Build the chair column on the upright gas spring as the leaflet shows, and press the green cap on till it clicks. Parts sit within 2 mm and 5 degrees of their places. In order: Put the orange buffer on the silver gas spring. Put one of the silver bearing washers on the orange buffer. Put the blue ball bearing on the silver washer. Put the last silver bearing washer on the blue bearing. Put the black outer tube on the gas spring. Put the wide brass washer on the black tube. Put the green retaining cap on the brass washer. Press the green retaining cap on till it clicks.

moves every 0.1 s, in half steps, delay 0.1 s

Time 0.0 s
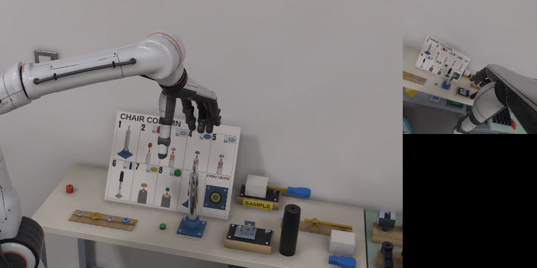C527 R492664571500600500546499589136t521485675i530648677m506649678r482650673l460647646e385633530

hold
Ri499500500m500498500
Ri497500500m500473498r500485502l500497502
Ri494500500m501437479r501441491l502469509
Ri493500499m502424446r502417458l509424494
Rm503447440r503432425l510415454
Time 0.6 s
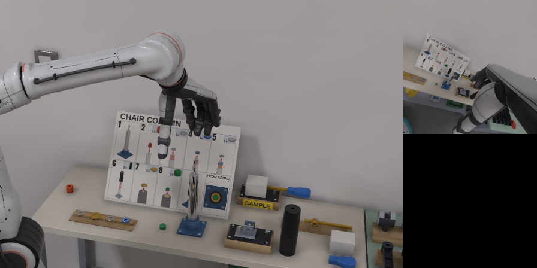C527 R492664571500600500546500589126t521485675i527648677m506615673r482624674l461637651e385633530

Rm502479459r502471436l506448436
Rr501495468l501487452
Rm500499491r501500492l500501483
Ri500501500m500500493r501500497l501502492
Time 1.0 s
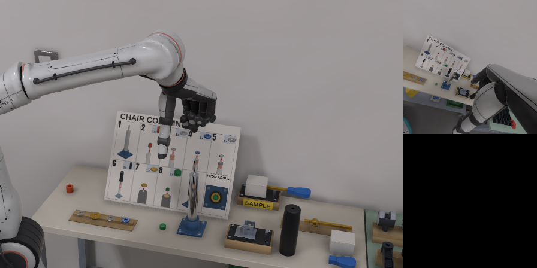C527 R492664571500600500546499589097t521484675i522643678m509562612r485557597l469554593e385633530

R496504511t500506501i500496500
R490508531t500511501i500490500r500500499
R481514556500498500500t500514501i500488500
R473520576t500513500i500489500
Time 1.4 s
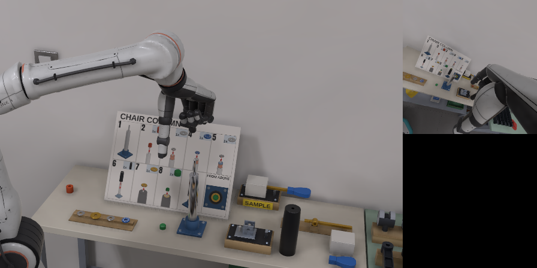C527 R491665574500600500546500589087t522491676i522637678m509562605r486557594l470556585e384633530

R470526586t500512500i500488500
R467528591500498498500t500512500i500489500
R465530589t500513500i500489500
R461536590502498498500t500512500i500488494
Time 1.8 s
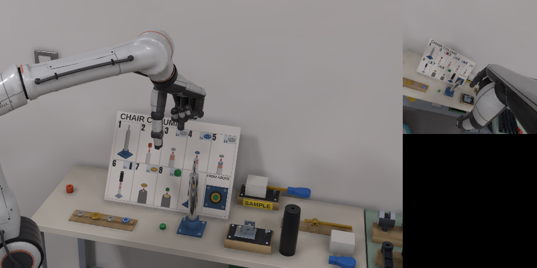C527 R485670592500600499545501589063t522507677i522621678m509562605r486557594l470556585e383633525

R457540586504498499500t500509498i499488488
R454544581504496501500t500509493i501489481
R449548576t500510485i502490485
R448552572t500508485i502490491
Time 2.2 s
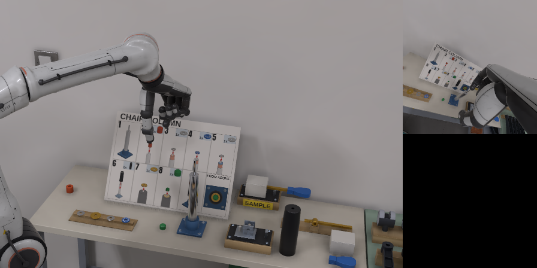C527 R475681613500600499543501590037t522524672i522603661m509562605r486557594l470556585e385634520

R445554565502498498500t500503491i501497497
R442560560t501505492i500497500
R441562554504498499500
R442564550i500498500
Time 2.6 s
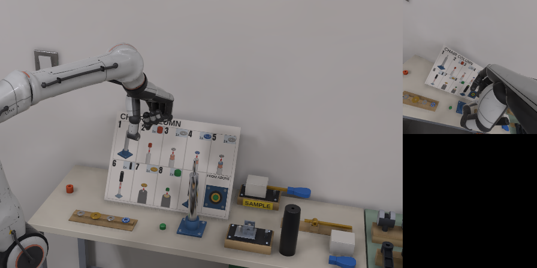C527 R464692626500600498542501591027t522530659i524597656m509562605r486557594l470556585e387634518

R440564550504498501500t501502499
R438566549502496500500t501502500
R438566549t501504500
R438568547502498500500t500503499i500498499r500500499l500500499
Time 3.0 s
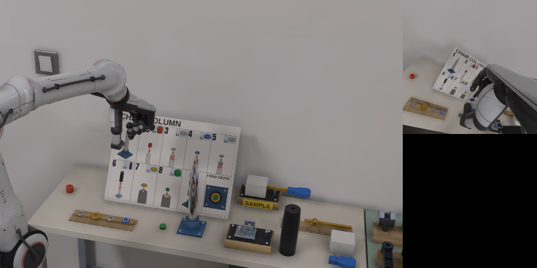C527 R451706637501600499540501592023t524535655i524595656m509562605r486557594l470556585e390633517

R438568547t500505499i501495499m500500497r500501497l500500497
R440566548504498501500t500501500i500499500m500500501r499500500l500499500
R440568550t500503499i500498499m500500499r500500499l500500499
R440568550502498502500t500499501i499502501m500500502r500500502l500500501
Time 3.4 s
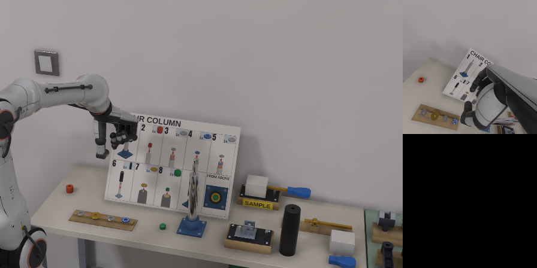C527 R436722649501600499539500592017t524539654i524593656m509561604r486557593l470555584e396632524

R438566547502496502500
R440566548i500502501l501500501
R440566548502498500500
R440566548502498500500
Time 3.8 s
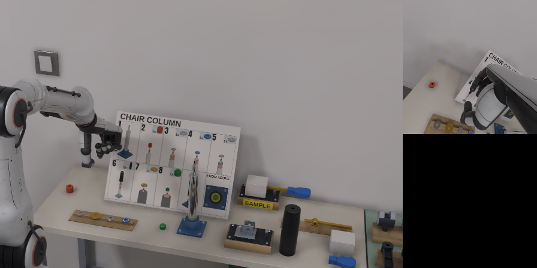C527 R425735659500600499537501593018t524538655i524595657m509561605r486557594l469555584e399632533

R438568547
R438568547502498500500
R442564548
R447560545504498501500
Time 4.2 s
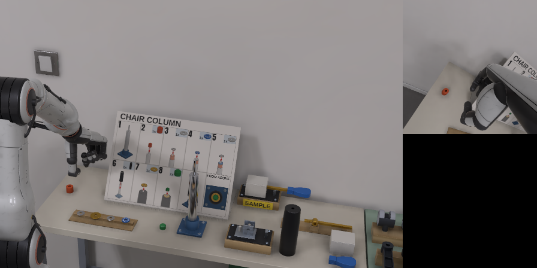C527 R409751671501600499536501593019t524538655i524595657m509562605r486557594l470555584e399634553

R455550536504498503500
R467536526
R483518515
R495504503502500500500
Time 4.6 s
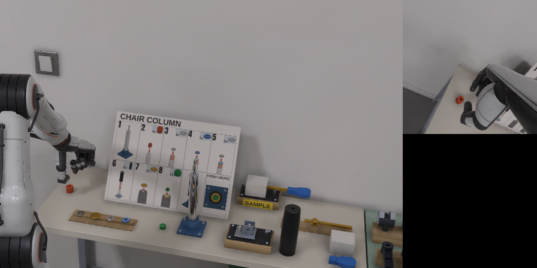C527 R400761679500600499535501594019t524538655i524595657m509562605r486557594l470555584e398637563

hold
hold
R502498498
hold
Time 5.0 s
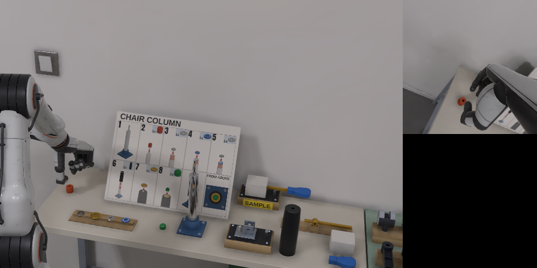C527 R400762679500600500535500594019t524538655i524595657m509562605r486557594l470555584e397637563

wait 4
R503496496
hold
hold
hold
R501516496
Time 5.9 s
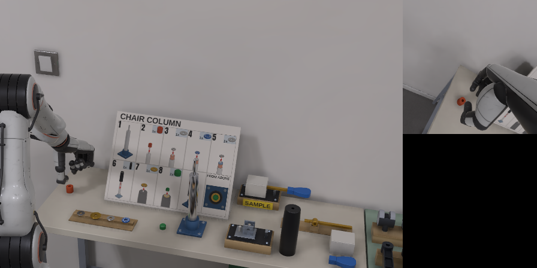C527 R400761679500600500535500594019t524538655i524595657m509562605r486557594l470555584e398637562

R499532496
R499542496
R499542496
R501536496
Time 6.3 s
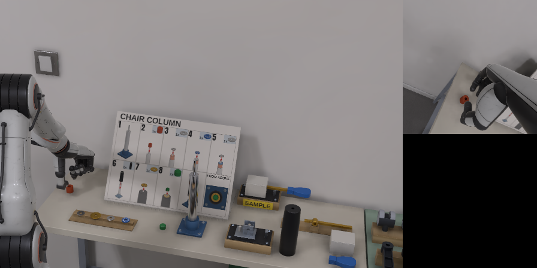C527 R400768678500600500535500594019t524538655i524595657m509562605r486557594l470555584e397639566

R501526496t501504500i500497500
R500512498t500506500i500495500
R500506498i500495500
Ri501494500
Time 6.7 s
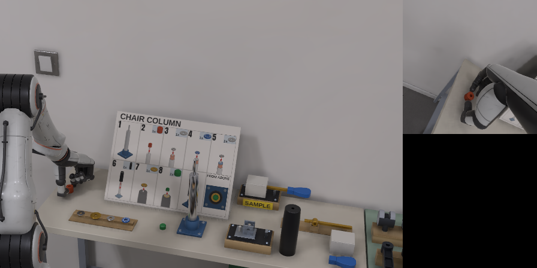C527 R400774678500600500535500594014t524542655i524593657m509561605r486557594l470555584e397640569

Ri501494500
Rt501501500i501494500
Rt500502500i500494500
Rt500499499i500499499
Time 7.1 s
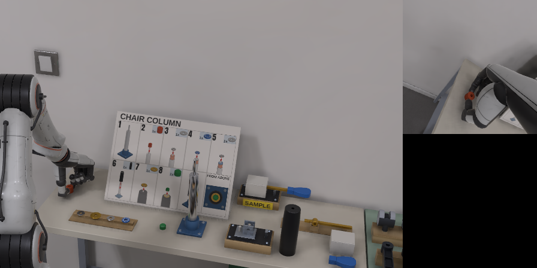C527 R400774678500600500535500594008t524544655i525586657m509561605r486557594l470555584e397640570

Rt500502498i500497498m500500498r500500498l500500499
Rt501506497i501495496m500500495r500500496l500500496
Rt501507497i501493496r500500496l501501496
Ri501494497m500500495r500500496l501501496
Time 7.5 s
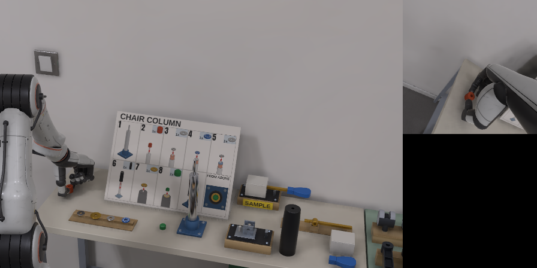C527 R400774678500600500535500594007t524545654i525584656m509562603r486557592l470556583e397640570

R500496498t501507498i501493498m500500495r500500496l501501496
R502492498r500500496
R502486498m500500496r500501496l500501497
R501480496m500500496r500501496l500501497
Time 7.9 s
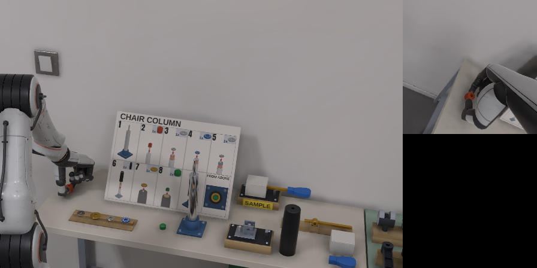C527 R400774678500600500535500594006t524545654i525584656m509562597r486557587l470557578e397640569

R503468494
R511452494m500501496r499501496l500501497
R529434487500498500500
R547420478
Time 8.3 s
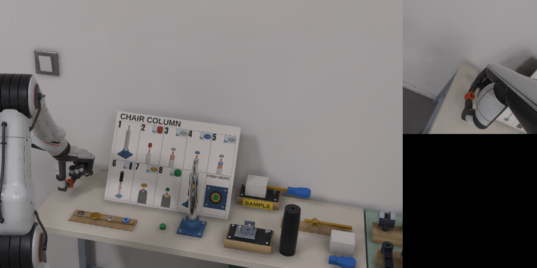C527 R402765678500600500534500594006t524545654i525584657m509562591r486558581l469558574e398637562

R558416472500496500500m500502498r500502499l500501499
R565418469
R571428467498498500500
R578434466498496500500r499502499
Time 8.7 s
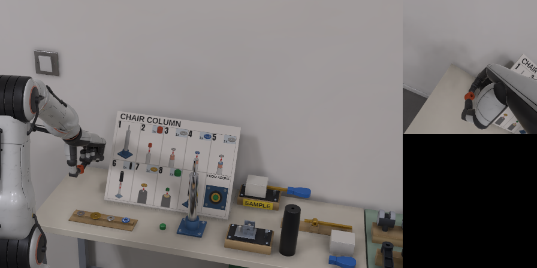C527 R415748672500600501532499595007t524545654i525584657m509564589r486560580l469560572e401633547

R584446463
R589452460500498500500
R589458458500496500500
R591458458
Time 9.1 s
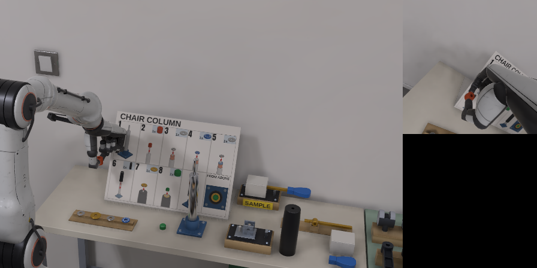C527 R431738665500600501530499595007t524545654i525584657m509564589r485561579l469560572e401632540

R591458460498498500500
R591458458498498500500
R589460458498496500500
R591458458498496498500
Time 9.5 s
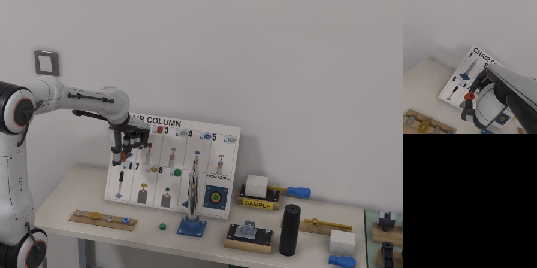C527 R453727655499600501528499596007t524545654i525584657m509564589r485561579l469560572e401632535

R589460458
R591460458498498500500
R591460458498496500500
R591462458
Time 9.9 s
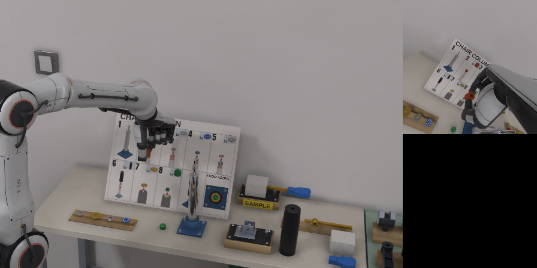C527 R470719647499600501526499597007t524545654i525584657m509564589r485561579l469560572e403632536

R591460458498498498500
R589460460498498500500
R587460461498498500500
R580464462498498500500
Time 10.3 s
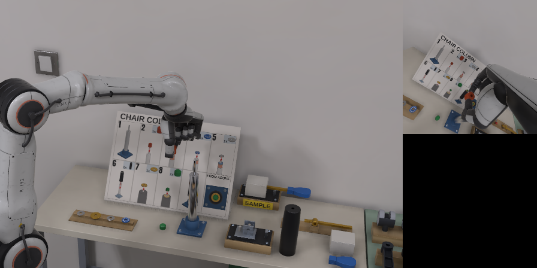C527 R492710637499600501523500597007t524545654i525584657m509564589r485561579l469560572e411633541

R563472469498498498500
R540482481
R518490491
R505496497500500500500
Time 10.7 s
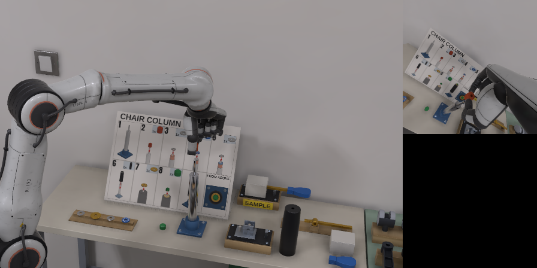C527 R504705632500600500522500598007t524545654i525584657m509564589r485561579l469560572e416634542

hold
hold
hold
hold
hold
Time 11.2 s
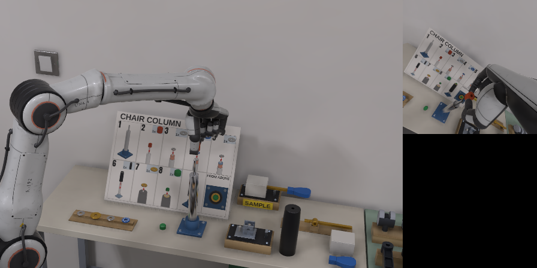C527 R505704632500600500522500598007t524545654i525584657m509564589r485561579l469560572e416634543

hold
hold
R496498499
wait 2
R498500498
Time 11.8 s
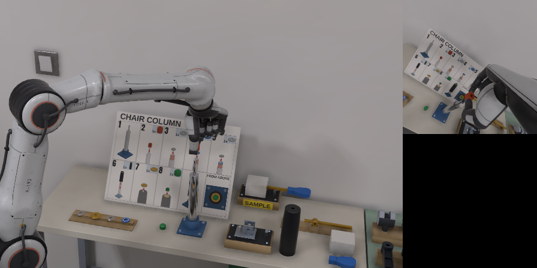C527 R504704632500600500522500598007t524545654i525584657m509564589r485561579l469560572e416634543

hold
R498500498
R498512498
R499526496
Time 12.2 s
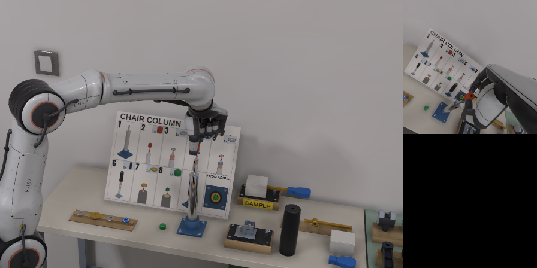C527 R504705632500600500522500598007t524545654i525584657m509564589r485561579l469560572e416634542

R499530496
R498526498
R498518498
R498512500t500507498i502493496
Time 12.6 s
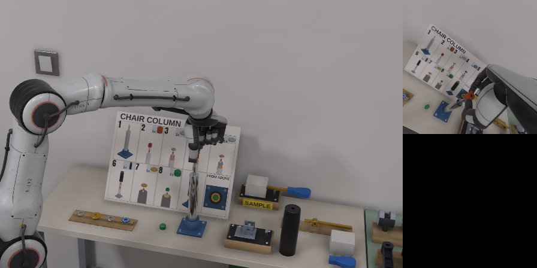C527 R504711631500600500522500598007t524545654i525584657m509564589r485561579l469560572e416634543

R500510500
R500508498
R498504498
hold
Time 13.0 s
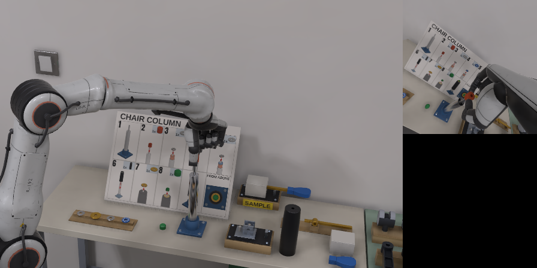C527 R504714631500600500522500598007t524545654i526583656m509564589r485561579l469560572e417634543

hold
hold
R500516498
R498532498t500505499i500495498
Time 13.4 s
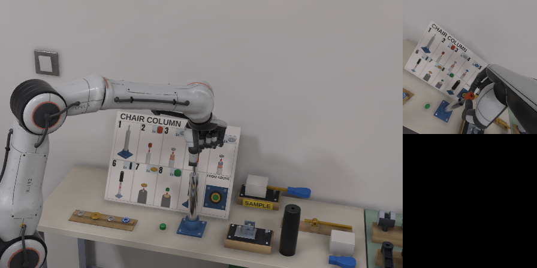C527 R504714631500600500522500598007t524545654i526583656m509564589r485561579l469560572e417634543

R498542500t500502499i500498499
R498540500t500499500i500501500
R498534498t500499500
R498520498t500498500i500502500
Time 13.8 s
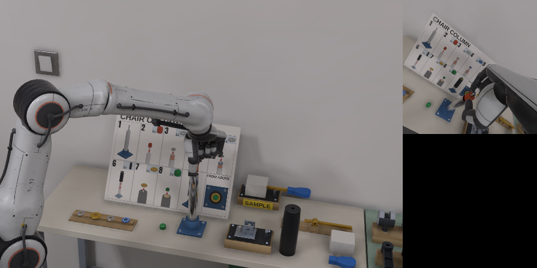C527 R504723631500600500522500598009t523544655i526585657m509564589r485561579l469560572e418635544

R498510498t500498500i500502500
Rt500494501i499507500m500499503r500499502l500499502
Rt501495500i499507500m500499508r500500505l500500504
Rt501498500m500499508r500497508l501498505
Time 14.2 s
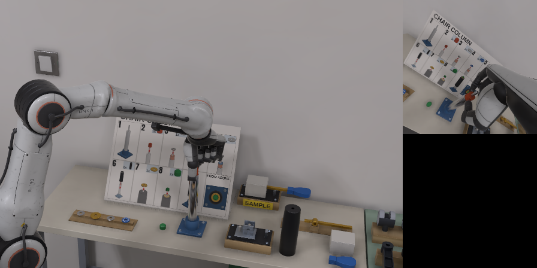C527 R504725631500600500522500598017t523539655i525591657m509563592r485561582l468559574e418635544

Ri499502500m500500509r500499504l502497508
Rt500501500m500499508r501496506l501498505
R500494500t500501500m500499507r501497505l500500504
R500474500l500500502
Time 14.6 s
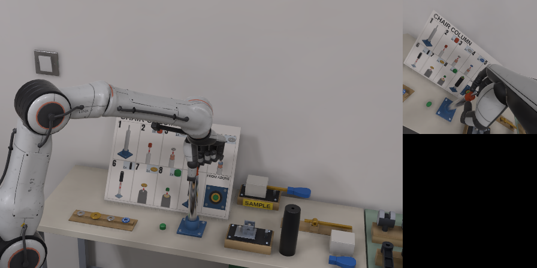C527 R504725631500600500522500598017t524539655i524593657m509562603r486556590l469557581e418635544

R496454499i500499500r500501504l501499503
R478446500500498500500t500503499i500497499m500500499r499501501l501499501
R455454504500494500500t500501500i500499500m500500501r499501502l501499502
R430490505500492500500
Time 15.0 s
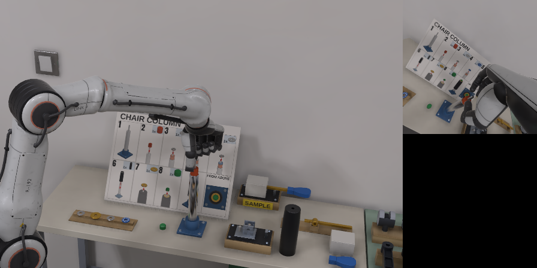C527 R500715632500600500520500598014t524541654i524592656m509562604r486557593l470556584e414634541

R413532506500490500500
R405552507500490500500
R405552509500490502500
R405556507500488502500
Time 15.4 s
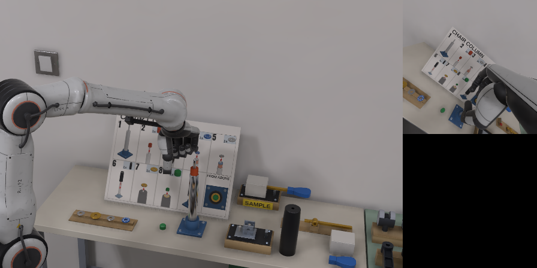C527 R480724633501600500513500599015t524541655i524593657m509562605r486557594l470555585e405632536

R409560507500488502500
R413560506500490500500
R415564507500490500500
R418568505502490502500
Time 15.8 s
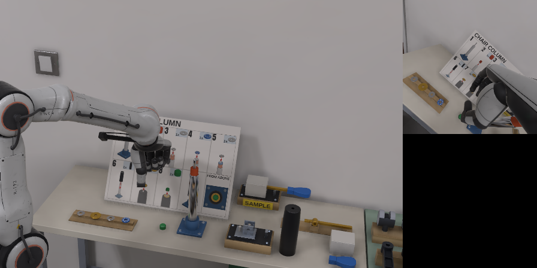C527 R463736635501600499506500600015t524541655i524593657m509562605r486557594l470555585e401632533

R424574506502488502500
R428574505502488502500
R438570505502492502500
R451558501502494500500
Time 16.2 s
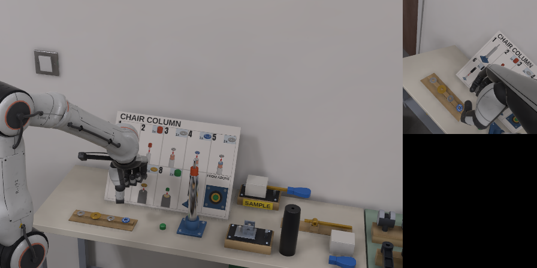C527 R447752636500600500498500600015t524541655i524593657m509562605r486557594l470555585e401632534

R467540500502494500500
R486516501
R496504501
hold
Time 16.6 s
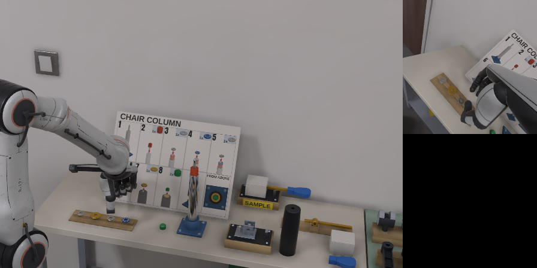C527 R440760637501600500494500600015t524541655i524593657m509562605r486557594l470555585e402632536

hold
hold
hold
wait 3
R500516498
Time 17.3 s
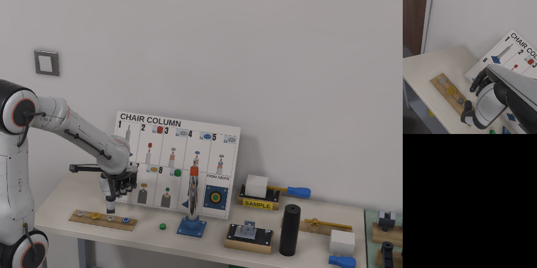C527 R441759637500600500494500600015t524541655i524593657m509562605r486557594l470555585e402632537

R500534498
R500544498
R499544496
R499536496500500500500
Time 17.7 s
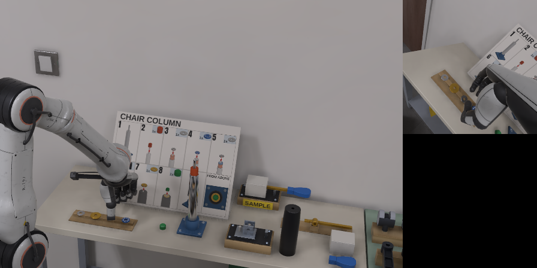C527 R440768637500600500494500600015t524541655i524593657m509562605r486557594l470555585e406633542

R500526498t500502500i500497500
R500514500t500504500i501495500
R500506500i501495500
R500502498t500503500i501495500
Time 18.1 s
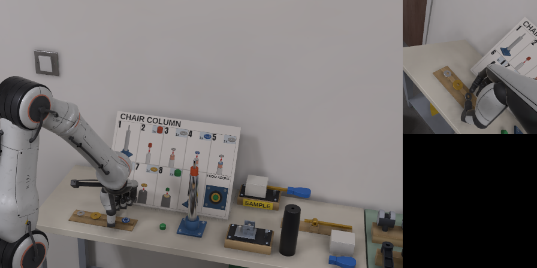C527 R440772637500600500494500600010t524544655i525588657m509562605r486557594l470555585e408633545

R500500498t500502500i500495500
Rt500503500i500495500
Rt500503500i500495500
Rt500499500i500499500
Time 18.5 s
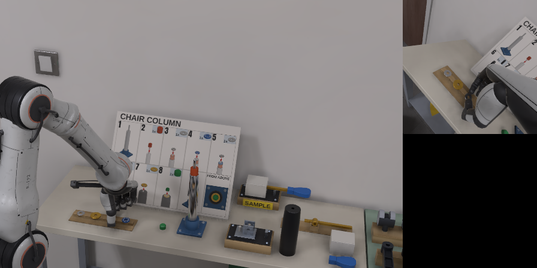C527 R441773637500600500494500600005t524546655i525584657m509562605r486557594l470555585e408633545

Rt500501499i500497498m500500499r500500499l500500499
Rt501503498i501496497m500500496r500500496l500500497
Ri501497498m500499495l501500496
Rt501504499i501496499m500500495r500500496l501501496
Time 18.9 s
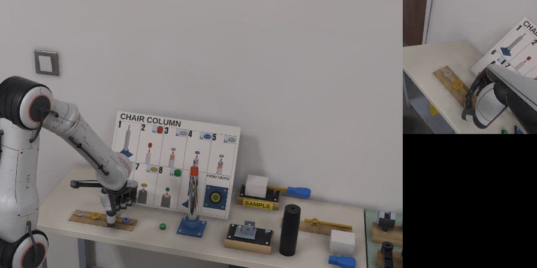C527 R441772637500600500494500600005t525546654i526583656m509562602r486557591l470555582e408633545

Rt500504499m500500496r500501496l501501496
Rm500500496
Rm500501497r500501497l500501497
R500498498
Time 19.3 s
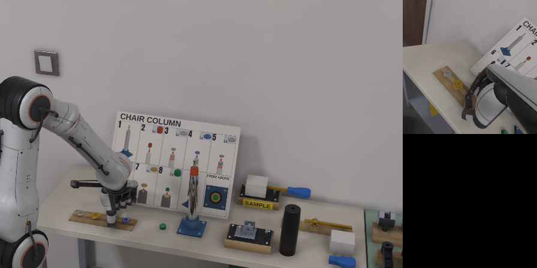C527 R441772637500600500494500600005t525546655i526583657m509562597r486557587l470557578e408633545

R500496498
R500492500m500500499r500501499
R500488500
R500482498
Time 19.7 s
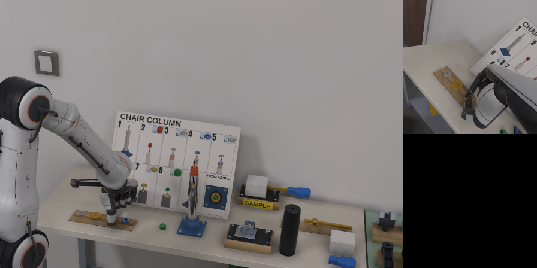C527 R441771637500600500494500600005t524547655i526583657m509563596r486558585l469557577e408633545

R504472499
R510458500500502500500
R529444497500504500500
R548434495500506500500
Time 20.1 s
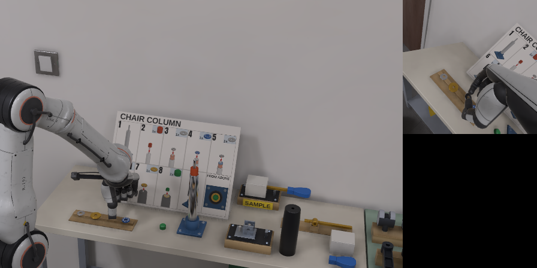C527 R442764637500600500495500600005t524547655i526583657m509562595r486558585l469557577e405632541

R562426493500508502500
R565426492498508502500
R566428494498510500500
R568426494498510500500
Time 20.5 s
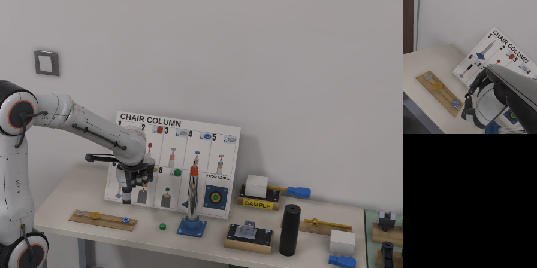C527 R455748635500600500501500600005t524547655i526583657m509562595r486558585l469557577e402632536

R566428494498508500500
R566428494498508500500
R567428492498508500500
R566428494500508500500
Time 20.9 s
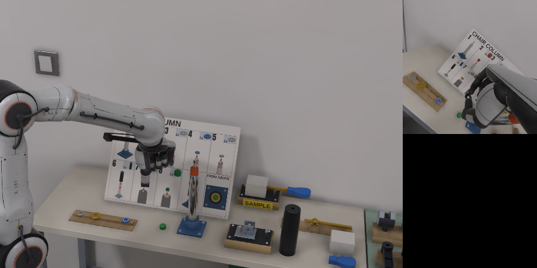C527 R470732634500600500508500600005t524547655i526583657m509562595r486558585l469557577e402632535

R566428494500510498500
R566428494498510500500
R567428492498508500500
R569432493500508498500
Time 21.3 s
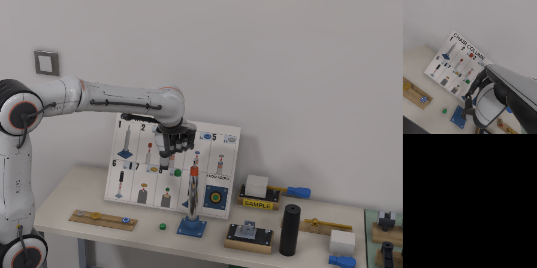C527 R485716633499600500515500599005t524547655i526583657m509562595r486558585l469557577e405632537

R572444493500508498500
R574460494500508500500
R562480493500506500500
R542492494500504500500
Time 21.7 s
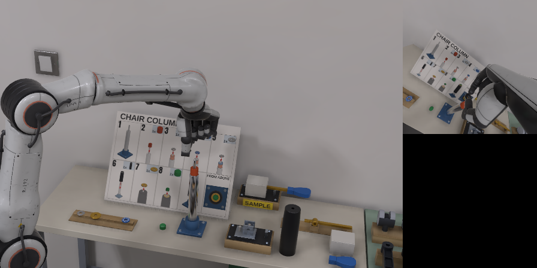C527 R502705631499600500521500598005t524547655i526583657m509562595r486558585l469557577e414634542

R519498497500502498500
hold
R498498500
hold
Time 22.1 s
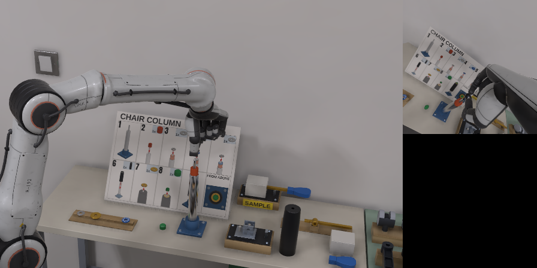C527 R505705631500600500522500598005t524547655i526583657m509562595r486558585l469557577e416634542

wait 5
R498498498
hold
hold
hold
R498514500
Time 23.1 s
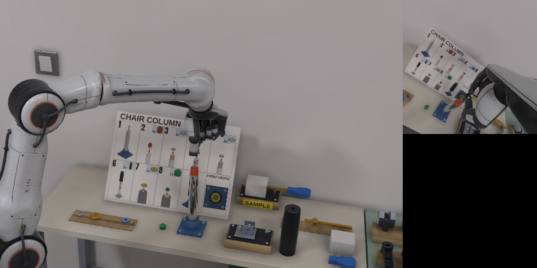C527 R504705631500600500522500598005t524547655i526583657m509562595r486558585l469557577e416634542

R500528502
R500532502
R498526500
R498518498
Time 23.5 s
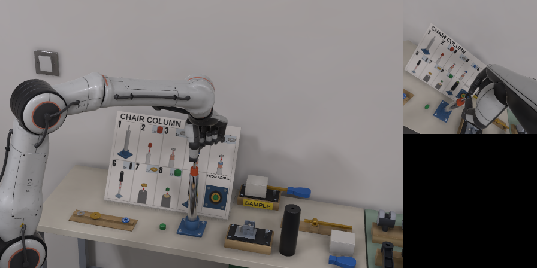C527 R505711631500600500522500598005t524547655i526583657m509562595r486558585l469557577e416634543

R498512498
R500508498
R500508498
R498506498
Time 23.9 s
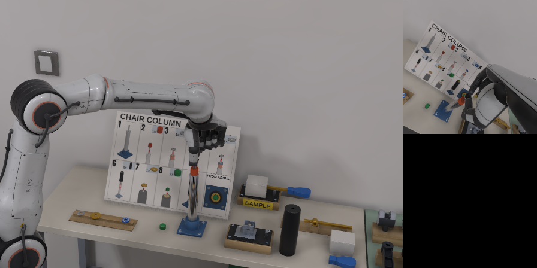C527 R505714631500600500522500598005t524547655i526583657m509562595r486558585l469557577e417634543

hold
hold
R498512500t501502499i500497498
R498524500t500501500i500499500
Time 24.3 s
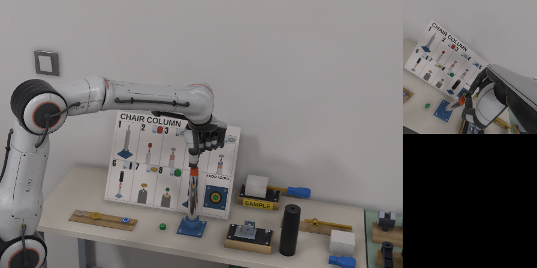C527 R505715631500600500522500598005t524547655i526583657m509562595r486558585l469557577e417634543

R498524500t500499500i500501500
R498516498t500498500i500502500
R498508498t500497500i500503500
Rt500496500i499506500m500500502r500500502l500499502
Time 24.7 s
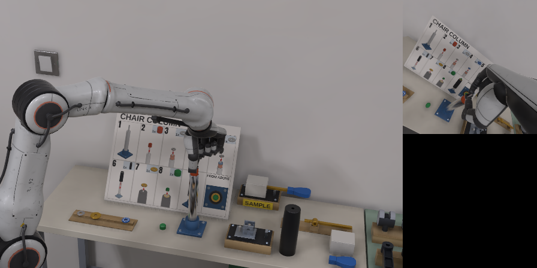C527 R504720631500600500522500598007t524545655i526585657m509562595r486558585l469557577e417635543

Rt500495500i499507500m500499506r500498504l501498503
Rt500498500i499505499m500499508r500498504l501499505
Rr500499504l501499505
R500494498m499500504r500500503l500500503
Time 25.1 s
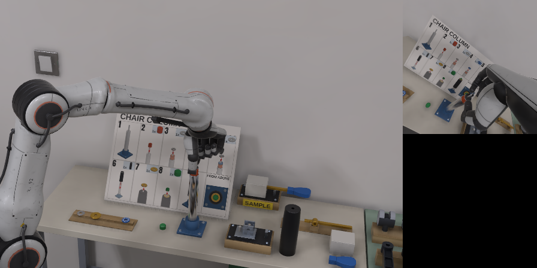C527 R504720631500600500522500598014t524541655i524591657m509561603r486556590l470556582e417635543

R498476500r500500503l500500502
R490460500t500498500i500502500
R459472500500496500500t500497500i500503500m500501501r500501502
R426498502500492500500
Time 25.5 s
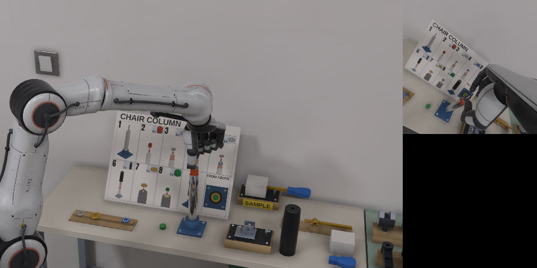C527 R501714631500600500521500598016t524540655i525594657m509561605r486557593l470556584e414634542

R407524505500490500500l500500501
R406542505500488500500
R410560503500486502500
R418566503500488502500
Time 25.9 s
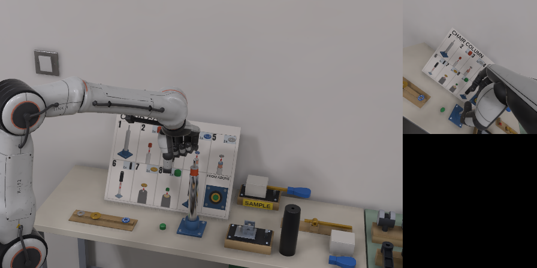C527 R481723632501600500512500599019t524538655i524595657m509562605r486557594l469556585e405632536

R424576504500488502500
R434580504500488500500
R436588502500488502500
R439586501502490502500
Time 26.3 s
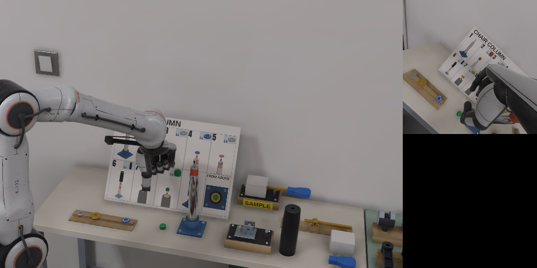C527 R468739633501600499504501600019t524538655i524595657m509562605r486557594l469556585e403632535

R441586501502490502500
R445580502502490500500
R459560500502492500500
R470542498502494500500
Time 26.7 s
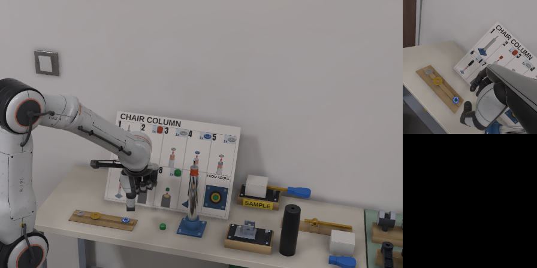C527 R455757634500600499497501600019t524538655i524595657m509562605r486557594l469556585e405632539

R486520499
hold
hold
hold
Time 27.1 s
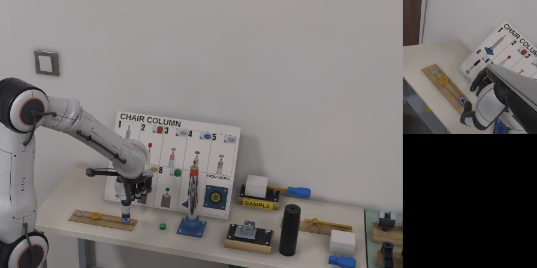C527 R452761634500600500495500600019t524538655i524595657m509562605r486557594l469556585e407633540

R500498500
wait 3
R500516498
R498532498
R498542498
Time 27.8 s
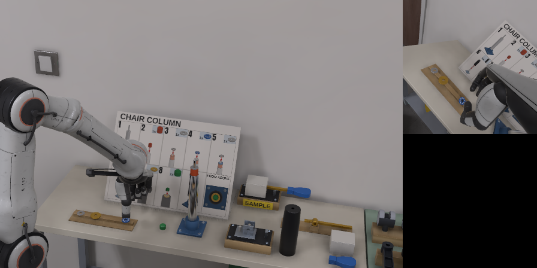C527 R452763634500600500495500600019t524538655i524595657m509562605r486557594l469556585e408633542

R498546498
R498538498500500500500
R498526498t500504500i500497500
R500514498t500506500i500495500
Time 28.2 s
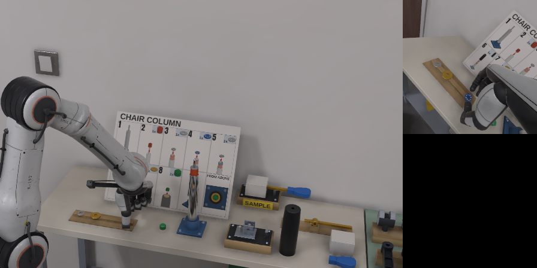C527 R452772634499600500495500600018t524538655i524595657m509562605r486557594l469556585e413634547

R500506498i500495500
Ri500495500
Ri501495500
Rt500501500i501495500
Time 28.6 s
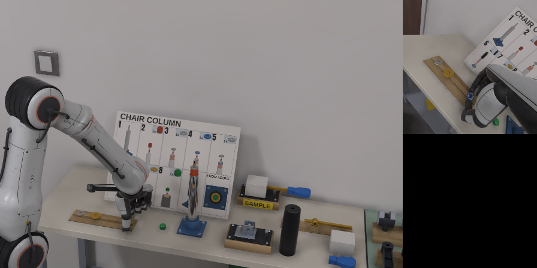C527 R452774634500600500495500600010t524544655i525589657m509562605r486557594l469556585e413634548

Rt500502500i501494500
Rt500500499i500499499
R500500500t500502498i500498498m500500498r499500498l501500498
Rt500505498i500496497m500499495r499500496l501501496
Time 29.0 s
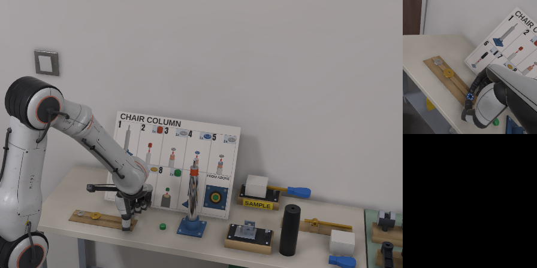C527 R452774634500600500495500600008t524544655i525586657m509562605r486557594l469556585e413634548

Rt501505498i501495498m500500495r500500496
Rt501506498i501494498m500500495r500500496l501501496
Rm500500496r500500496l501501497
Rm500500496r500501496l501501497
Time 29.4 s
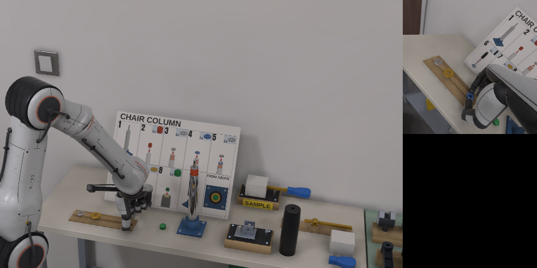C527 R452774634500600500495500600007t525545654i526585656m509562599r486557589l470557580e413635548

R500496498m500500496r500501496l500501497
R500492498m500500496r500501496l500501497
R500488498m500500496r500501496l500501497
R500482500m500501496r500501496l500501497
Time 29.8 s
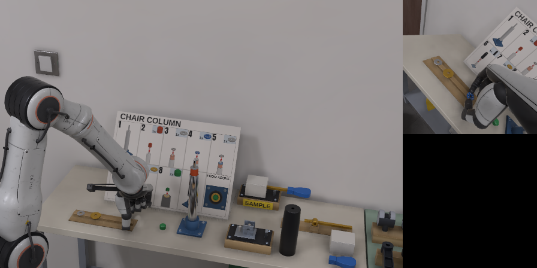C527 R452773634500600500495500600007t525546654i525585656m509562594r486558584l470558576e413634548

R502470500
R508456500m500502498r499502498l500501498
R525436497500504500500
R539420497500508500500
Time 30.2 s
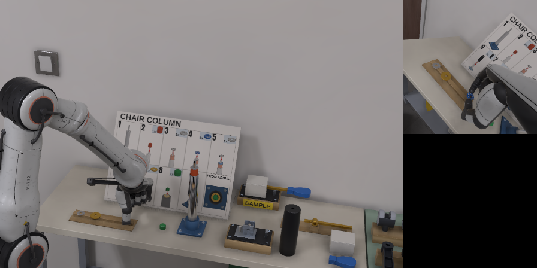C527 R454765634500600500495500600007t525546654i525585656m509564590r486560580l469560573e408633542

R549412497500510500500
R554412496498510502500
R554412496498508502500
R554412496498508500500
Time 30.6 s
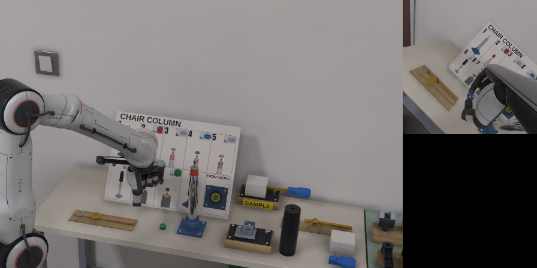C527 R463748633500600500502500600008t525546654i525585656m509564589r486560580l469560572e405632537

R554410496498510500500
R553410498500510500500
R553414498500510500500
R558412497498510500500
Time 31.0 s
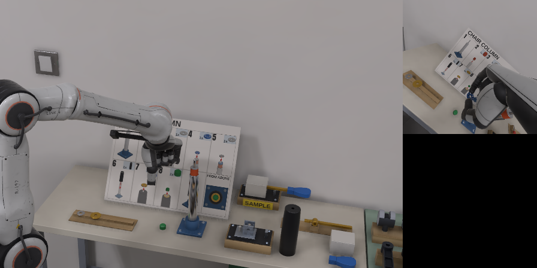C527 R476727632500600500510500600008t525546654i525585656m509564589r486560580l469560572e403632535

R564420496498510500500
R570430495500510500500
R578448494500510500500
R583464493500510498500
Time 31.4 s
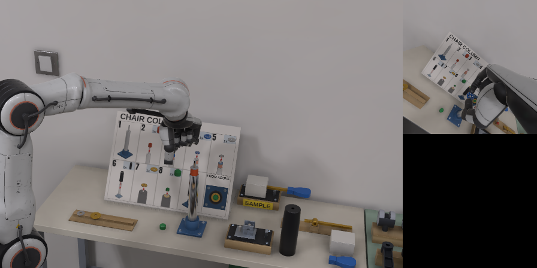C527 R490710632499600500518500598008t525546654i525585656m509564589r486560580l469560572e409633539

R568482494
R547494497498504500500
R525498499
R504498499500502498500
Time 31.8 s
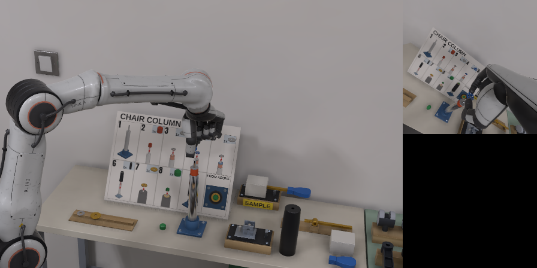C527 R503706631499600499522501598008t525546654i525585656m509564589r486560580l469560572e416634542

hold
hold
hold
hold
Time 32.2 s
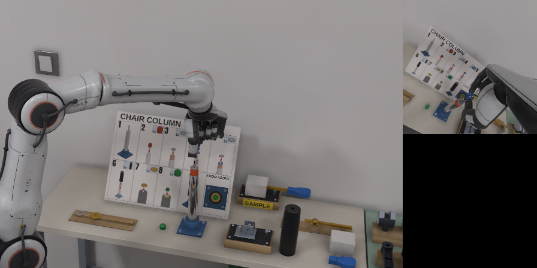C527 R504706631500600500523500597008t525546654i525585656m509564589r486560580l469560572e416634542

hold
R498516500
R498530500
R498534500
R500526500
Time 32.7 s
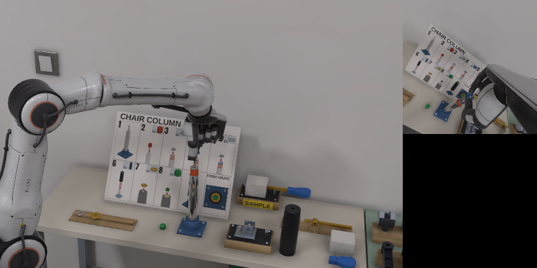C527 R504710631500600499523501597008t525546654i525585656m509564589r486560580l469560572e416634542

R498520500
R498512498
R498510498
R498508498
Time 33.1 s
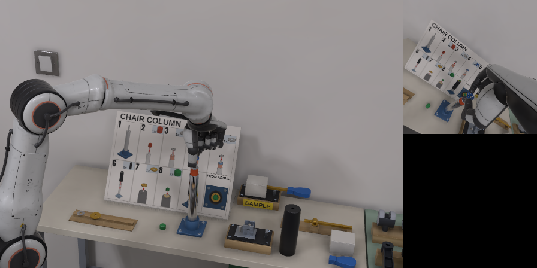C527 R504715631500600499523501597008t525546654i525585656m509564589r486560580l469560572e416634543

R500504500
hold
hold
R498498498
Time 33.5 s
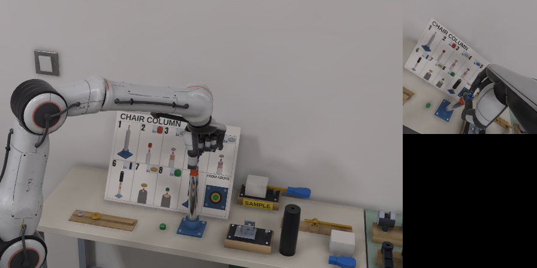C527 R504716631500600499523501597008t525546654i525585656m509564589r486560580l469560572e417634543

hold
hold
R498508500t500504499i501495498
R498518500t500501500i500498499
R498518498t500499500i500501500
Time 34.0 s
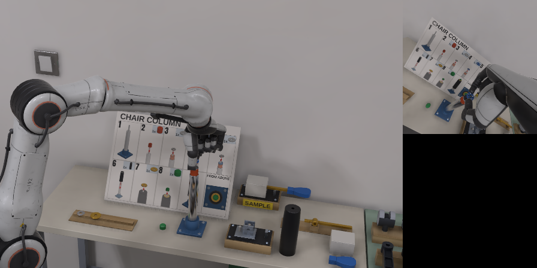C527 R504718631500600500523500597008t525545654i525585657m509564589r486560580l469560572e417634543

R498512498t500499500
R500506498t500498500i500502500
Rt500498500i500502500
Rt500494500i499507500m500499502r500499502l500499502
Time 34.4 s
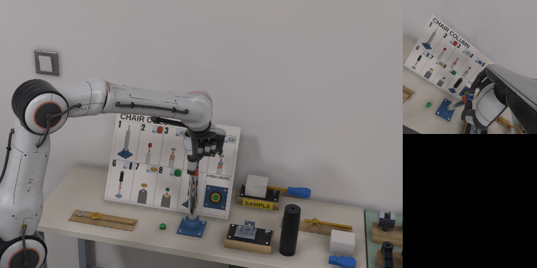C527 R504720631500600499523501597011t525543654i525587657m509564589r486560580l469560572e417634543

Ri499507500m500499508r501496504l500500504
Rt499497500m500497510r500498508l500498505
Rm500499510r500499506l501497508
R498496500m500500507r500500504l502496505
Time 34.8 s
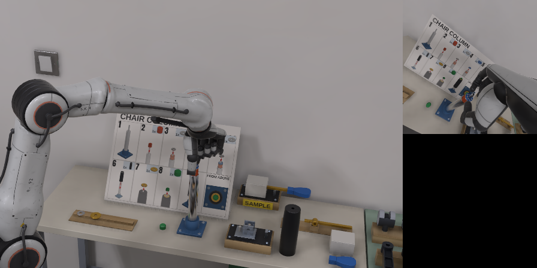C527 R504720631500600500523500597018t524538654i524595657m509561599r486557586l468558577e417634543

R498478500m500501505r500500503l501499503
R492462499t501502500m500500503r500500506l501499504
R467470502500496500500t500504500i500497499m500500501r500500504l500500502
R440492507500494500500t500502501i500498500m500500501r500500503l500500502
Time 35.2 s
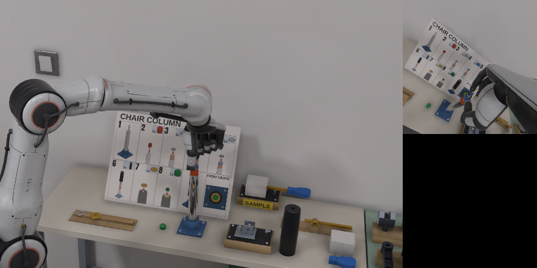C527 R503715631500600500522500597018t524539654i524595657m509562605r486557592l470555584e416634543

R419518509500492500500t500501500i500498499m499500500
R413536510500492500500i500499500m500500501
R413546510500492500500i500498499m500500499
R410548512500492500500t501502499i501496499m500500497r500500497l501500497
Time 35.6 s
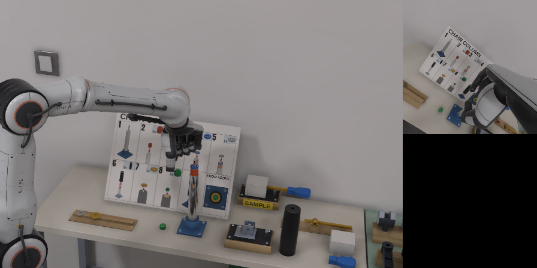C527 R483722634501600499516500599014t524541654i524593656m509562605r486557594l469556585e406632537

R411548510502492502500t500499500i500500501m500500501r499500500l501500500
R411548510502492502500i500501501m500500502r500500501
R413548510500492502500t500499501
R415546510500492500500
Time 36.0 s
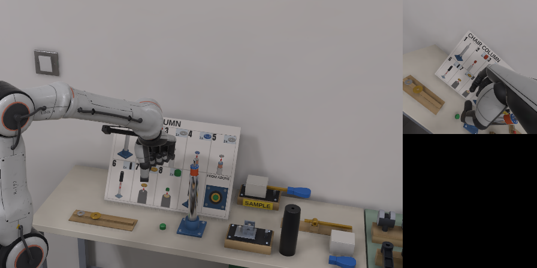C527 R464733636500600499510501599015t524541654i525593657m509561605r486557594l470556584e400632533

R413548510502490500500
R413546510502492502500
R415546510502492502500
R413548510502492502500
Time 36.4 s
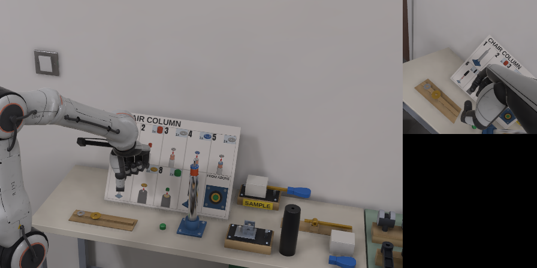C527 R447742638500600499505501600015t524541655i525593657m509561605r486557594l470556584e398632530

R413546508502492502500
R413546510500492500500
R415546510500492500500
R423542508502492502500
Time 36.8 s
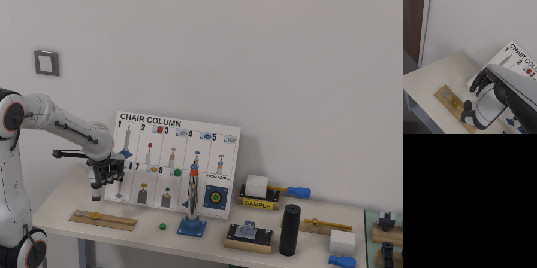C527 R428753641501600499498501600015t524541655i525593657m509561605r486557594l470556584e398632529

R442530505
R462518505502496502500
R481508503
hold
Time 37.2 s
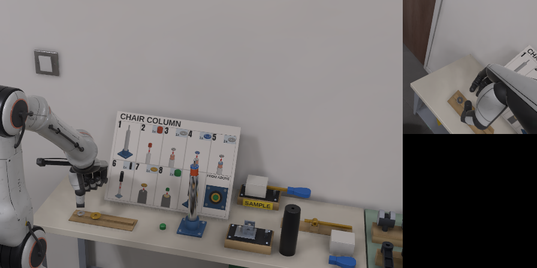C527 R416759642500600499494501600015t524541655i525593657m509561605r486557594l470556584e399632532

hold
hold
hold
hold
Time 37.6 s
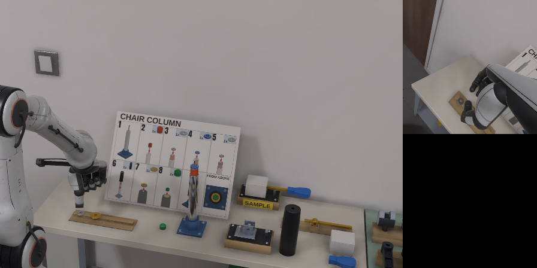C527 R416759642500600500494500600015t524541655i525593657m509561605r486557594l470556584e399632532

hold
hold
R502500500
hold
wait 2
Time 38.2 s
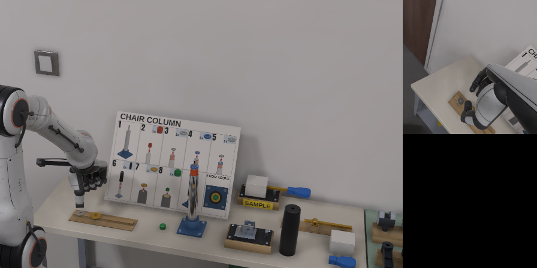C527 R416759642500600500494500600015t524541655i525593657m509561605r486557594l470556584e399632533

R501514496
R501532496
R498544498
R498546498
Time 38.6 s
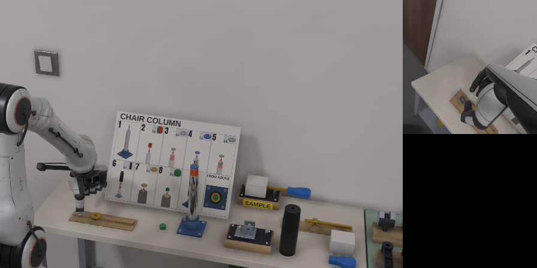C527 R416764642500600500494500600015t524541655i525593657m509561605r486557594l470556584e400632535

R498538498
R500524498t500504500i500497500
R500512498t500506500i500495500
R500506498i500495500
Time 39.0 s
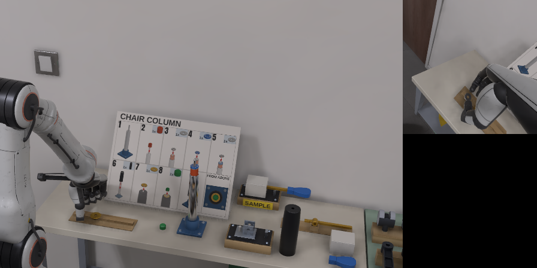C527 R416772642500600499494500600010t524544655i525590657m509561605r486557594l470556584e402632542

Ri501494500
Rt500501500i501494500
Rt500502500i501494500
Rt500499500i500498500
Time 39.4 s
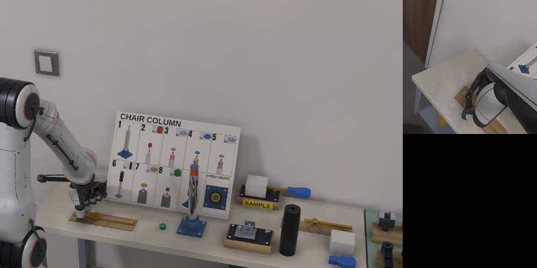C527 R416772642500600500494500600005t524547655i526585657m509561605r486557594l470556584e402633543

Rt500501498i500498498m500500499r500500499
Rt500503497i500496497m500500496r500500496l500500497
Ri500497498m500499495l500500496
Rt501505499i501496499m500500495r500500496
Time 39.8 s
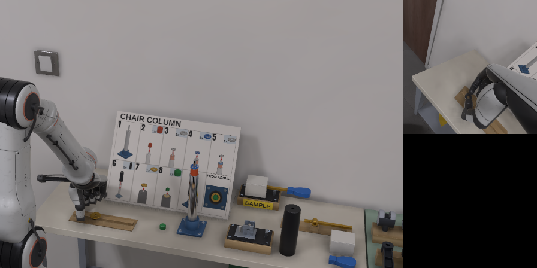C527 R416772642500600500494500600005t524546654i525583656m509561602r486557590l470556582e402633543

Rm500500495r500500496l501501496
Rm500500496r500500496
Rt501505498m500500496r500501496l501501497
Ri500495498m500500496r500501496l500501497
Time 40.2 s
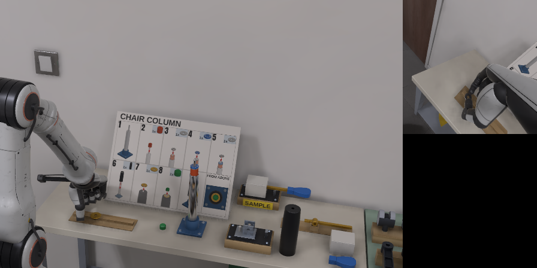C527 R416772642500600500494500600004t524546655i526583657m509561596r486557586l470557578e402633543

R500498498
R500494498m500501497r499501498l500501498
R500492500
R502488500i501496498m500502499r499502498l500501499
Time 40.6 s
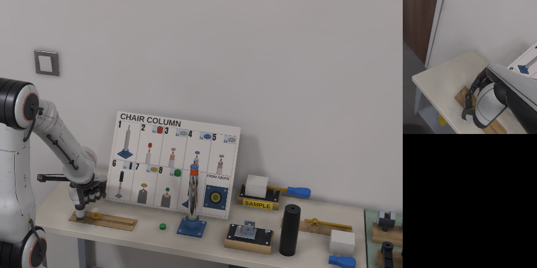C527 R416772642500600500494500600005t524546655i525583657m509562592r486558583l470558575e402632542

R502484498
R506470499
R513456498500502500500
R538444495500506500500
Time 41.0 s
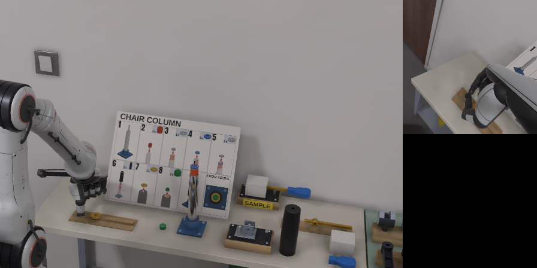C527 R417766642500600500495500600006t525546655i526583657m509563592r486560582l469559574e401632539

R561436491500508500500
R578430488500510500500
R581432489498510500500
R581432489498510500500
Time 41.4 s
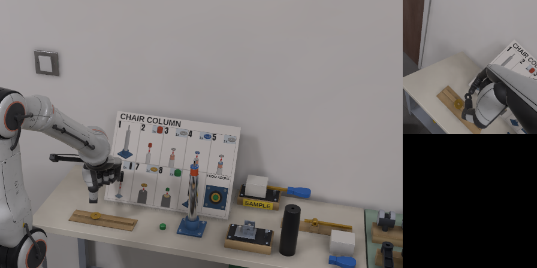C527 R432751640500600501502499600006t525546655i526583657m509564592r486560581l469559574e397632529

R581430489498510500500
R579432488498510500500
R581430489498510498500
R581430489498510498500
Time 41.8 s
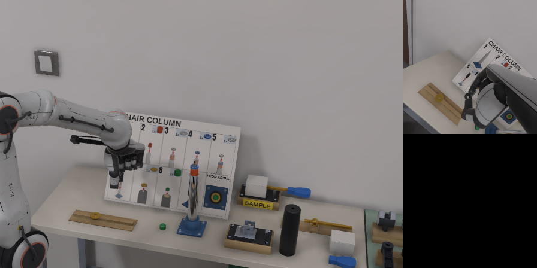C527 R450735638500600501510499600006t525546655i526583657m509564592r486560581l469559574e396632527

R581432489498510500500
R585434490500510500500
R585438490500510500500
R588442488498510498500
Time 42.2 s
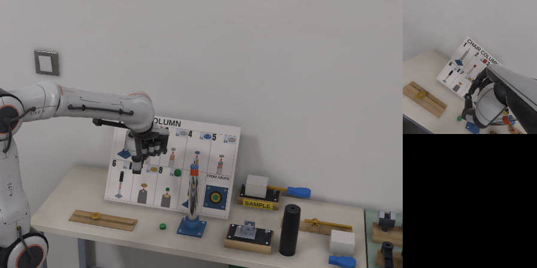C527 R465723636499600501516499599006t525546655i526583657m509564592r486560581l469559574e397632529

R590446488498510498500
R592452489
R596456487
R594464487
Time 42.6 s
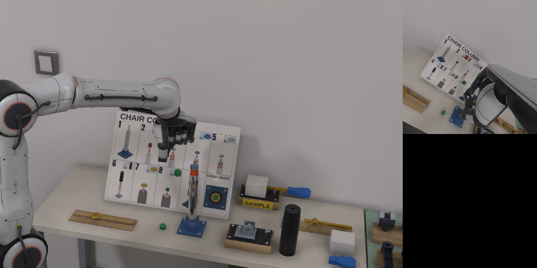C527 R485711633500600500522500598006t525546655i526583657m509564592r486560581l469559574e403632535

R590468486500502500500
R569478489
R548486493
R521494498
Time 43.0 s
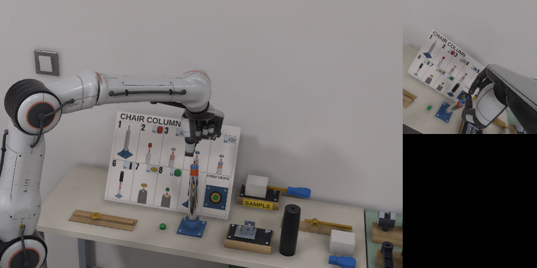C527 R504705631499600500522500598006t525546655i526583657m509564592r486560581l469559574e415634542

R504496499
hold
hold
hold
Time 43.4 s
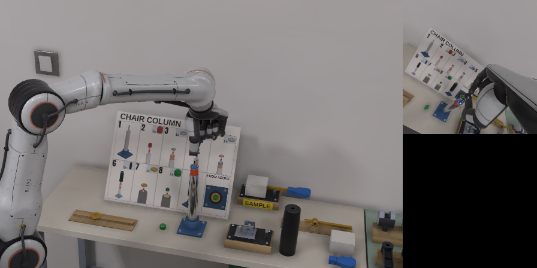C527 R504705631500600500522500597006t525546655i526583657m509564592r486560581l469559574e416634542

hold
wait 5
R498514500
R500530502
R500534502
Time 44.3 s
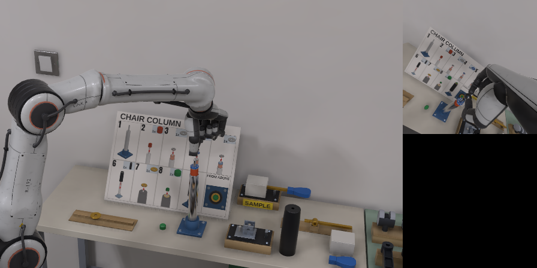C527 R504706631500600500522500597006t525546655i526583657m509564592r486560581l469559574e416634542

R498528500
R498518498
R498512498
R500508498
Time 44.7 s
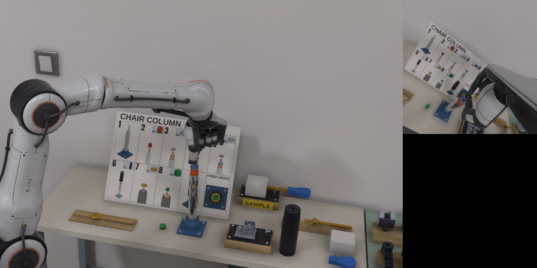C527 R504713631500600500522500597006t525546655i526583657m509564592r486560581l469559574e416634543

R500508498
hold
R498500500
hold
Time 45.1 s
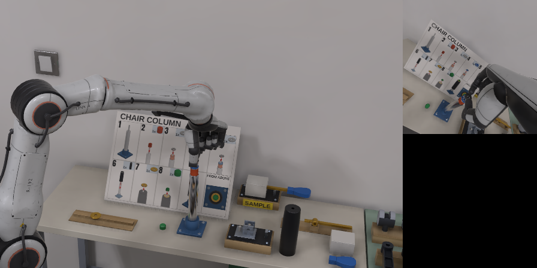C527 R505714631500600500522500597006t525546655i526583657m509564592r486560581l469559574e417634543

hold
hold
R498506498t500503499i500498499
R498514498t500501500i500499500
R498516498t500499500i500501500
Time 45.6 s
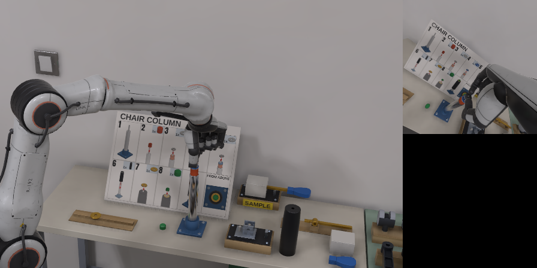C527 R504715631500600500522500597006t524546655i525583657m509564592r486560581l469559574e417634543

R498510500t500498500i500502500
Rt500497500i500503500
R500500498t500496500i499505500m500500501r500500501l500499501
Rt500495500i499507500m500499507r500498506l500500504
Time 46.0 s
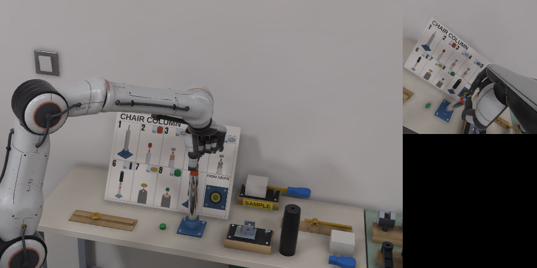C527 R504718631500600500522500597010t524543655i525587657m509564592r486560582l469559574e417634543

Rt500497500m500498510r500499506l501498507
R498498500t500499500m500499509l501498506
R498494500m500500506r500500503l500499502
R502478498i500500499r500500503l500500502
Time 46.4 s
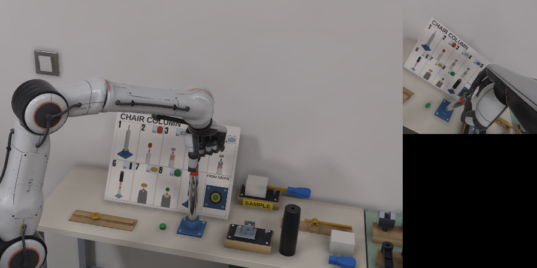C527 R504718631500600500522500597015t524541655i524592657m509562602r486558588l469556581e417634543

R511466494t500499500i500501499m500500502r500500503l501500502
R539474485t499493500i499507500r500500503l501500502
R568494476t498488505i498511505l501499502
R583512471t494486514i497514514r500499502
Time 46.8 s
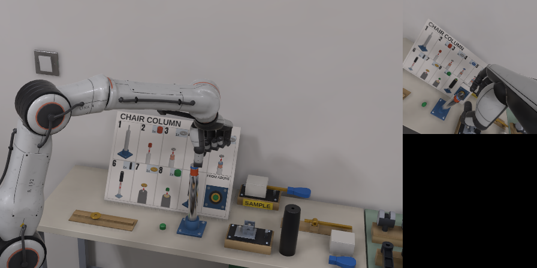C527 R510712629500600500522500597021t524537655i524597657m509562605r486558592l469556583e419635544

R587520468t497492512r500499502
R587524468t498495508i499505507
R590526466t499500501
R589526468t499500500m500500501
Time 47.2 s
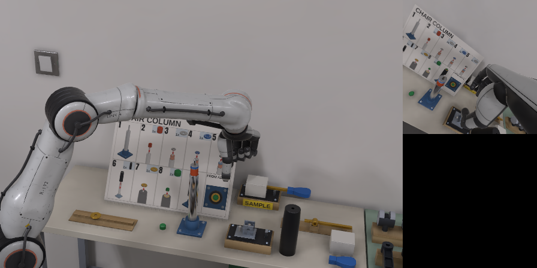C527 R533718622499600500522500598039t520525669i521609671m509562605r486557594l470556584e437642548

R587524470t501501499
R589524468t502498501
R587524470
R587524470
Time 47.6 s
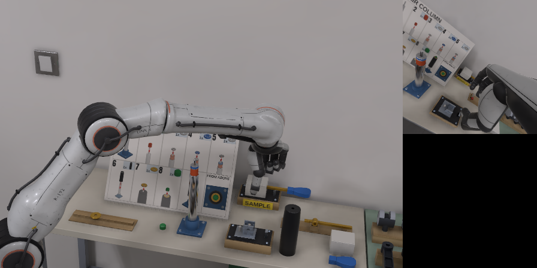C527 R550723616499600500522500598040t521525669i521609671m509562606r486557594l470556584e449650549

R587524468
R583524469
R577522472
R557514480
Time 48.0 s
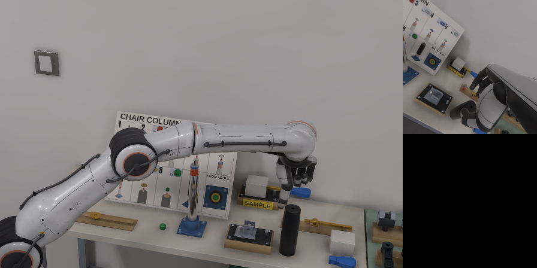C527 R569728609499600500522500598040t521524670i521609671m509562606r486557594l470556584e466665550

R539508485
R517500495
R504498499
hold
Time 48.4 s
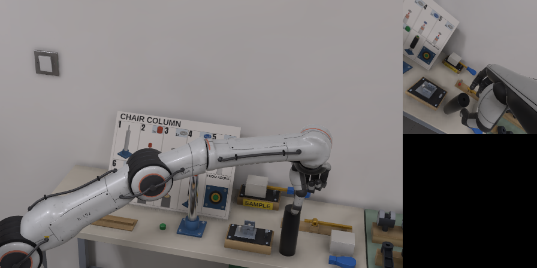C527 R577730607499600500522500598040t521524670i521609671m509562606r486557594l470556584e475678550

hold
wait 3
R496496501
hold
hold
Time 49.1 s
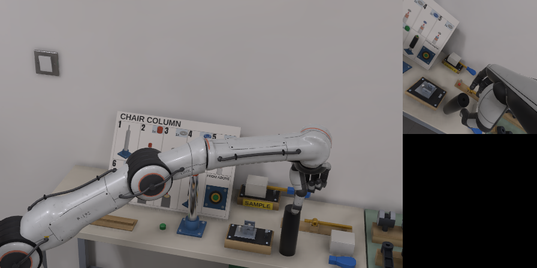C527 R577730607500600500522500597040t521524670i521609671m509562606r486557594l470556584e475678550

hold
R494514499
R490530498
R490542498
R492540499
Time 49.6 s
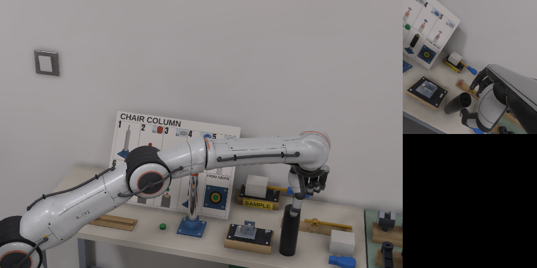C527 R576734607500600500522500597040t521524670i521609671m509562606r486557594l470556584e474676549

R494536497
R496524497t500502496i500497495
R498512498t501505491i501495491
R498504500t501505491i501495491
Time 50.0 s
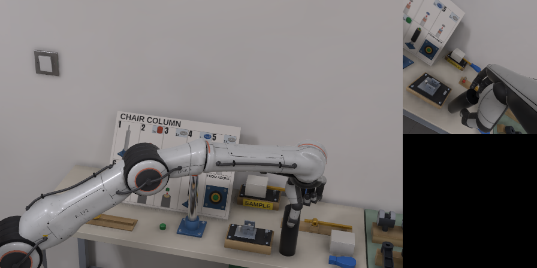C527 R575742607500600500522500597039t521524669i521608669m509562606r486557594l470556584e473675549

R498502500t501504491i501496491
Rt501504493i501496494
Rt501504496i501496497
Rt501503498i501496499
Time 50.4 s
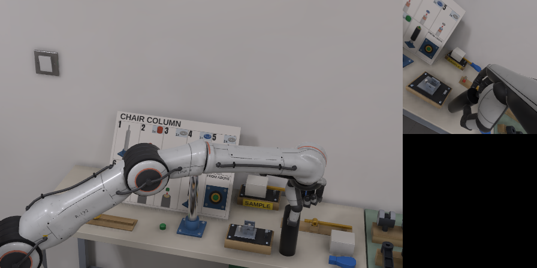C527 R576743607500600500522500597028t523532656i523601657m509562606r486557594l470556584e473675549

Rt500498503i501495500
Ri501495500
Rt500502500i500498499m500500499
Rt501509497i501494497m500500496r500501497l500500497
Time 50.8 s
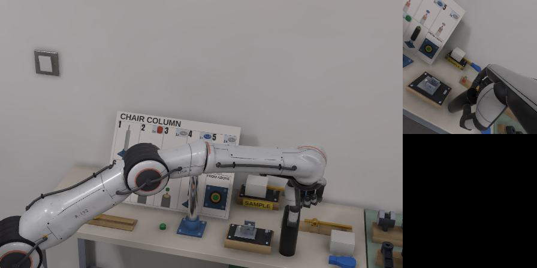C527 R576743607500600500522500597027t523530658i524596657m509562606r486557594l470556584e473675549

Rt501514496i501490496m500499495r500500496l501500496
Rt501513496i502489495m500500495r500500496l501501496
Rt501513495i502488496m500500495r500500496l501501496
Rm500500496r500500496
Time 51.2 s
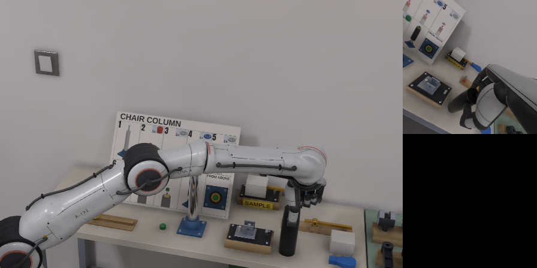C527 R576743607500600500522500597023t523534656i524595656m509562600r486557589l470556580e473675549

Rt501512495m500500496r500501496l501501497
R496492499m500500496r500501496l500501497
R496490499m500500496r500501496l500501497
R498484500m500500496r500501496l500501497
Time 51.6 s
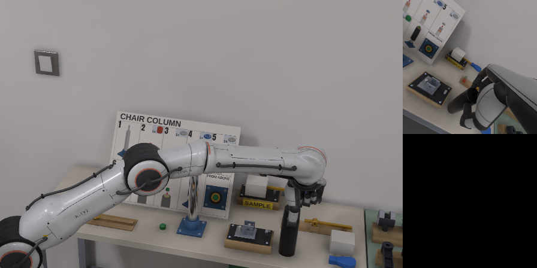C527 R575743607500600500522500597023t523534655i524595656m509562595r486558585l470557576e473675549

R498476500
R494462501i502488495m500501497r499501497l500501498
R485446503
R468426510m500502498r499502498l500501499
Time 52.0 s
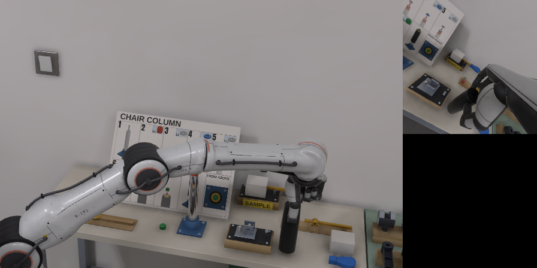C527 R575737607500600500522500597024t523534655i524595656m509562590r486559580l469559573e472673549

R452414515
R441408520
R439408519
R437406519
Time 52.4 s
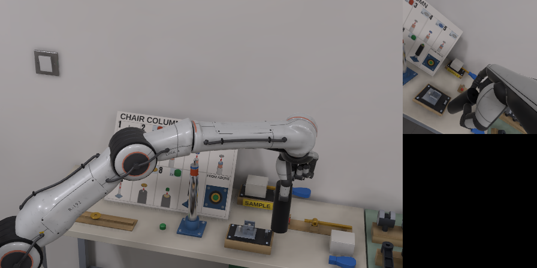C527 R565719611500600500522500597025t523534655i524595656m509564589r485560579l469560572e461660549

R437408519
R435412520
R431414522
R424418524
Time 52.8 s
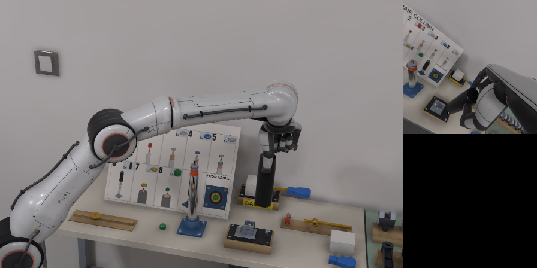C527 R551701615501600500522500597025t523534655i524595656m509564589r485560579l469560572e450650549

R420424526
R415434529
R409440530
R407450529
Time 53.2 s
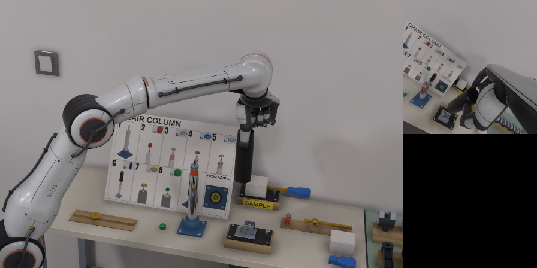C527 R536687620500600500523500597025t523534655i524595656m509564589r485560579l469560572e440643548

R403458531
R400466532
R409474530
R427482523
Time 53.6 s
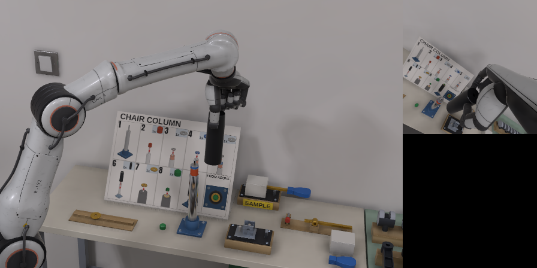C527 R515678627501600500523500597025t523534655i524595656m509564589r485560579l469560572e424637545

R448488515
R477494506
R494496501
hold
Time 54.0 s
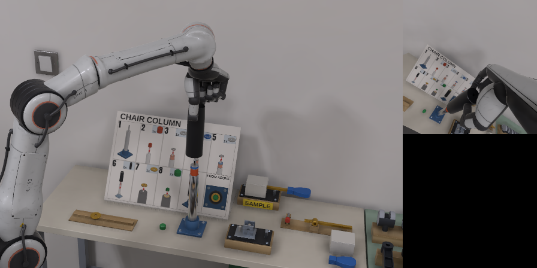C527 R503676631500600500522500597025t523534655i524595656m509564589r485560579l469560572e417634543

hold
hold
hold
hold
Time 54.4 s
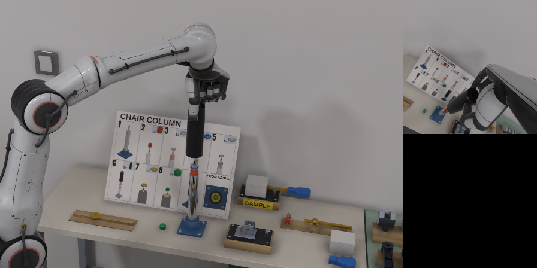C527 R503676631500600500522500597025t523534655i524595656m509564589r485560579l469560572e417634543

Rt500512496i502487494r500501500
hold
hold
R498498498
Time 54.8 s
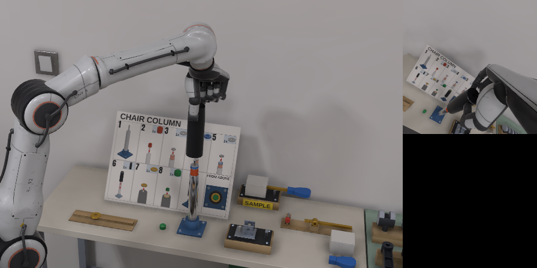C527 R504676631500600500522500597025t523533655i524595655m509564589r486561580l469560572e417634543

hold
hold
hold
R500514498503500496500
R500532500
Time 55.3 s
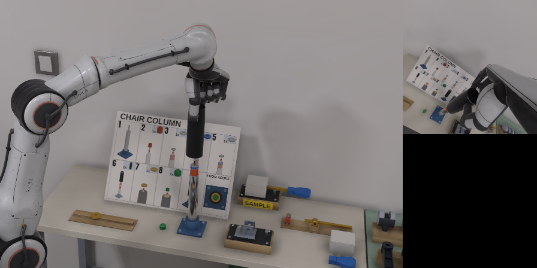C527 R504677631500600500522500597025t523533655i524595655m509564589r486561580l469560572e416634543

R498538500502500498500
R498536500
R498534498
R498532498
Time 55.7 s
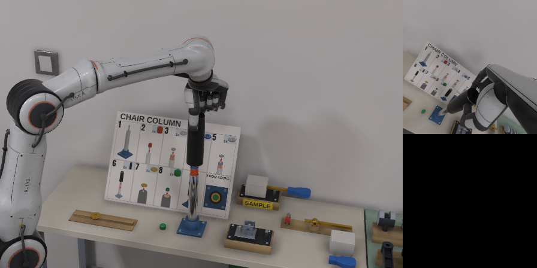C527 R504685631501600502522498597025t523533655i524595655m509564589r486561580l469560572e415634542

R498530498
R498528498500500498500
R498522498
R498514500
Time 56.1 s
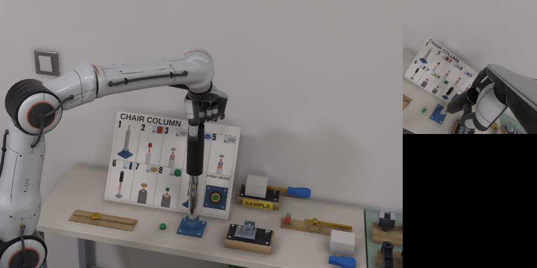C527 R504692631502600502522498597025t523533655i524595655m509564589r486561580l469560572e414634541

R498506498
hold
hold
hold
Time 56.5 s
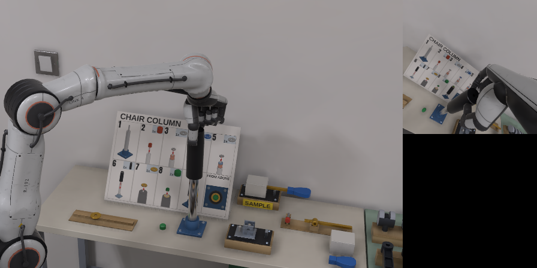C527 R504695631502600502522498597025t523533655i524595655m509564589r486561580l469560572e414634541

R498518500
R498542500
R498566498
R498574498
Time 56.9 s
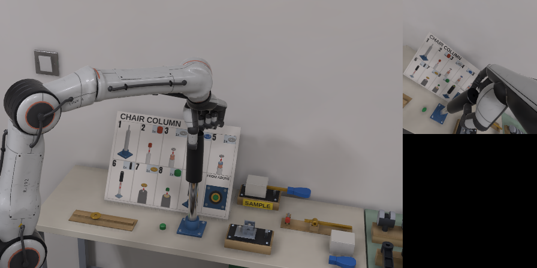C527 R504700631502600502522498597025t523533655i524595655m509564589r486561580l469560572e414634541

R498572498
R498558498
R498540498
R498524498t501509498i502490496
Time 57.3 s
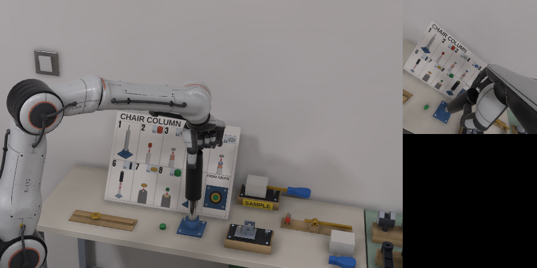C527 R504715631502600502522498597025t523533655i524595655m509564589r486561580l469560572e415634542

R498516498t500503500i500497499
R498518498t500499500i500501500
R498518498t500499499
R498520498t500498499i500501499
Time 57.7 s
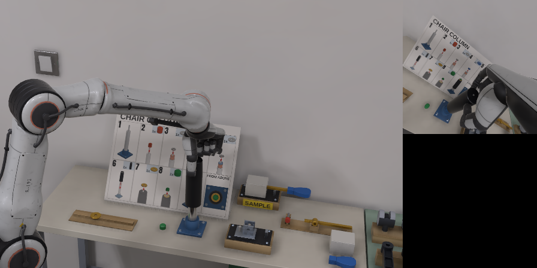C527 R504721631502600502522498597027t523532656i524596656m509564589r486561580l469560572e416634543

Rt500497500i500502500
Rt498495505i498506505m500499503r500499502l500499502
Rt496497506i498506506m500499508r500500505l500500504
Rt497499505i498505506m500499508r500498505l500498505
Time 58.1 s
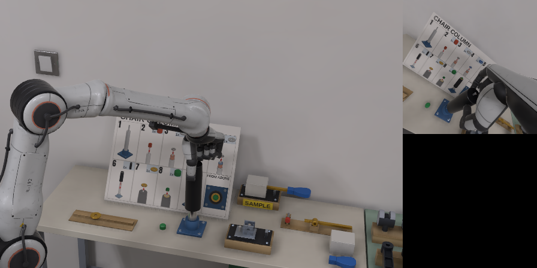C527 R504723631502600502522498597031t522529657i523599657m509564589r486561580l469559573e416634543

R498500500t499502501m500500509r500496506l501497508
Rt500501500i500501501m500500508r500497506
R498496500t501501500m500499507r500498505l501500504
R500476498t502500500l501500502
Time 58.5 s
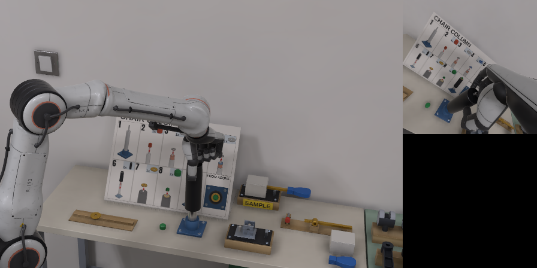C527 R504723631502600502522498597033t520529661i522605663m509562602r486557589l469556582e416634543

R496454499t503502495i501497495m500500502r500500504l501499503
R477436502500498500500t503505494i501495494l501499502
R452438505500496500500t502504495i501495495
R428474507500494500500t501503498i501496498r500501501
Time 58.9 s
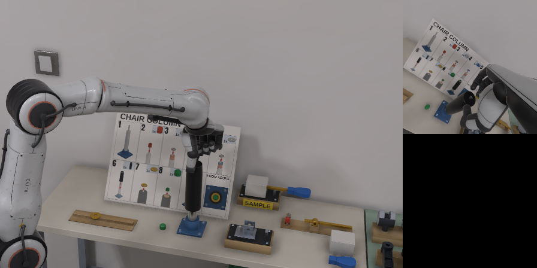C527 R502715632502600502522497598029t523531657i523601658m509562605r486556593l470555585e414634541

R409516509498490502500
R407548509498490502500t500502500
R413558508500490502500
R413564508500490502500
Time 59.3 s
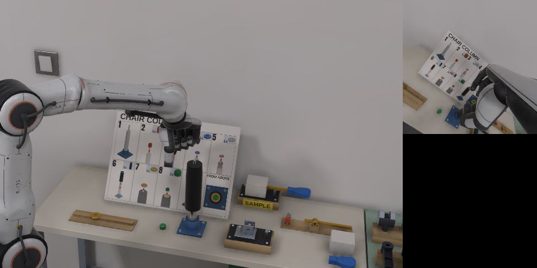C527 R484716633502600501516498599024t523534655i524598656m509562605r486557594l470556585e404632536

R415564508500490502500t501501500
R415562508500490502500
R415564508500492502500t500501500
R417560507500492502500
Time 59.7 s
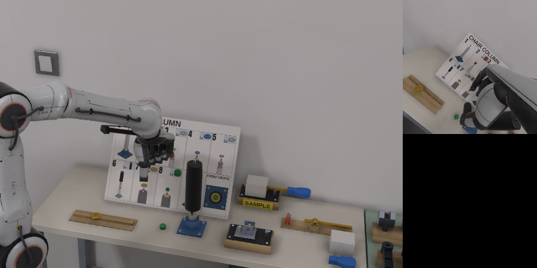C527 R465730635502600501508499600023t524536655i524597656m509562605r486557594l470556585e399632532

R413564506500490502500
R415562508502490502500
R417560509502490502500
R421558508502492500500
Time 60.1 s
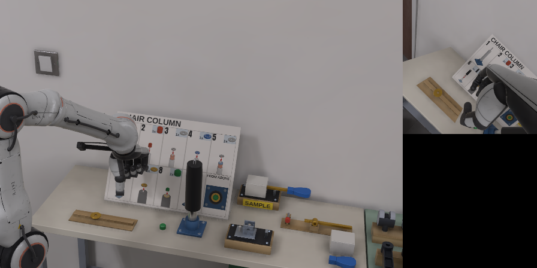C527 R447745637501600500502500600022t524536655i524597656m509562605r486557594l470556585e398632530

R426556506500492500500
R440544505500494502500
R460528505502496502500
R481512503
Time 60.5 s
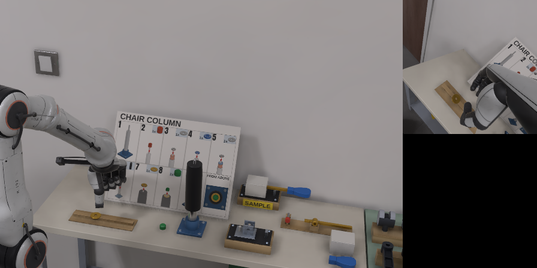C527 R431757639501600499496501600022t524536655i524597656m509562605r486557594l470556585e399632532

hold
R500498498
hold
hold
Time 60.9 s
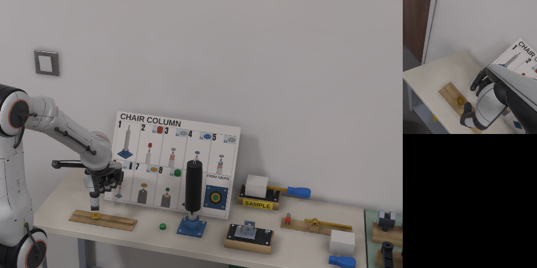C527 R428759639501600500495500600022t524536655i524597656m509562605r486557594l470556585e400632533

R500498500
hold
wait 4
R502500500
hold
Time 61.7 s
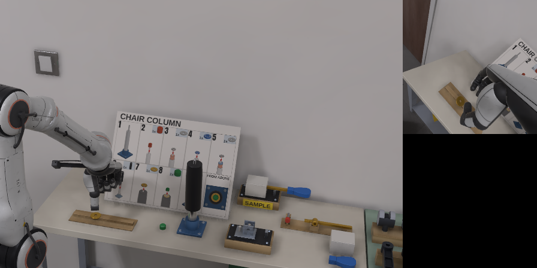C527 R428758640501600500495500600022t524536655i524597656m509562605r486557594l470556585e400632533

hold
hold
R500516498
R500534498
R498546498
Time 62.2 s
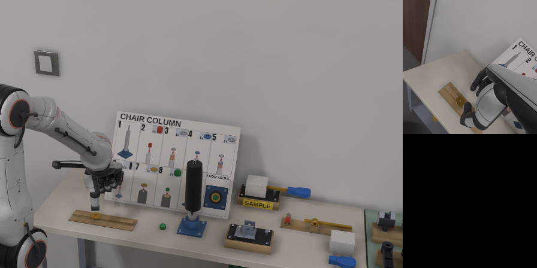C527 R428761640500600500495500600022t524536655i524597656m509562605r486557594l470556585e401632536

R498548498
R500540498500498500500
R500526498t500502500i500498500
R500514498t500505500i500495501
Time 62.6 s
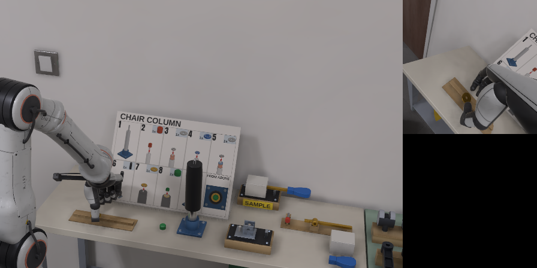C527 R428770639500600499494501600022t524536655i524597656m509562605r486557594l470556585e404632542

R500508498
Rt501503500i501495500
Rt501502500i501494500
Ri501494500
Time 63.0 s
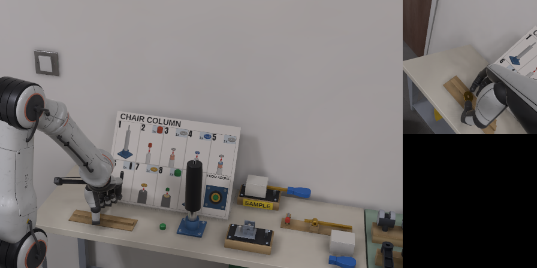C527 R428772639500600500494500600014t524541655i525592657m509562605r486557594l470556585e405633544

Rt500502500i500495500
Rt500498499i500499499
Rt500501498i500497498m500500499r500500499l500500499
Rt500504498i501496498m500500495r500500496l500500496
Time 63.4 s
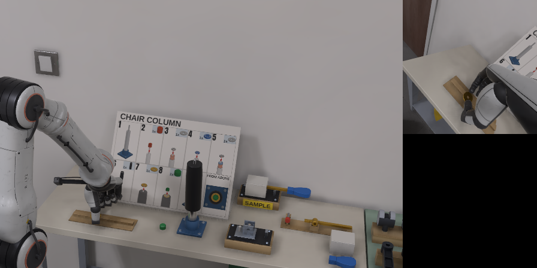C527 R428772639500600500494500600012t524541655i525587657m509562605r486557594l470556585e405633543

Rt500507498i501493497l501501496
Ri501493498m500500495r500500496l501501496
Rt501505499i501495498m500500496r500500496l501501496
Rt500503499i500496499m500500496r500500496
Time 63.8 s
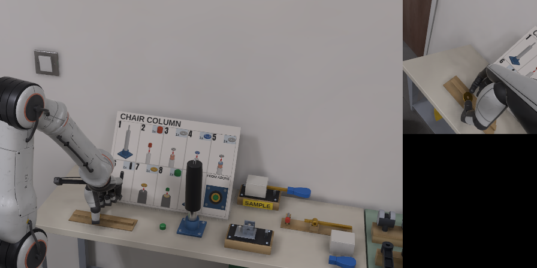C527 R428772639500600500494500600012t524541654i525587657m509562599r486557589l470557580e405633543

Rm500500496r500501496l500501497
R500498498
R500494498r499502498
R500492498
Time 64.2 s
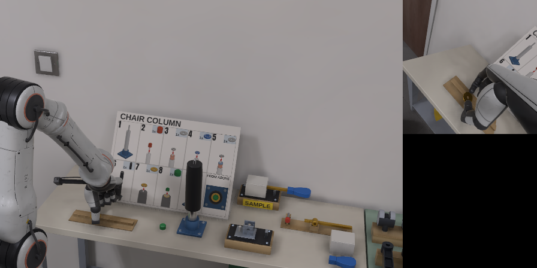C527 R428772639500600500494500600012t524541655i525587657m509562595r486558585l470558576e405633543

R500488500
R502482500
R506470499
R515456497500502500500
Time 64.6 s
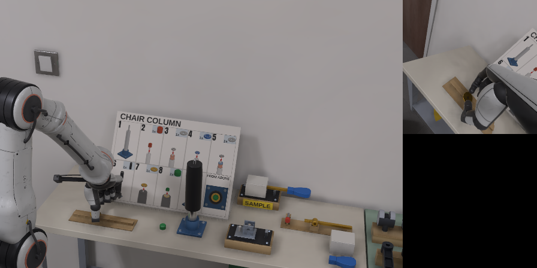C527 R428769639500600500494500600012t524541655i525587657m509562595r486559584l469558576e404632541

R538440495500504500500
R560432493500508502500t501504499i501496498
R575428492500508502500m500501499r500501499l500500499
R579428490498508500500t500505498i501495497m500501497r500501497l500501498
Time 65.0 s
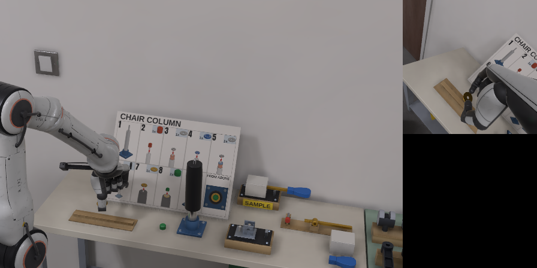C527 R438755638500600501498499600012t525541655i525587657m509562595r486559584l469558576e400632533

R579428490498510500500t500506498i501494497m500501496r500501497l500501497
R579428490498510500500t500507498r500501497
R579428490498508500500m500501498r500502498
R579428490498508500500
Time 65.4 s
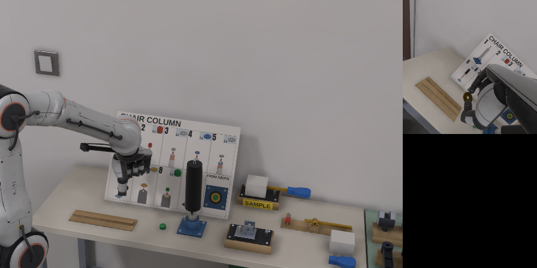C527 R455739636500600500505500600013t524541655i525587657m509563591r486560581l469559573e399632532

R579428490500508500500m500500499
R581426491500508500500
R581428491498508498500
R581428491498510498500
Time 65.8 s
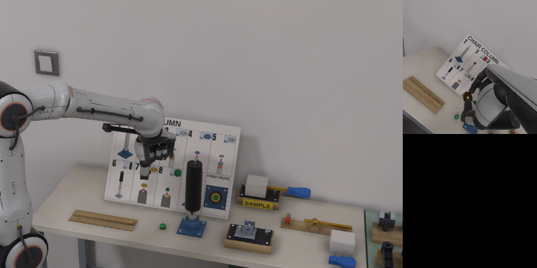C527 R472724634499600501511499599013t524541655i525587657m509564589r486561580l469559573e402632534

R581428491498510500500
R579434490500508500500r499500499l500501499
R585446490500508498500
R586462488498508500500
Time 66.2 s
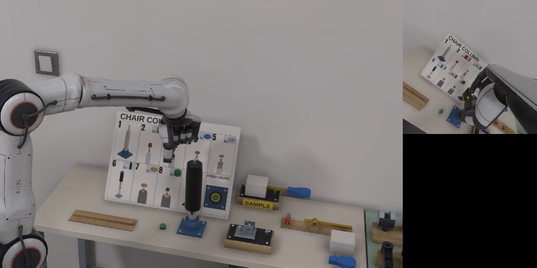C527 R490709632500600501518500598013t524541655i525587657m509564589r486561580l468560572e409633539

R571480491498506500500
R550492493500504498500
R523498496
hold
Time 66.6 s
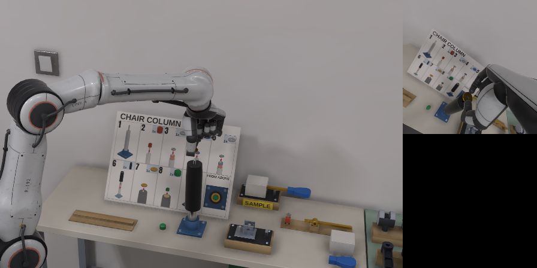C527 R504705631499600500522500598013t524541655i525587657m509564589r485561579l468560572e416634542

Rt501505498i501496498
R498498500t500504498i500497499m500500501r500500501l501499501
Rm500499503r500499503l502498503
Rm500499504r500499504
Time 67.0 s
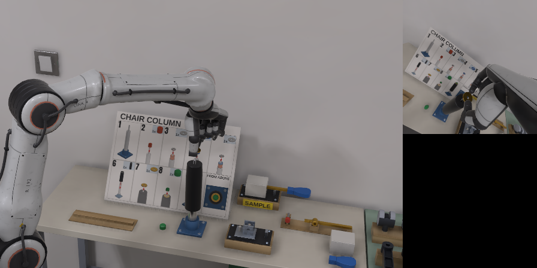C527 R505705631500600500522500598013t525541655i525587657m509564590r485561579l468560572e416634542

Rt500503499r500499503l501499503
hold
hold
Rm500500501
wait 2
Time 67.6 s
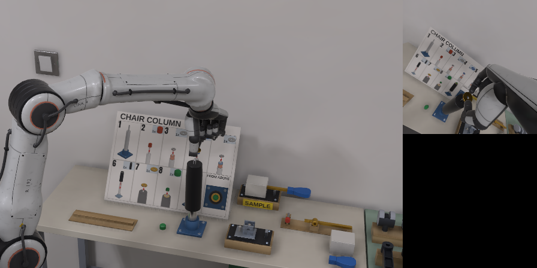C527 R505705631500600500522500598012t524541655i525587657m509563594r485560584l469558576e416634542

R496498497
hold
R498498500
hold
R500500500
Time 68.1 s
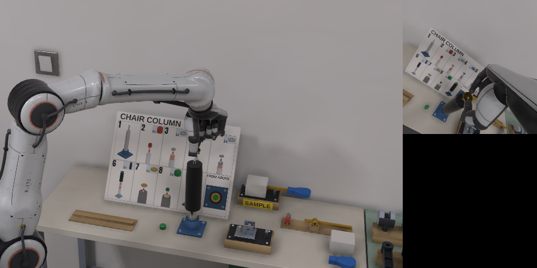C527 R504705631500600500522500598012t524541655i525587657m509563594r485560584l469558576e416634542

R500512500
R500526502
R500530502
R498526500
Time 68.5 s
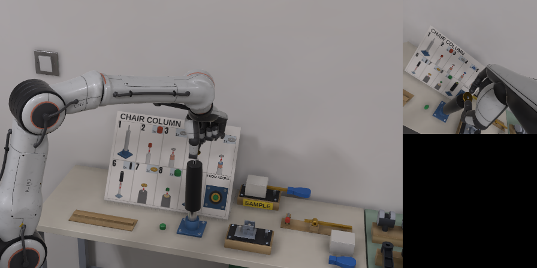C527 R505709631500600500522500598012t524541655i525587657m509563594r485560584l469558576e416634543

R498518498
R498512498
R498508498
R500506498
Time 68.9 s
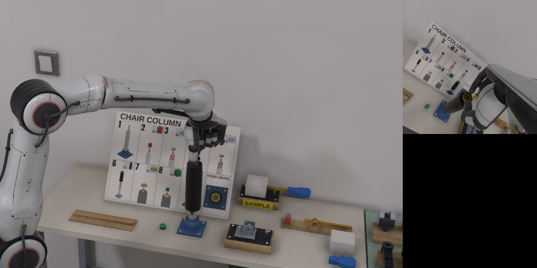C527 R504713631500600500522500598012t524541655i525587657m509563594r485560584l469558576e417634543

R500504500
hold
hold
hold
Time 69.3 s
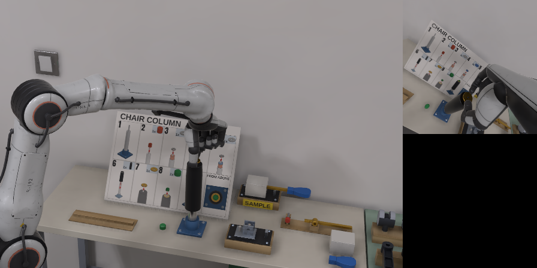C527 R505714631500600500522500598012t524541655i525587657m509563594r485560584l469558576e417634543

R498504498t500502499i500498499
R498508498t500501500i500499500
R498506498t500499500i500501500
Rt500498500i500502500
Rt500497500i500503500
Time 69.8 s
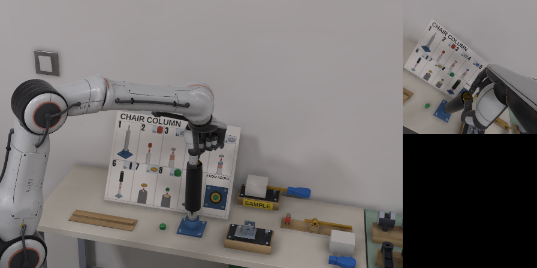C527 R505715631500600500522500598012t524541655i525587657m509563594r485560584l469558576e417634543

Rt499494500i499509500m500499505r500499503l500499502
Rt500496500i499507499m500499508l500500504
Rt500499500m500500508l500501504
R498496500t500504500i500498500m499500505r500500503l500501504
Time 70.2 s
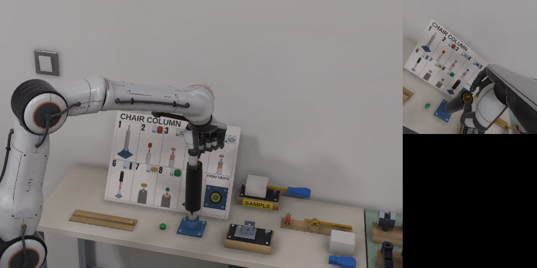C527 R505715631500600500522500598021t524536655i524596657m509562601r486559586l469557579e417634543

R492484499t500504500i500498500m499500503
R484476499500496498500r500500503
R470486498500484492500r500500503l501499501
R458506498501474486500m500500501r500500503
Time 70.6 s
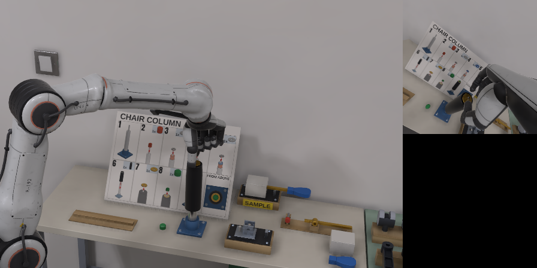C527 R502712631502600500519499598017t524540655i524594657m508561604r486559590l468558582e414634542

R449518499501470484500l501499501
R445524498501470484500r500499502l501499501
R445528498501470484500
R448532496501470484500l501499501
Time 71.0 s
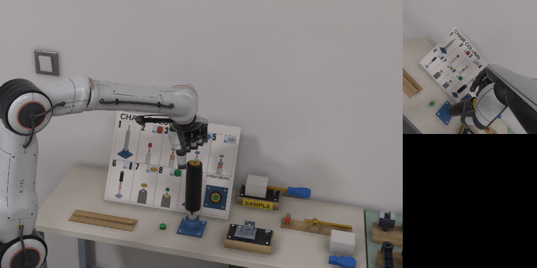C527 R493716631513599502500498600016t524540655i524594657m509561605r486558592l469556583e408633538

R456538498501470486500
R462548497500472488500
R468568498500482492500
R476588498500492498500
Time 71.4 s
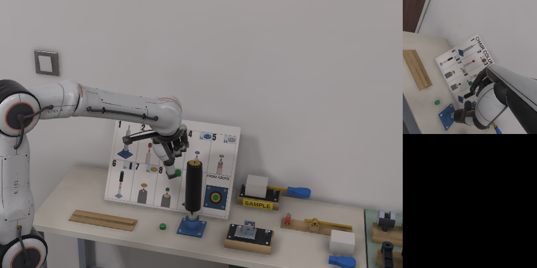C527 R483726631525597507475499597016t524540655i524594657m509561605r486557593l470556584e404632535

R486600497500496500500
R494600497
R498596498500498498500
R498586498502496498500
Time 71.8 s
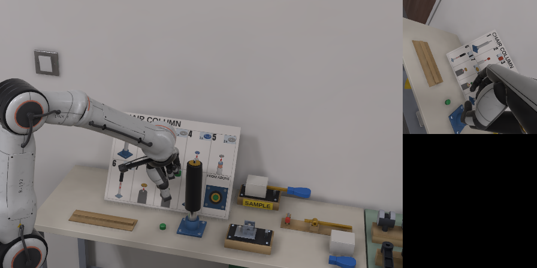C527 R481748631525596507473500596016t524540655i524594657m509561605r486557593l470556584e411633541

R498568498
R500546498500498498500
R500522500
hold
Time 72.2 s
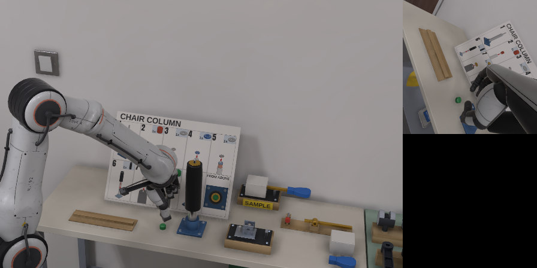C527 R481762631526596508470500596016t524540655i524594657m509561605r486557593l470556584e416635545

hold
hold
hold
R500514498
R500532498
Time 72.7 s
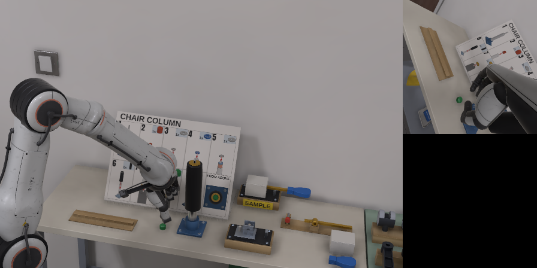C527 R481762631527596508470500596016t524540655i524594657m509561605r486557593l470556584e417635546

R503544496
R505544497
R504536499
R504524501t500502500i500497500
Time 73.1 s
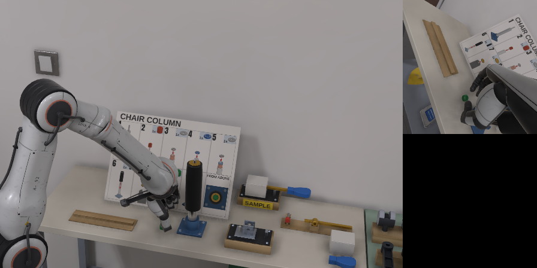C527 R482772631526596508470500596016t524540655i524594657m509561605r486557593l470556584e422637550

R504514501t501504500i501495500
R502508500i501495500
Rt500503500i501495500
Rt500502500i500495500
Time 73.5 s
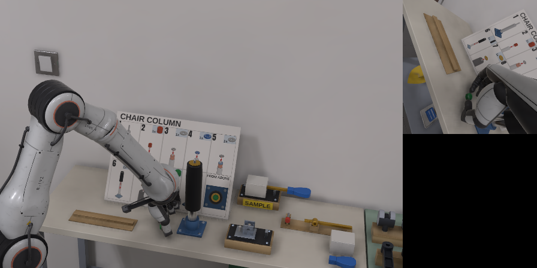C527 R482775631526596508471500596011t525543655i525590656m509561605r486557593l470556584e424638551

Rt500502500i500495500
Rt500503500i500495500
Rt500503500i501495500
Rt500500499i500499500
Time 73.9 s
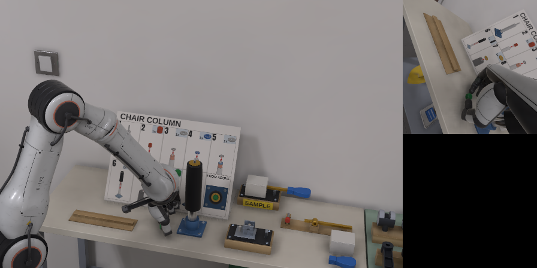C527 R482775631526596508471500596006t525546655i525585657m509561605r486557593l470556584e424638551

Rt500501499i500498499m500501500
Rt500504498i500496498m500500496r500500496l500500497
Rt501507497i501494497m500500495l501500496
R500496498m500500495r500500496l501501496
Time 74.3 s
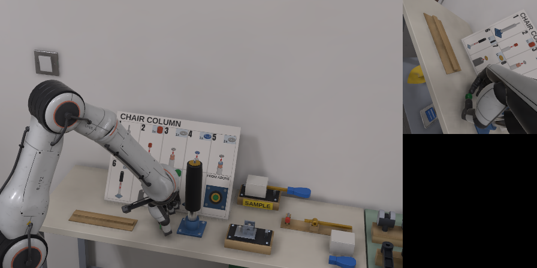C527 R482775631526596508470500596005t524546654i525583656m509562602r486557591l470556583e424638551

R500492498t501505499i501496499m500500495r500500496l501501496
R500488500t500503500i500497500m500500496r500501496
R500482500m500500496r500501496l500501497
R500466500m500500496r500501496l500501497
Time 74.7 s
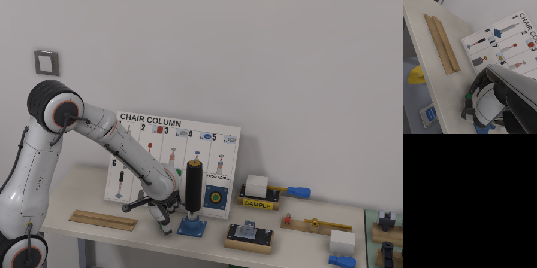C527 R482773631527596508470500596004t525547655i525584657m509562596r486558586l470557578e423637550

R500448500500502500500m500501497
R500424508500506500500i501496498m500501498r499502498l500501498
R503408517500510502500
R507400528500514502500t501504498m500501499r500501499
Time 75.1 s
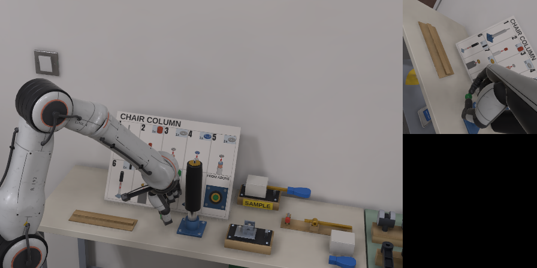C527 R483760632527596508473500596005t525547655i525583657m509563593r486559583l469558575e415634545

R509396538500520500500t501505498i501496498m500501498r500501498l500500499
R509398540500522500500i501495497m500501498l500501498
R511396537500522500500t500506497i501494497m500500498r500501498
R520398526500522500500t500505498i500495498m500500498
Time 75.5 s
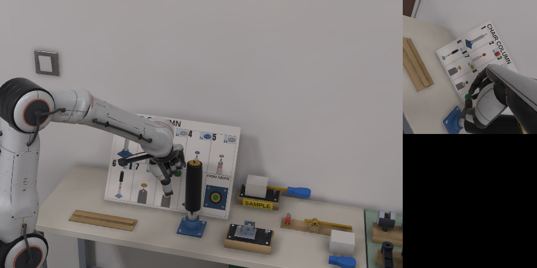C527 R484740639527596504486500599005t525547655i526583656m509564591r486560581l469559574e409633541

R530398514500524500500t501506498i501495498r500501499
R542402496500526500500t501505498i501495498
R553414477500528500500
R560426460500526498500t500506497i501494497
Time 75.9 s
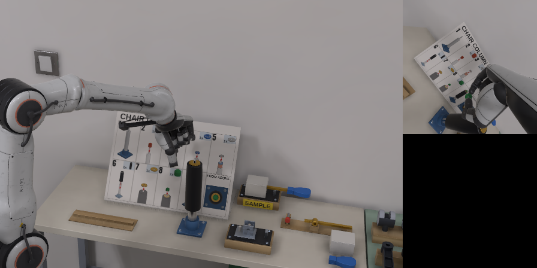C527 R490719642527596499504500600005t525547655i526583656m509564589r486561580l469560573e406632539

R560442450500522498500t500507497i501493497
R549460456500516500500t500508497
R535476468498510500500i501492497
R515490483
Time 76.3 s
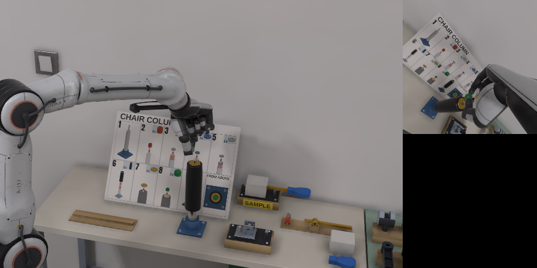C527 R503705633526596495520499598004t525548654i526583656m509564589r486561580l469560573e405632537

R503498494t501506498i501493497
Ri501494497
Rt501503499i501496498
Rm500500501
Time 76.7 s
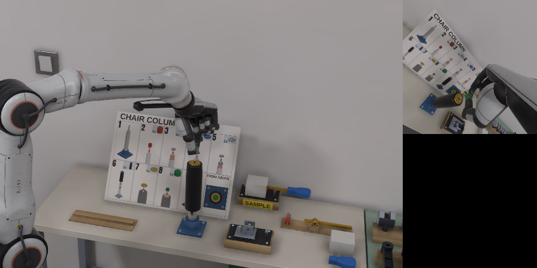C527 R505704631526596494522500598004t525547655i525583657m509564589r486561580l469560573e406632537

Rm500500502r500499501l501499501
Rm500500503r500499502l501499502
hold
hold
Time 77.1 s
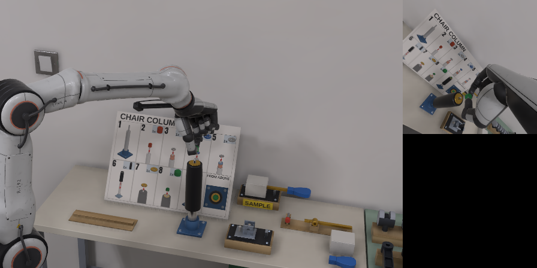C527 R505704631527596494522500598005t525547655i526583657m509564591r486560581l469559574e406632537

R500512500
R500526500
R500530500
R498524500
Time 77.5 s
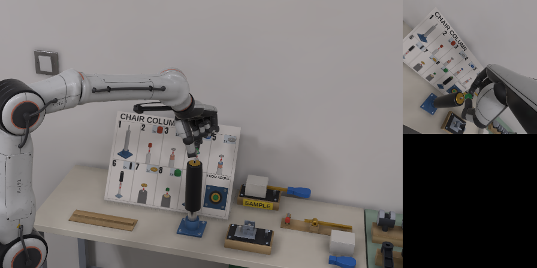C527 R505708631526596493522501598005t525547655i526583657m509564592r486560582l469559574e406632538

R498516500
R498510500
R498510498
R498510498
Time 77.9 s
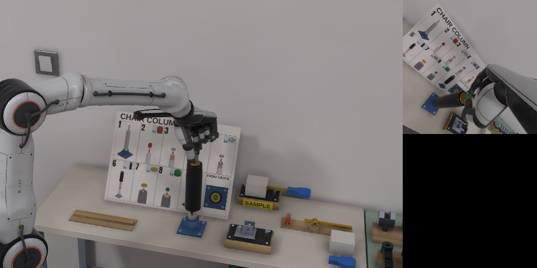C527 R505712631527596494522500598005t525547655i526583657m509564592r486560582l469559574e407632538

hold
hold
hold
R500502500t500502499i500498499
R500506500t500501500i500499500
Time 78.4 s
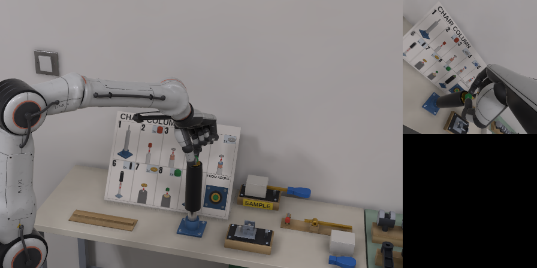C527 R505713631527596494522500598005t525547655i526583657m509564592r486560582l469559574e407632538

Rt500499500i500501500
Rt500498500i500502500
Rt500498500i500502500
Rt500497500i500503500
Rt500496500i499506500m500499505r500498503l501498503
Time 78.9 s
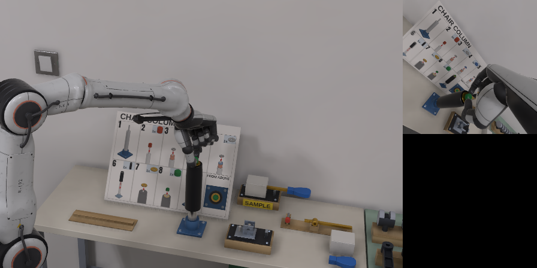C527 R505714631527596494522500598008t525545655i525585657m509564592r486560582l469559574e407632538

Rt500498500m500499508r500497505l501498505
Rm500499510r500496505l500499505
R500496498502500500500t500501500m500499507r500497505l500500504
R500486498502500502500m500500503r500500503l500500504
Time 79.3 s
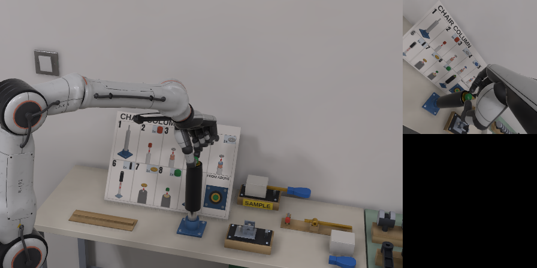C527 R505714631527596494522500598013t525542655i525591657m509562600r486557587l469556579e407632538

R501480496502502509500m500500503r500500503
R503486496505502517500r500500502
R505494497505500525500r500500502l501499502
R504496499507500528500r500501502
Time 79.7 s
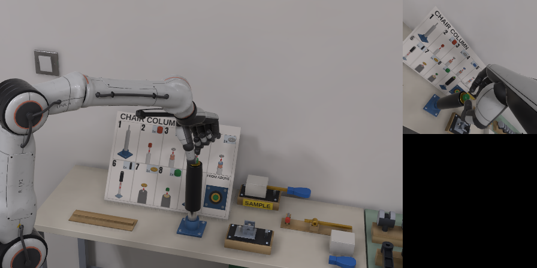C527 R505711631520598496523499597012t525543655i525591657m509562605r486556591l469556583e408633539

R504496499506500523500t500504500i501495500r500501502
R503496496505500519500t500505500i501494500
R503498496504500513500i501494499
R500498498t499503499i500494499
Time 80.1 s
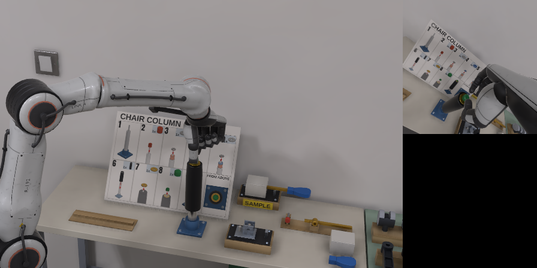C527 R505711631501600500522500597006t525546655i525586657m509562605r486556593l470555584e416634542

Ri500494500
Rt500502500
Rt500503500i500495500
Rt501504500i501494499
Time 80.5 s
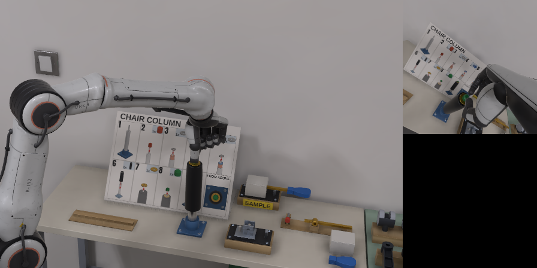C527 R505711631500600501522499597001t524549655i526581657m509562605r486557593l470555584e416634542

Rt500504500i501494500
Rt500504500
Rt500504500
Rt500504500
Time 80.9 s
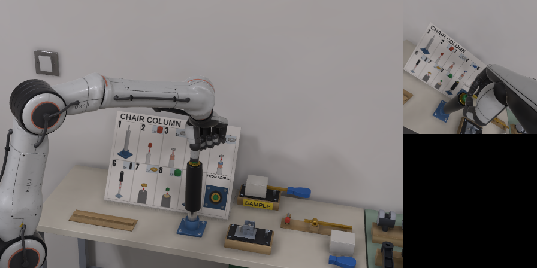C527 R505711631500600501522499597000t524554655i527575657m509562605r486557593l470555584e416634542

R498500500t500504500
R498508498t500500499i500498499
R498514498t501503498i501495497m500500497r499501497l500500497
R500520498t500502499i500497499m500499495r500500496l501500496
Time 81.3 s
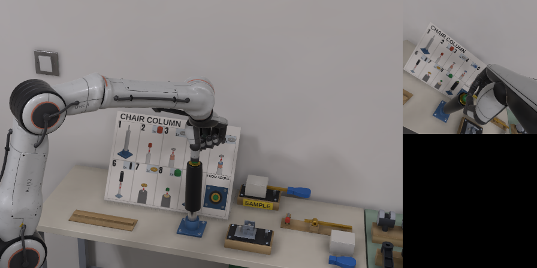C527 R505711631500600501522499597000t524556655i527575657m509562605r486557593l470555584e416634542

R500528498r500500496
R498534498t501506498i501495499m500500496r500501497l500501497
R498542498t502512495i502489495m500500496r500501497l500501497
R498550498t502517493i502486493m500500496r500501496l501501497
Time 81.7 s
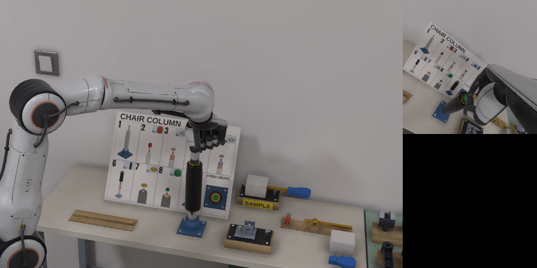C527 R505712631501600502523498597000t525556653i527572654m509561600r486557589l470556580e416634543

R498556498m500500496r500501496l501501497
R498554498t502516494m500500496r499501496l500501497
Rm500500496r499501496l500501497
Rm500501496l500501497
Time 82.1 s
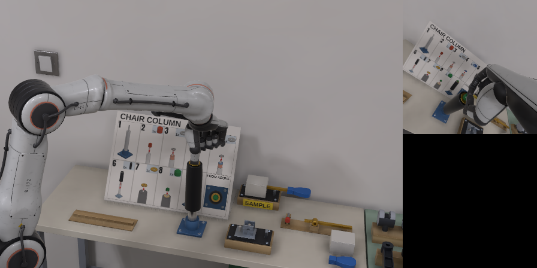C527 R505713631501600502523497597000t525557651i529571652m509561594r486558583l470558576e417634543

Rr500501497
R496546499t501514496i500488496r500501499
R496530499t500502500i499498500m500500505r500499503l501499502
R498508500t499488503i497515504m500500509r500499505l501498508
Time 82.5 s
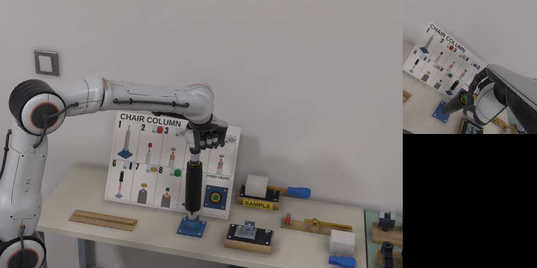C527 R505713631501600502523498597000t525557651i529571652m509562591r486559581l469559573e417634543

R498478498t499480504i498520504m500500509r500499511l501498506
R498446491498500500500t499481504i496525505m499500509l500499504
R493426474i496516501m499500506r500500506l500500502
R489424459t500496500i498507500r500500503l500500502
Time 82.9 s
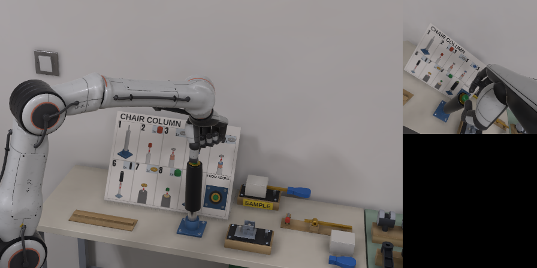C527 R505708630500600500523500597016t524539655i526591656m509562602r486557591l470556580e416634542

R488434453i499501500l500500502
R492444458i500499500l500500502
R494458468l501500502
R496476479
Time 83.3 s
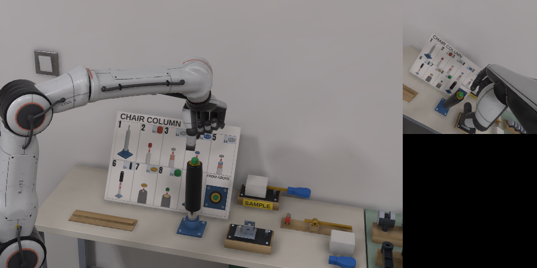C527 R503692620501600501523499597023t524535655i524598656m508562605r486557594l469556583e409633537

R498490491l501499501
R498496498
hold
hold
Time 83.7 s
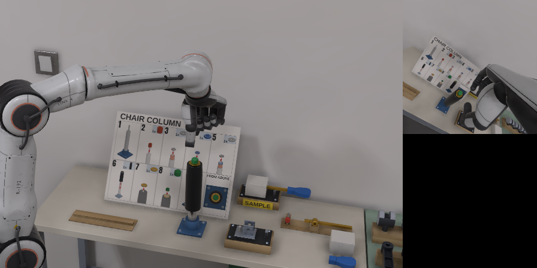C527 R502690619500600500523500597023t524535655i524598656m508562605r486557594l470555584e409633537

hold
hold
hold
hold
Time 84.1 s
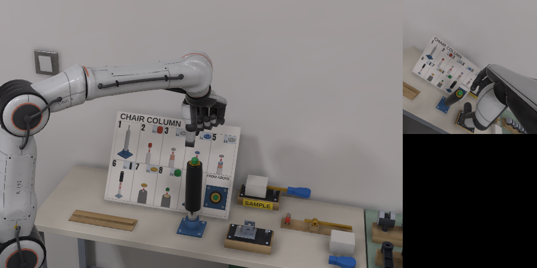C527 R502690619500600500523500597023t524535655i524598656m508562605r486557594l470555584e409633537

hold
hold
hold
hold
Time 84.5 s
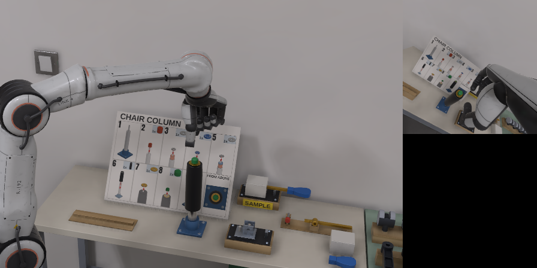C527 R502690619500600500523500597023t524535655i524598656m508562605r486557594l470555584e409633537

done
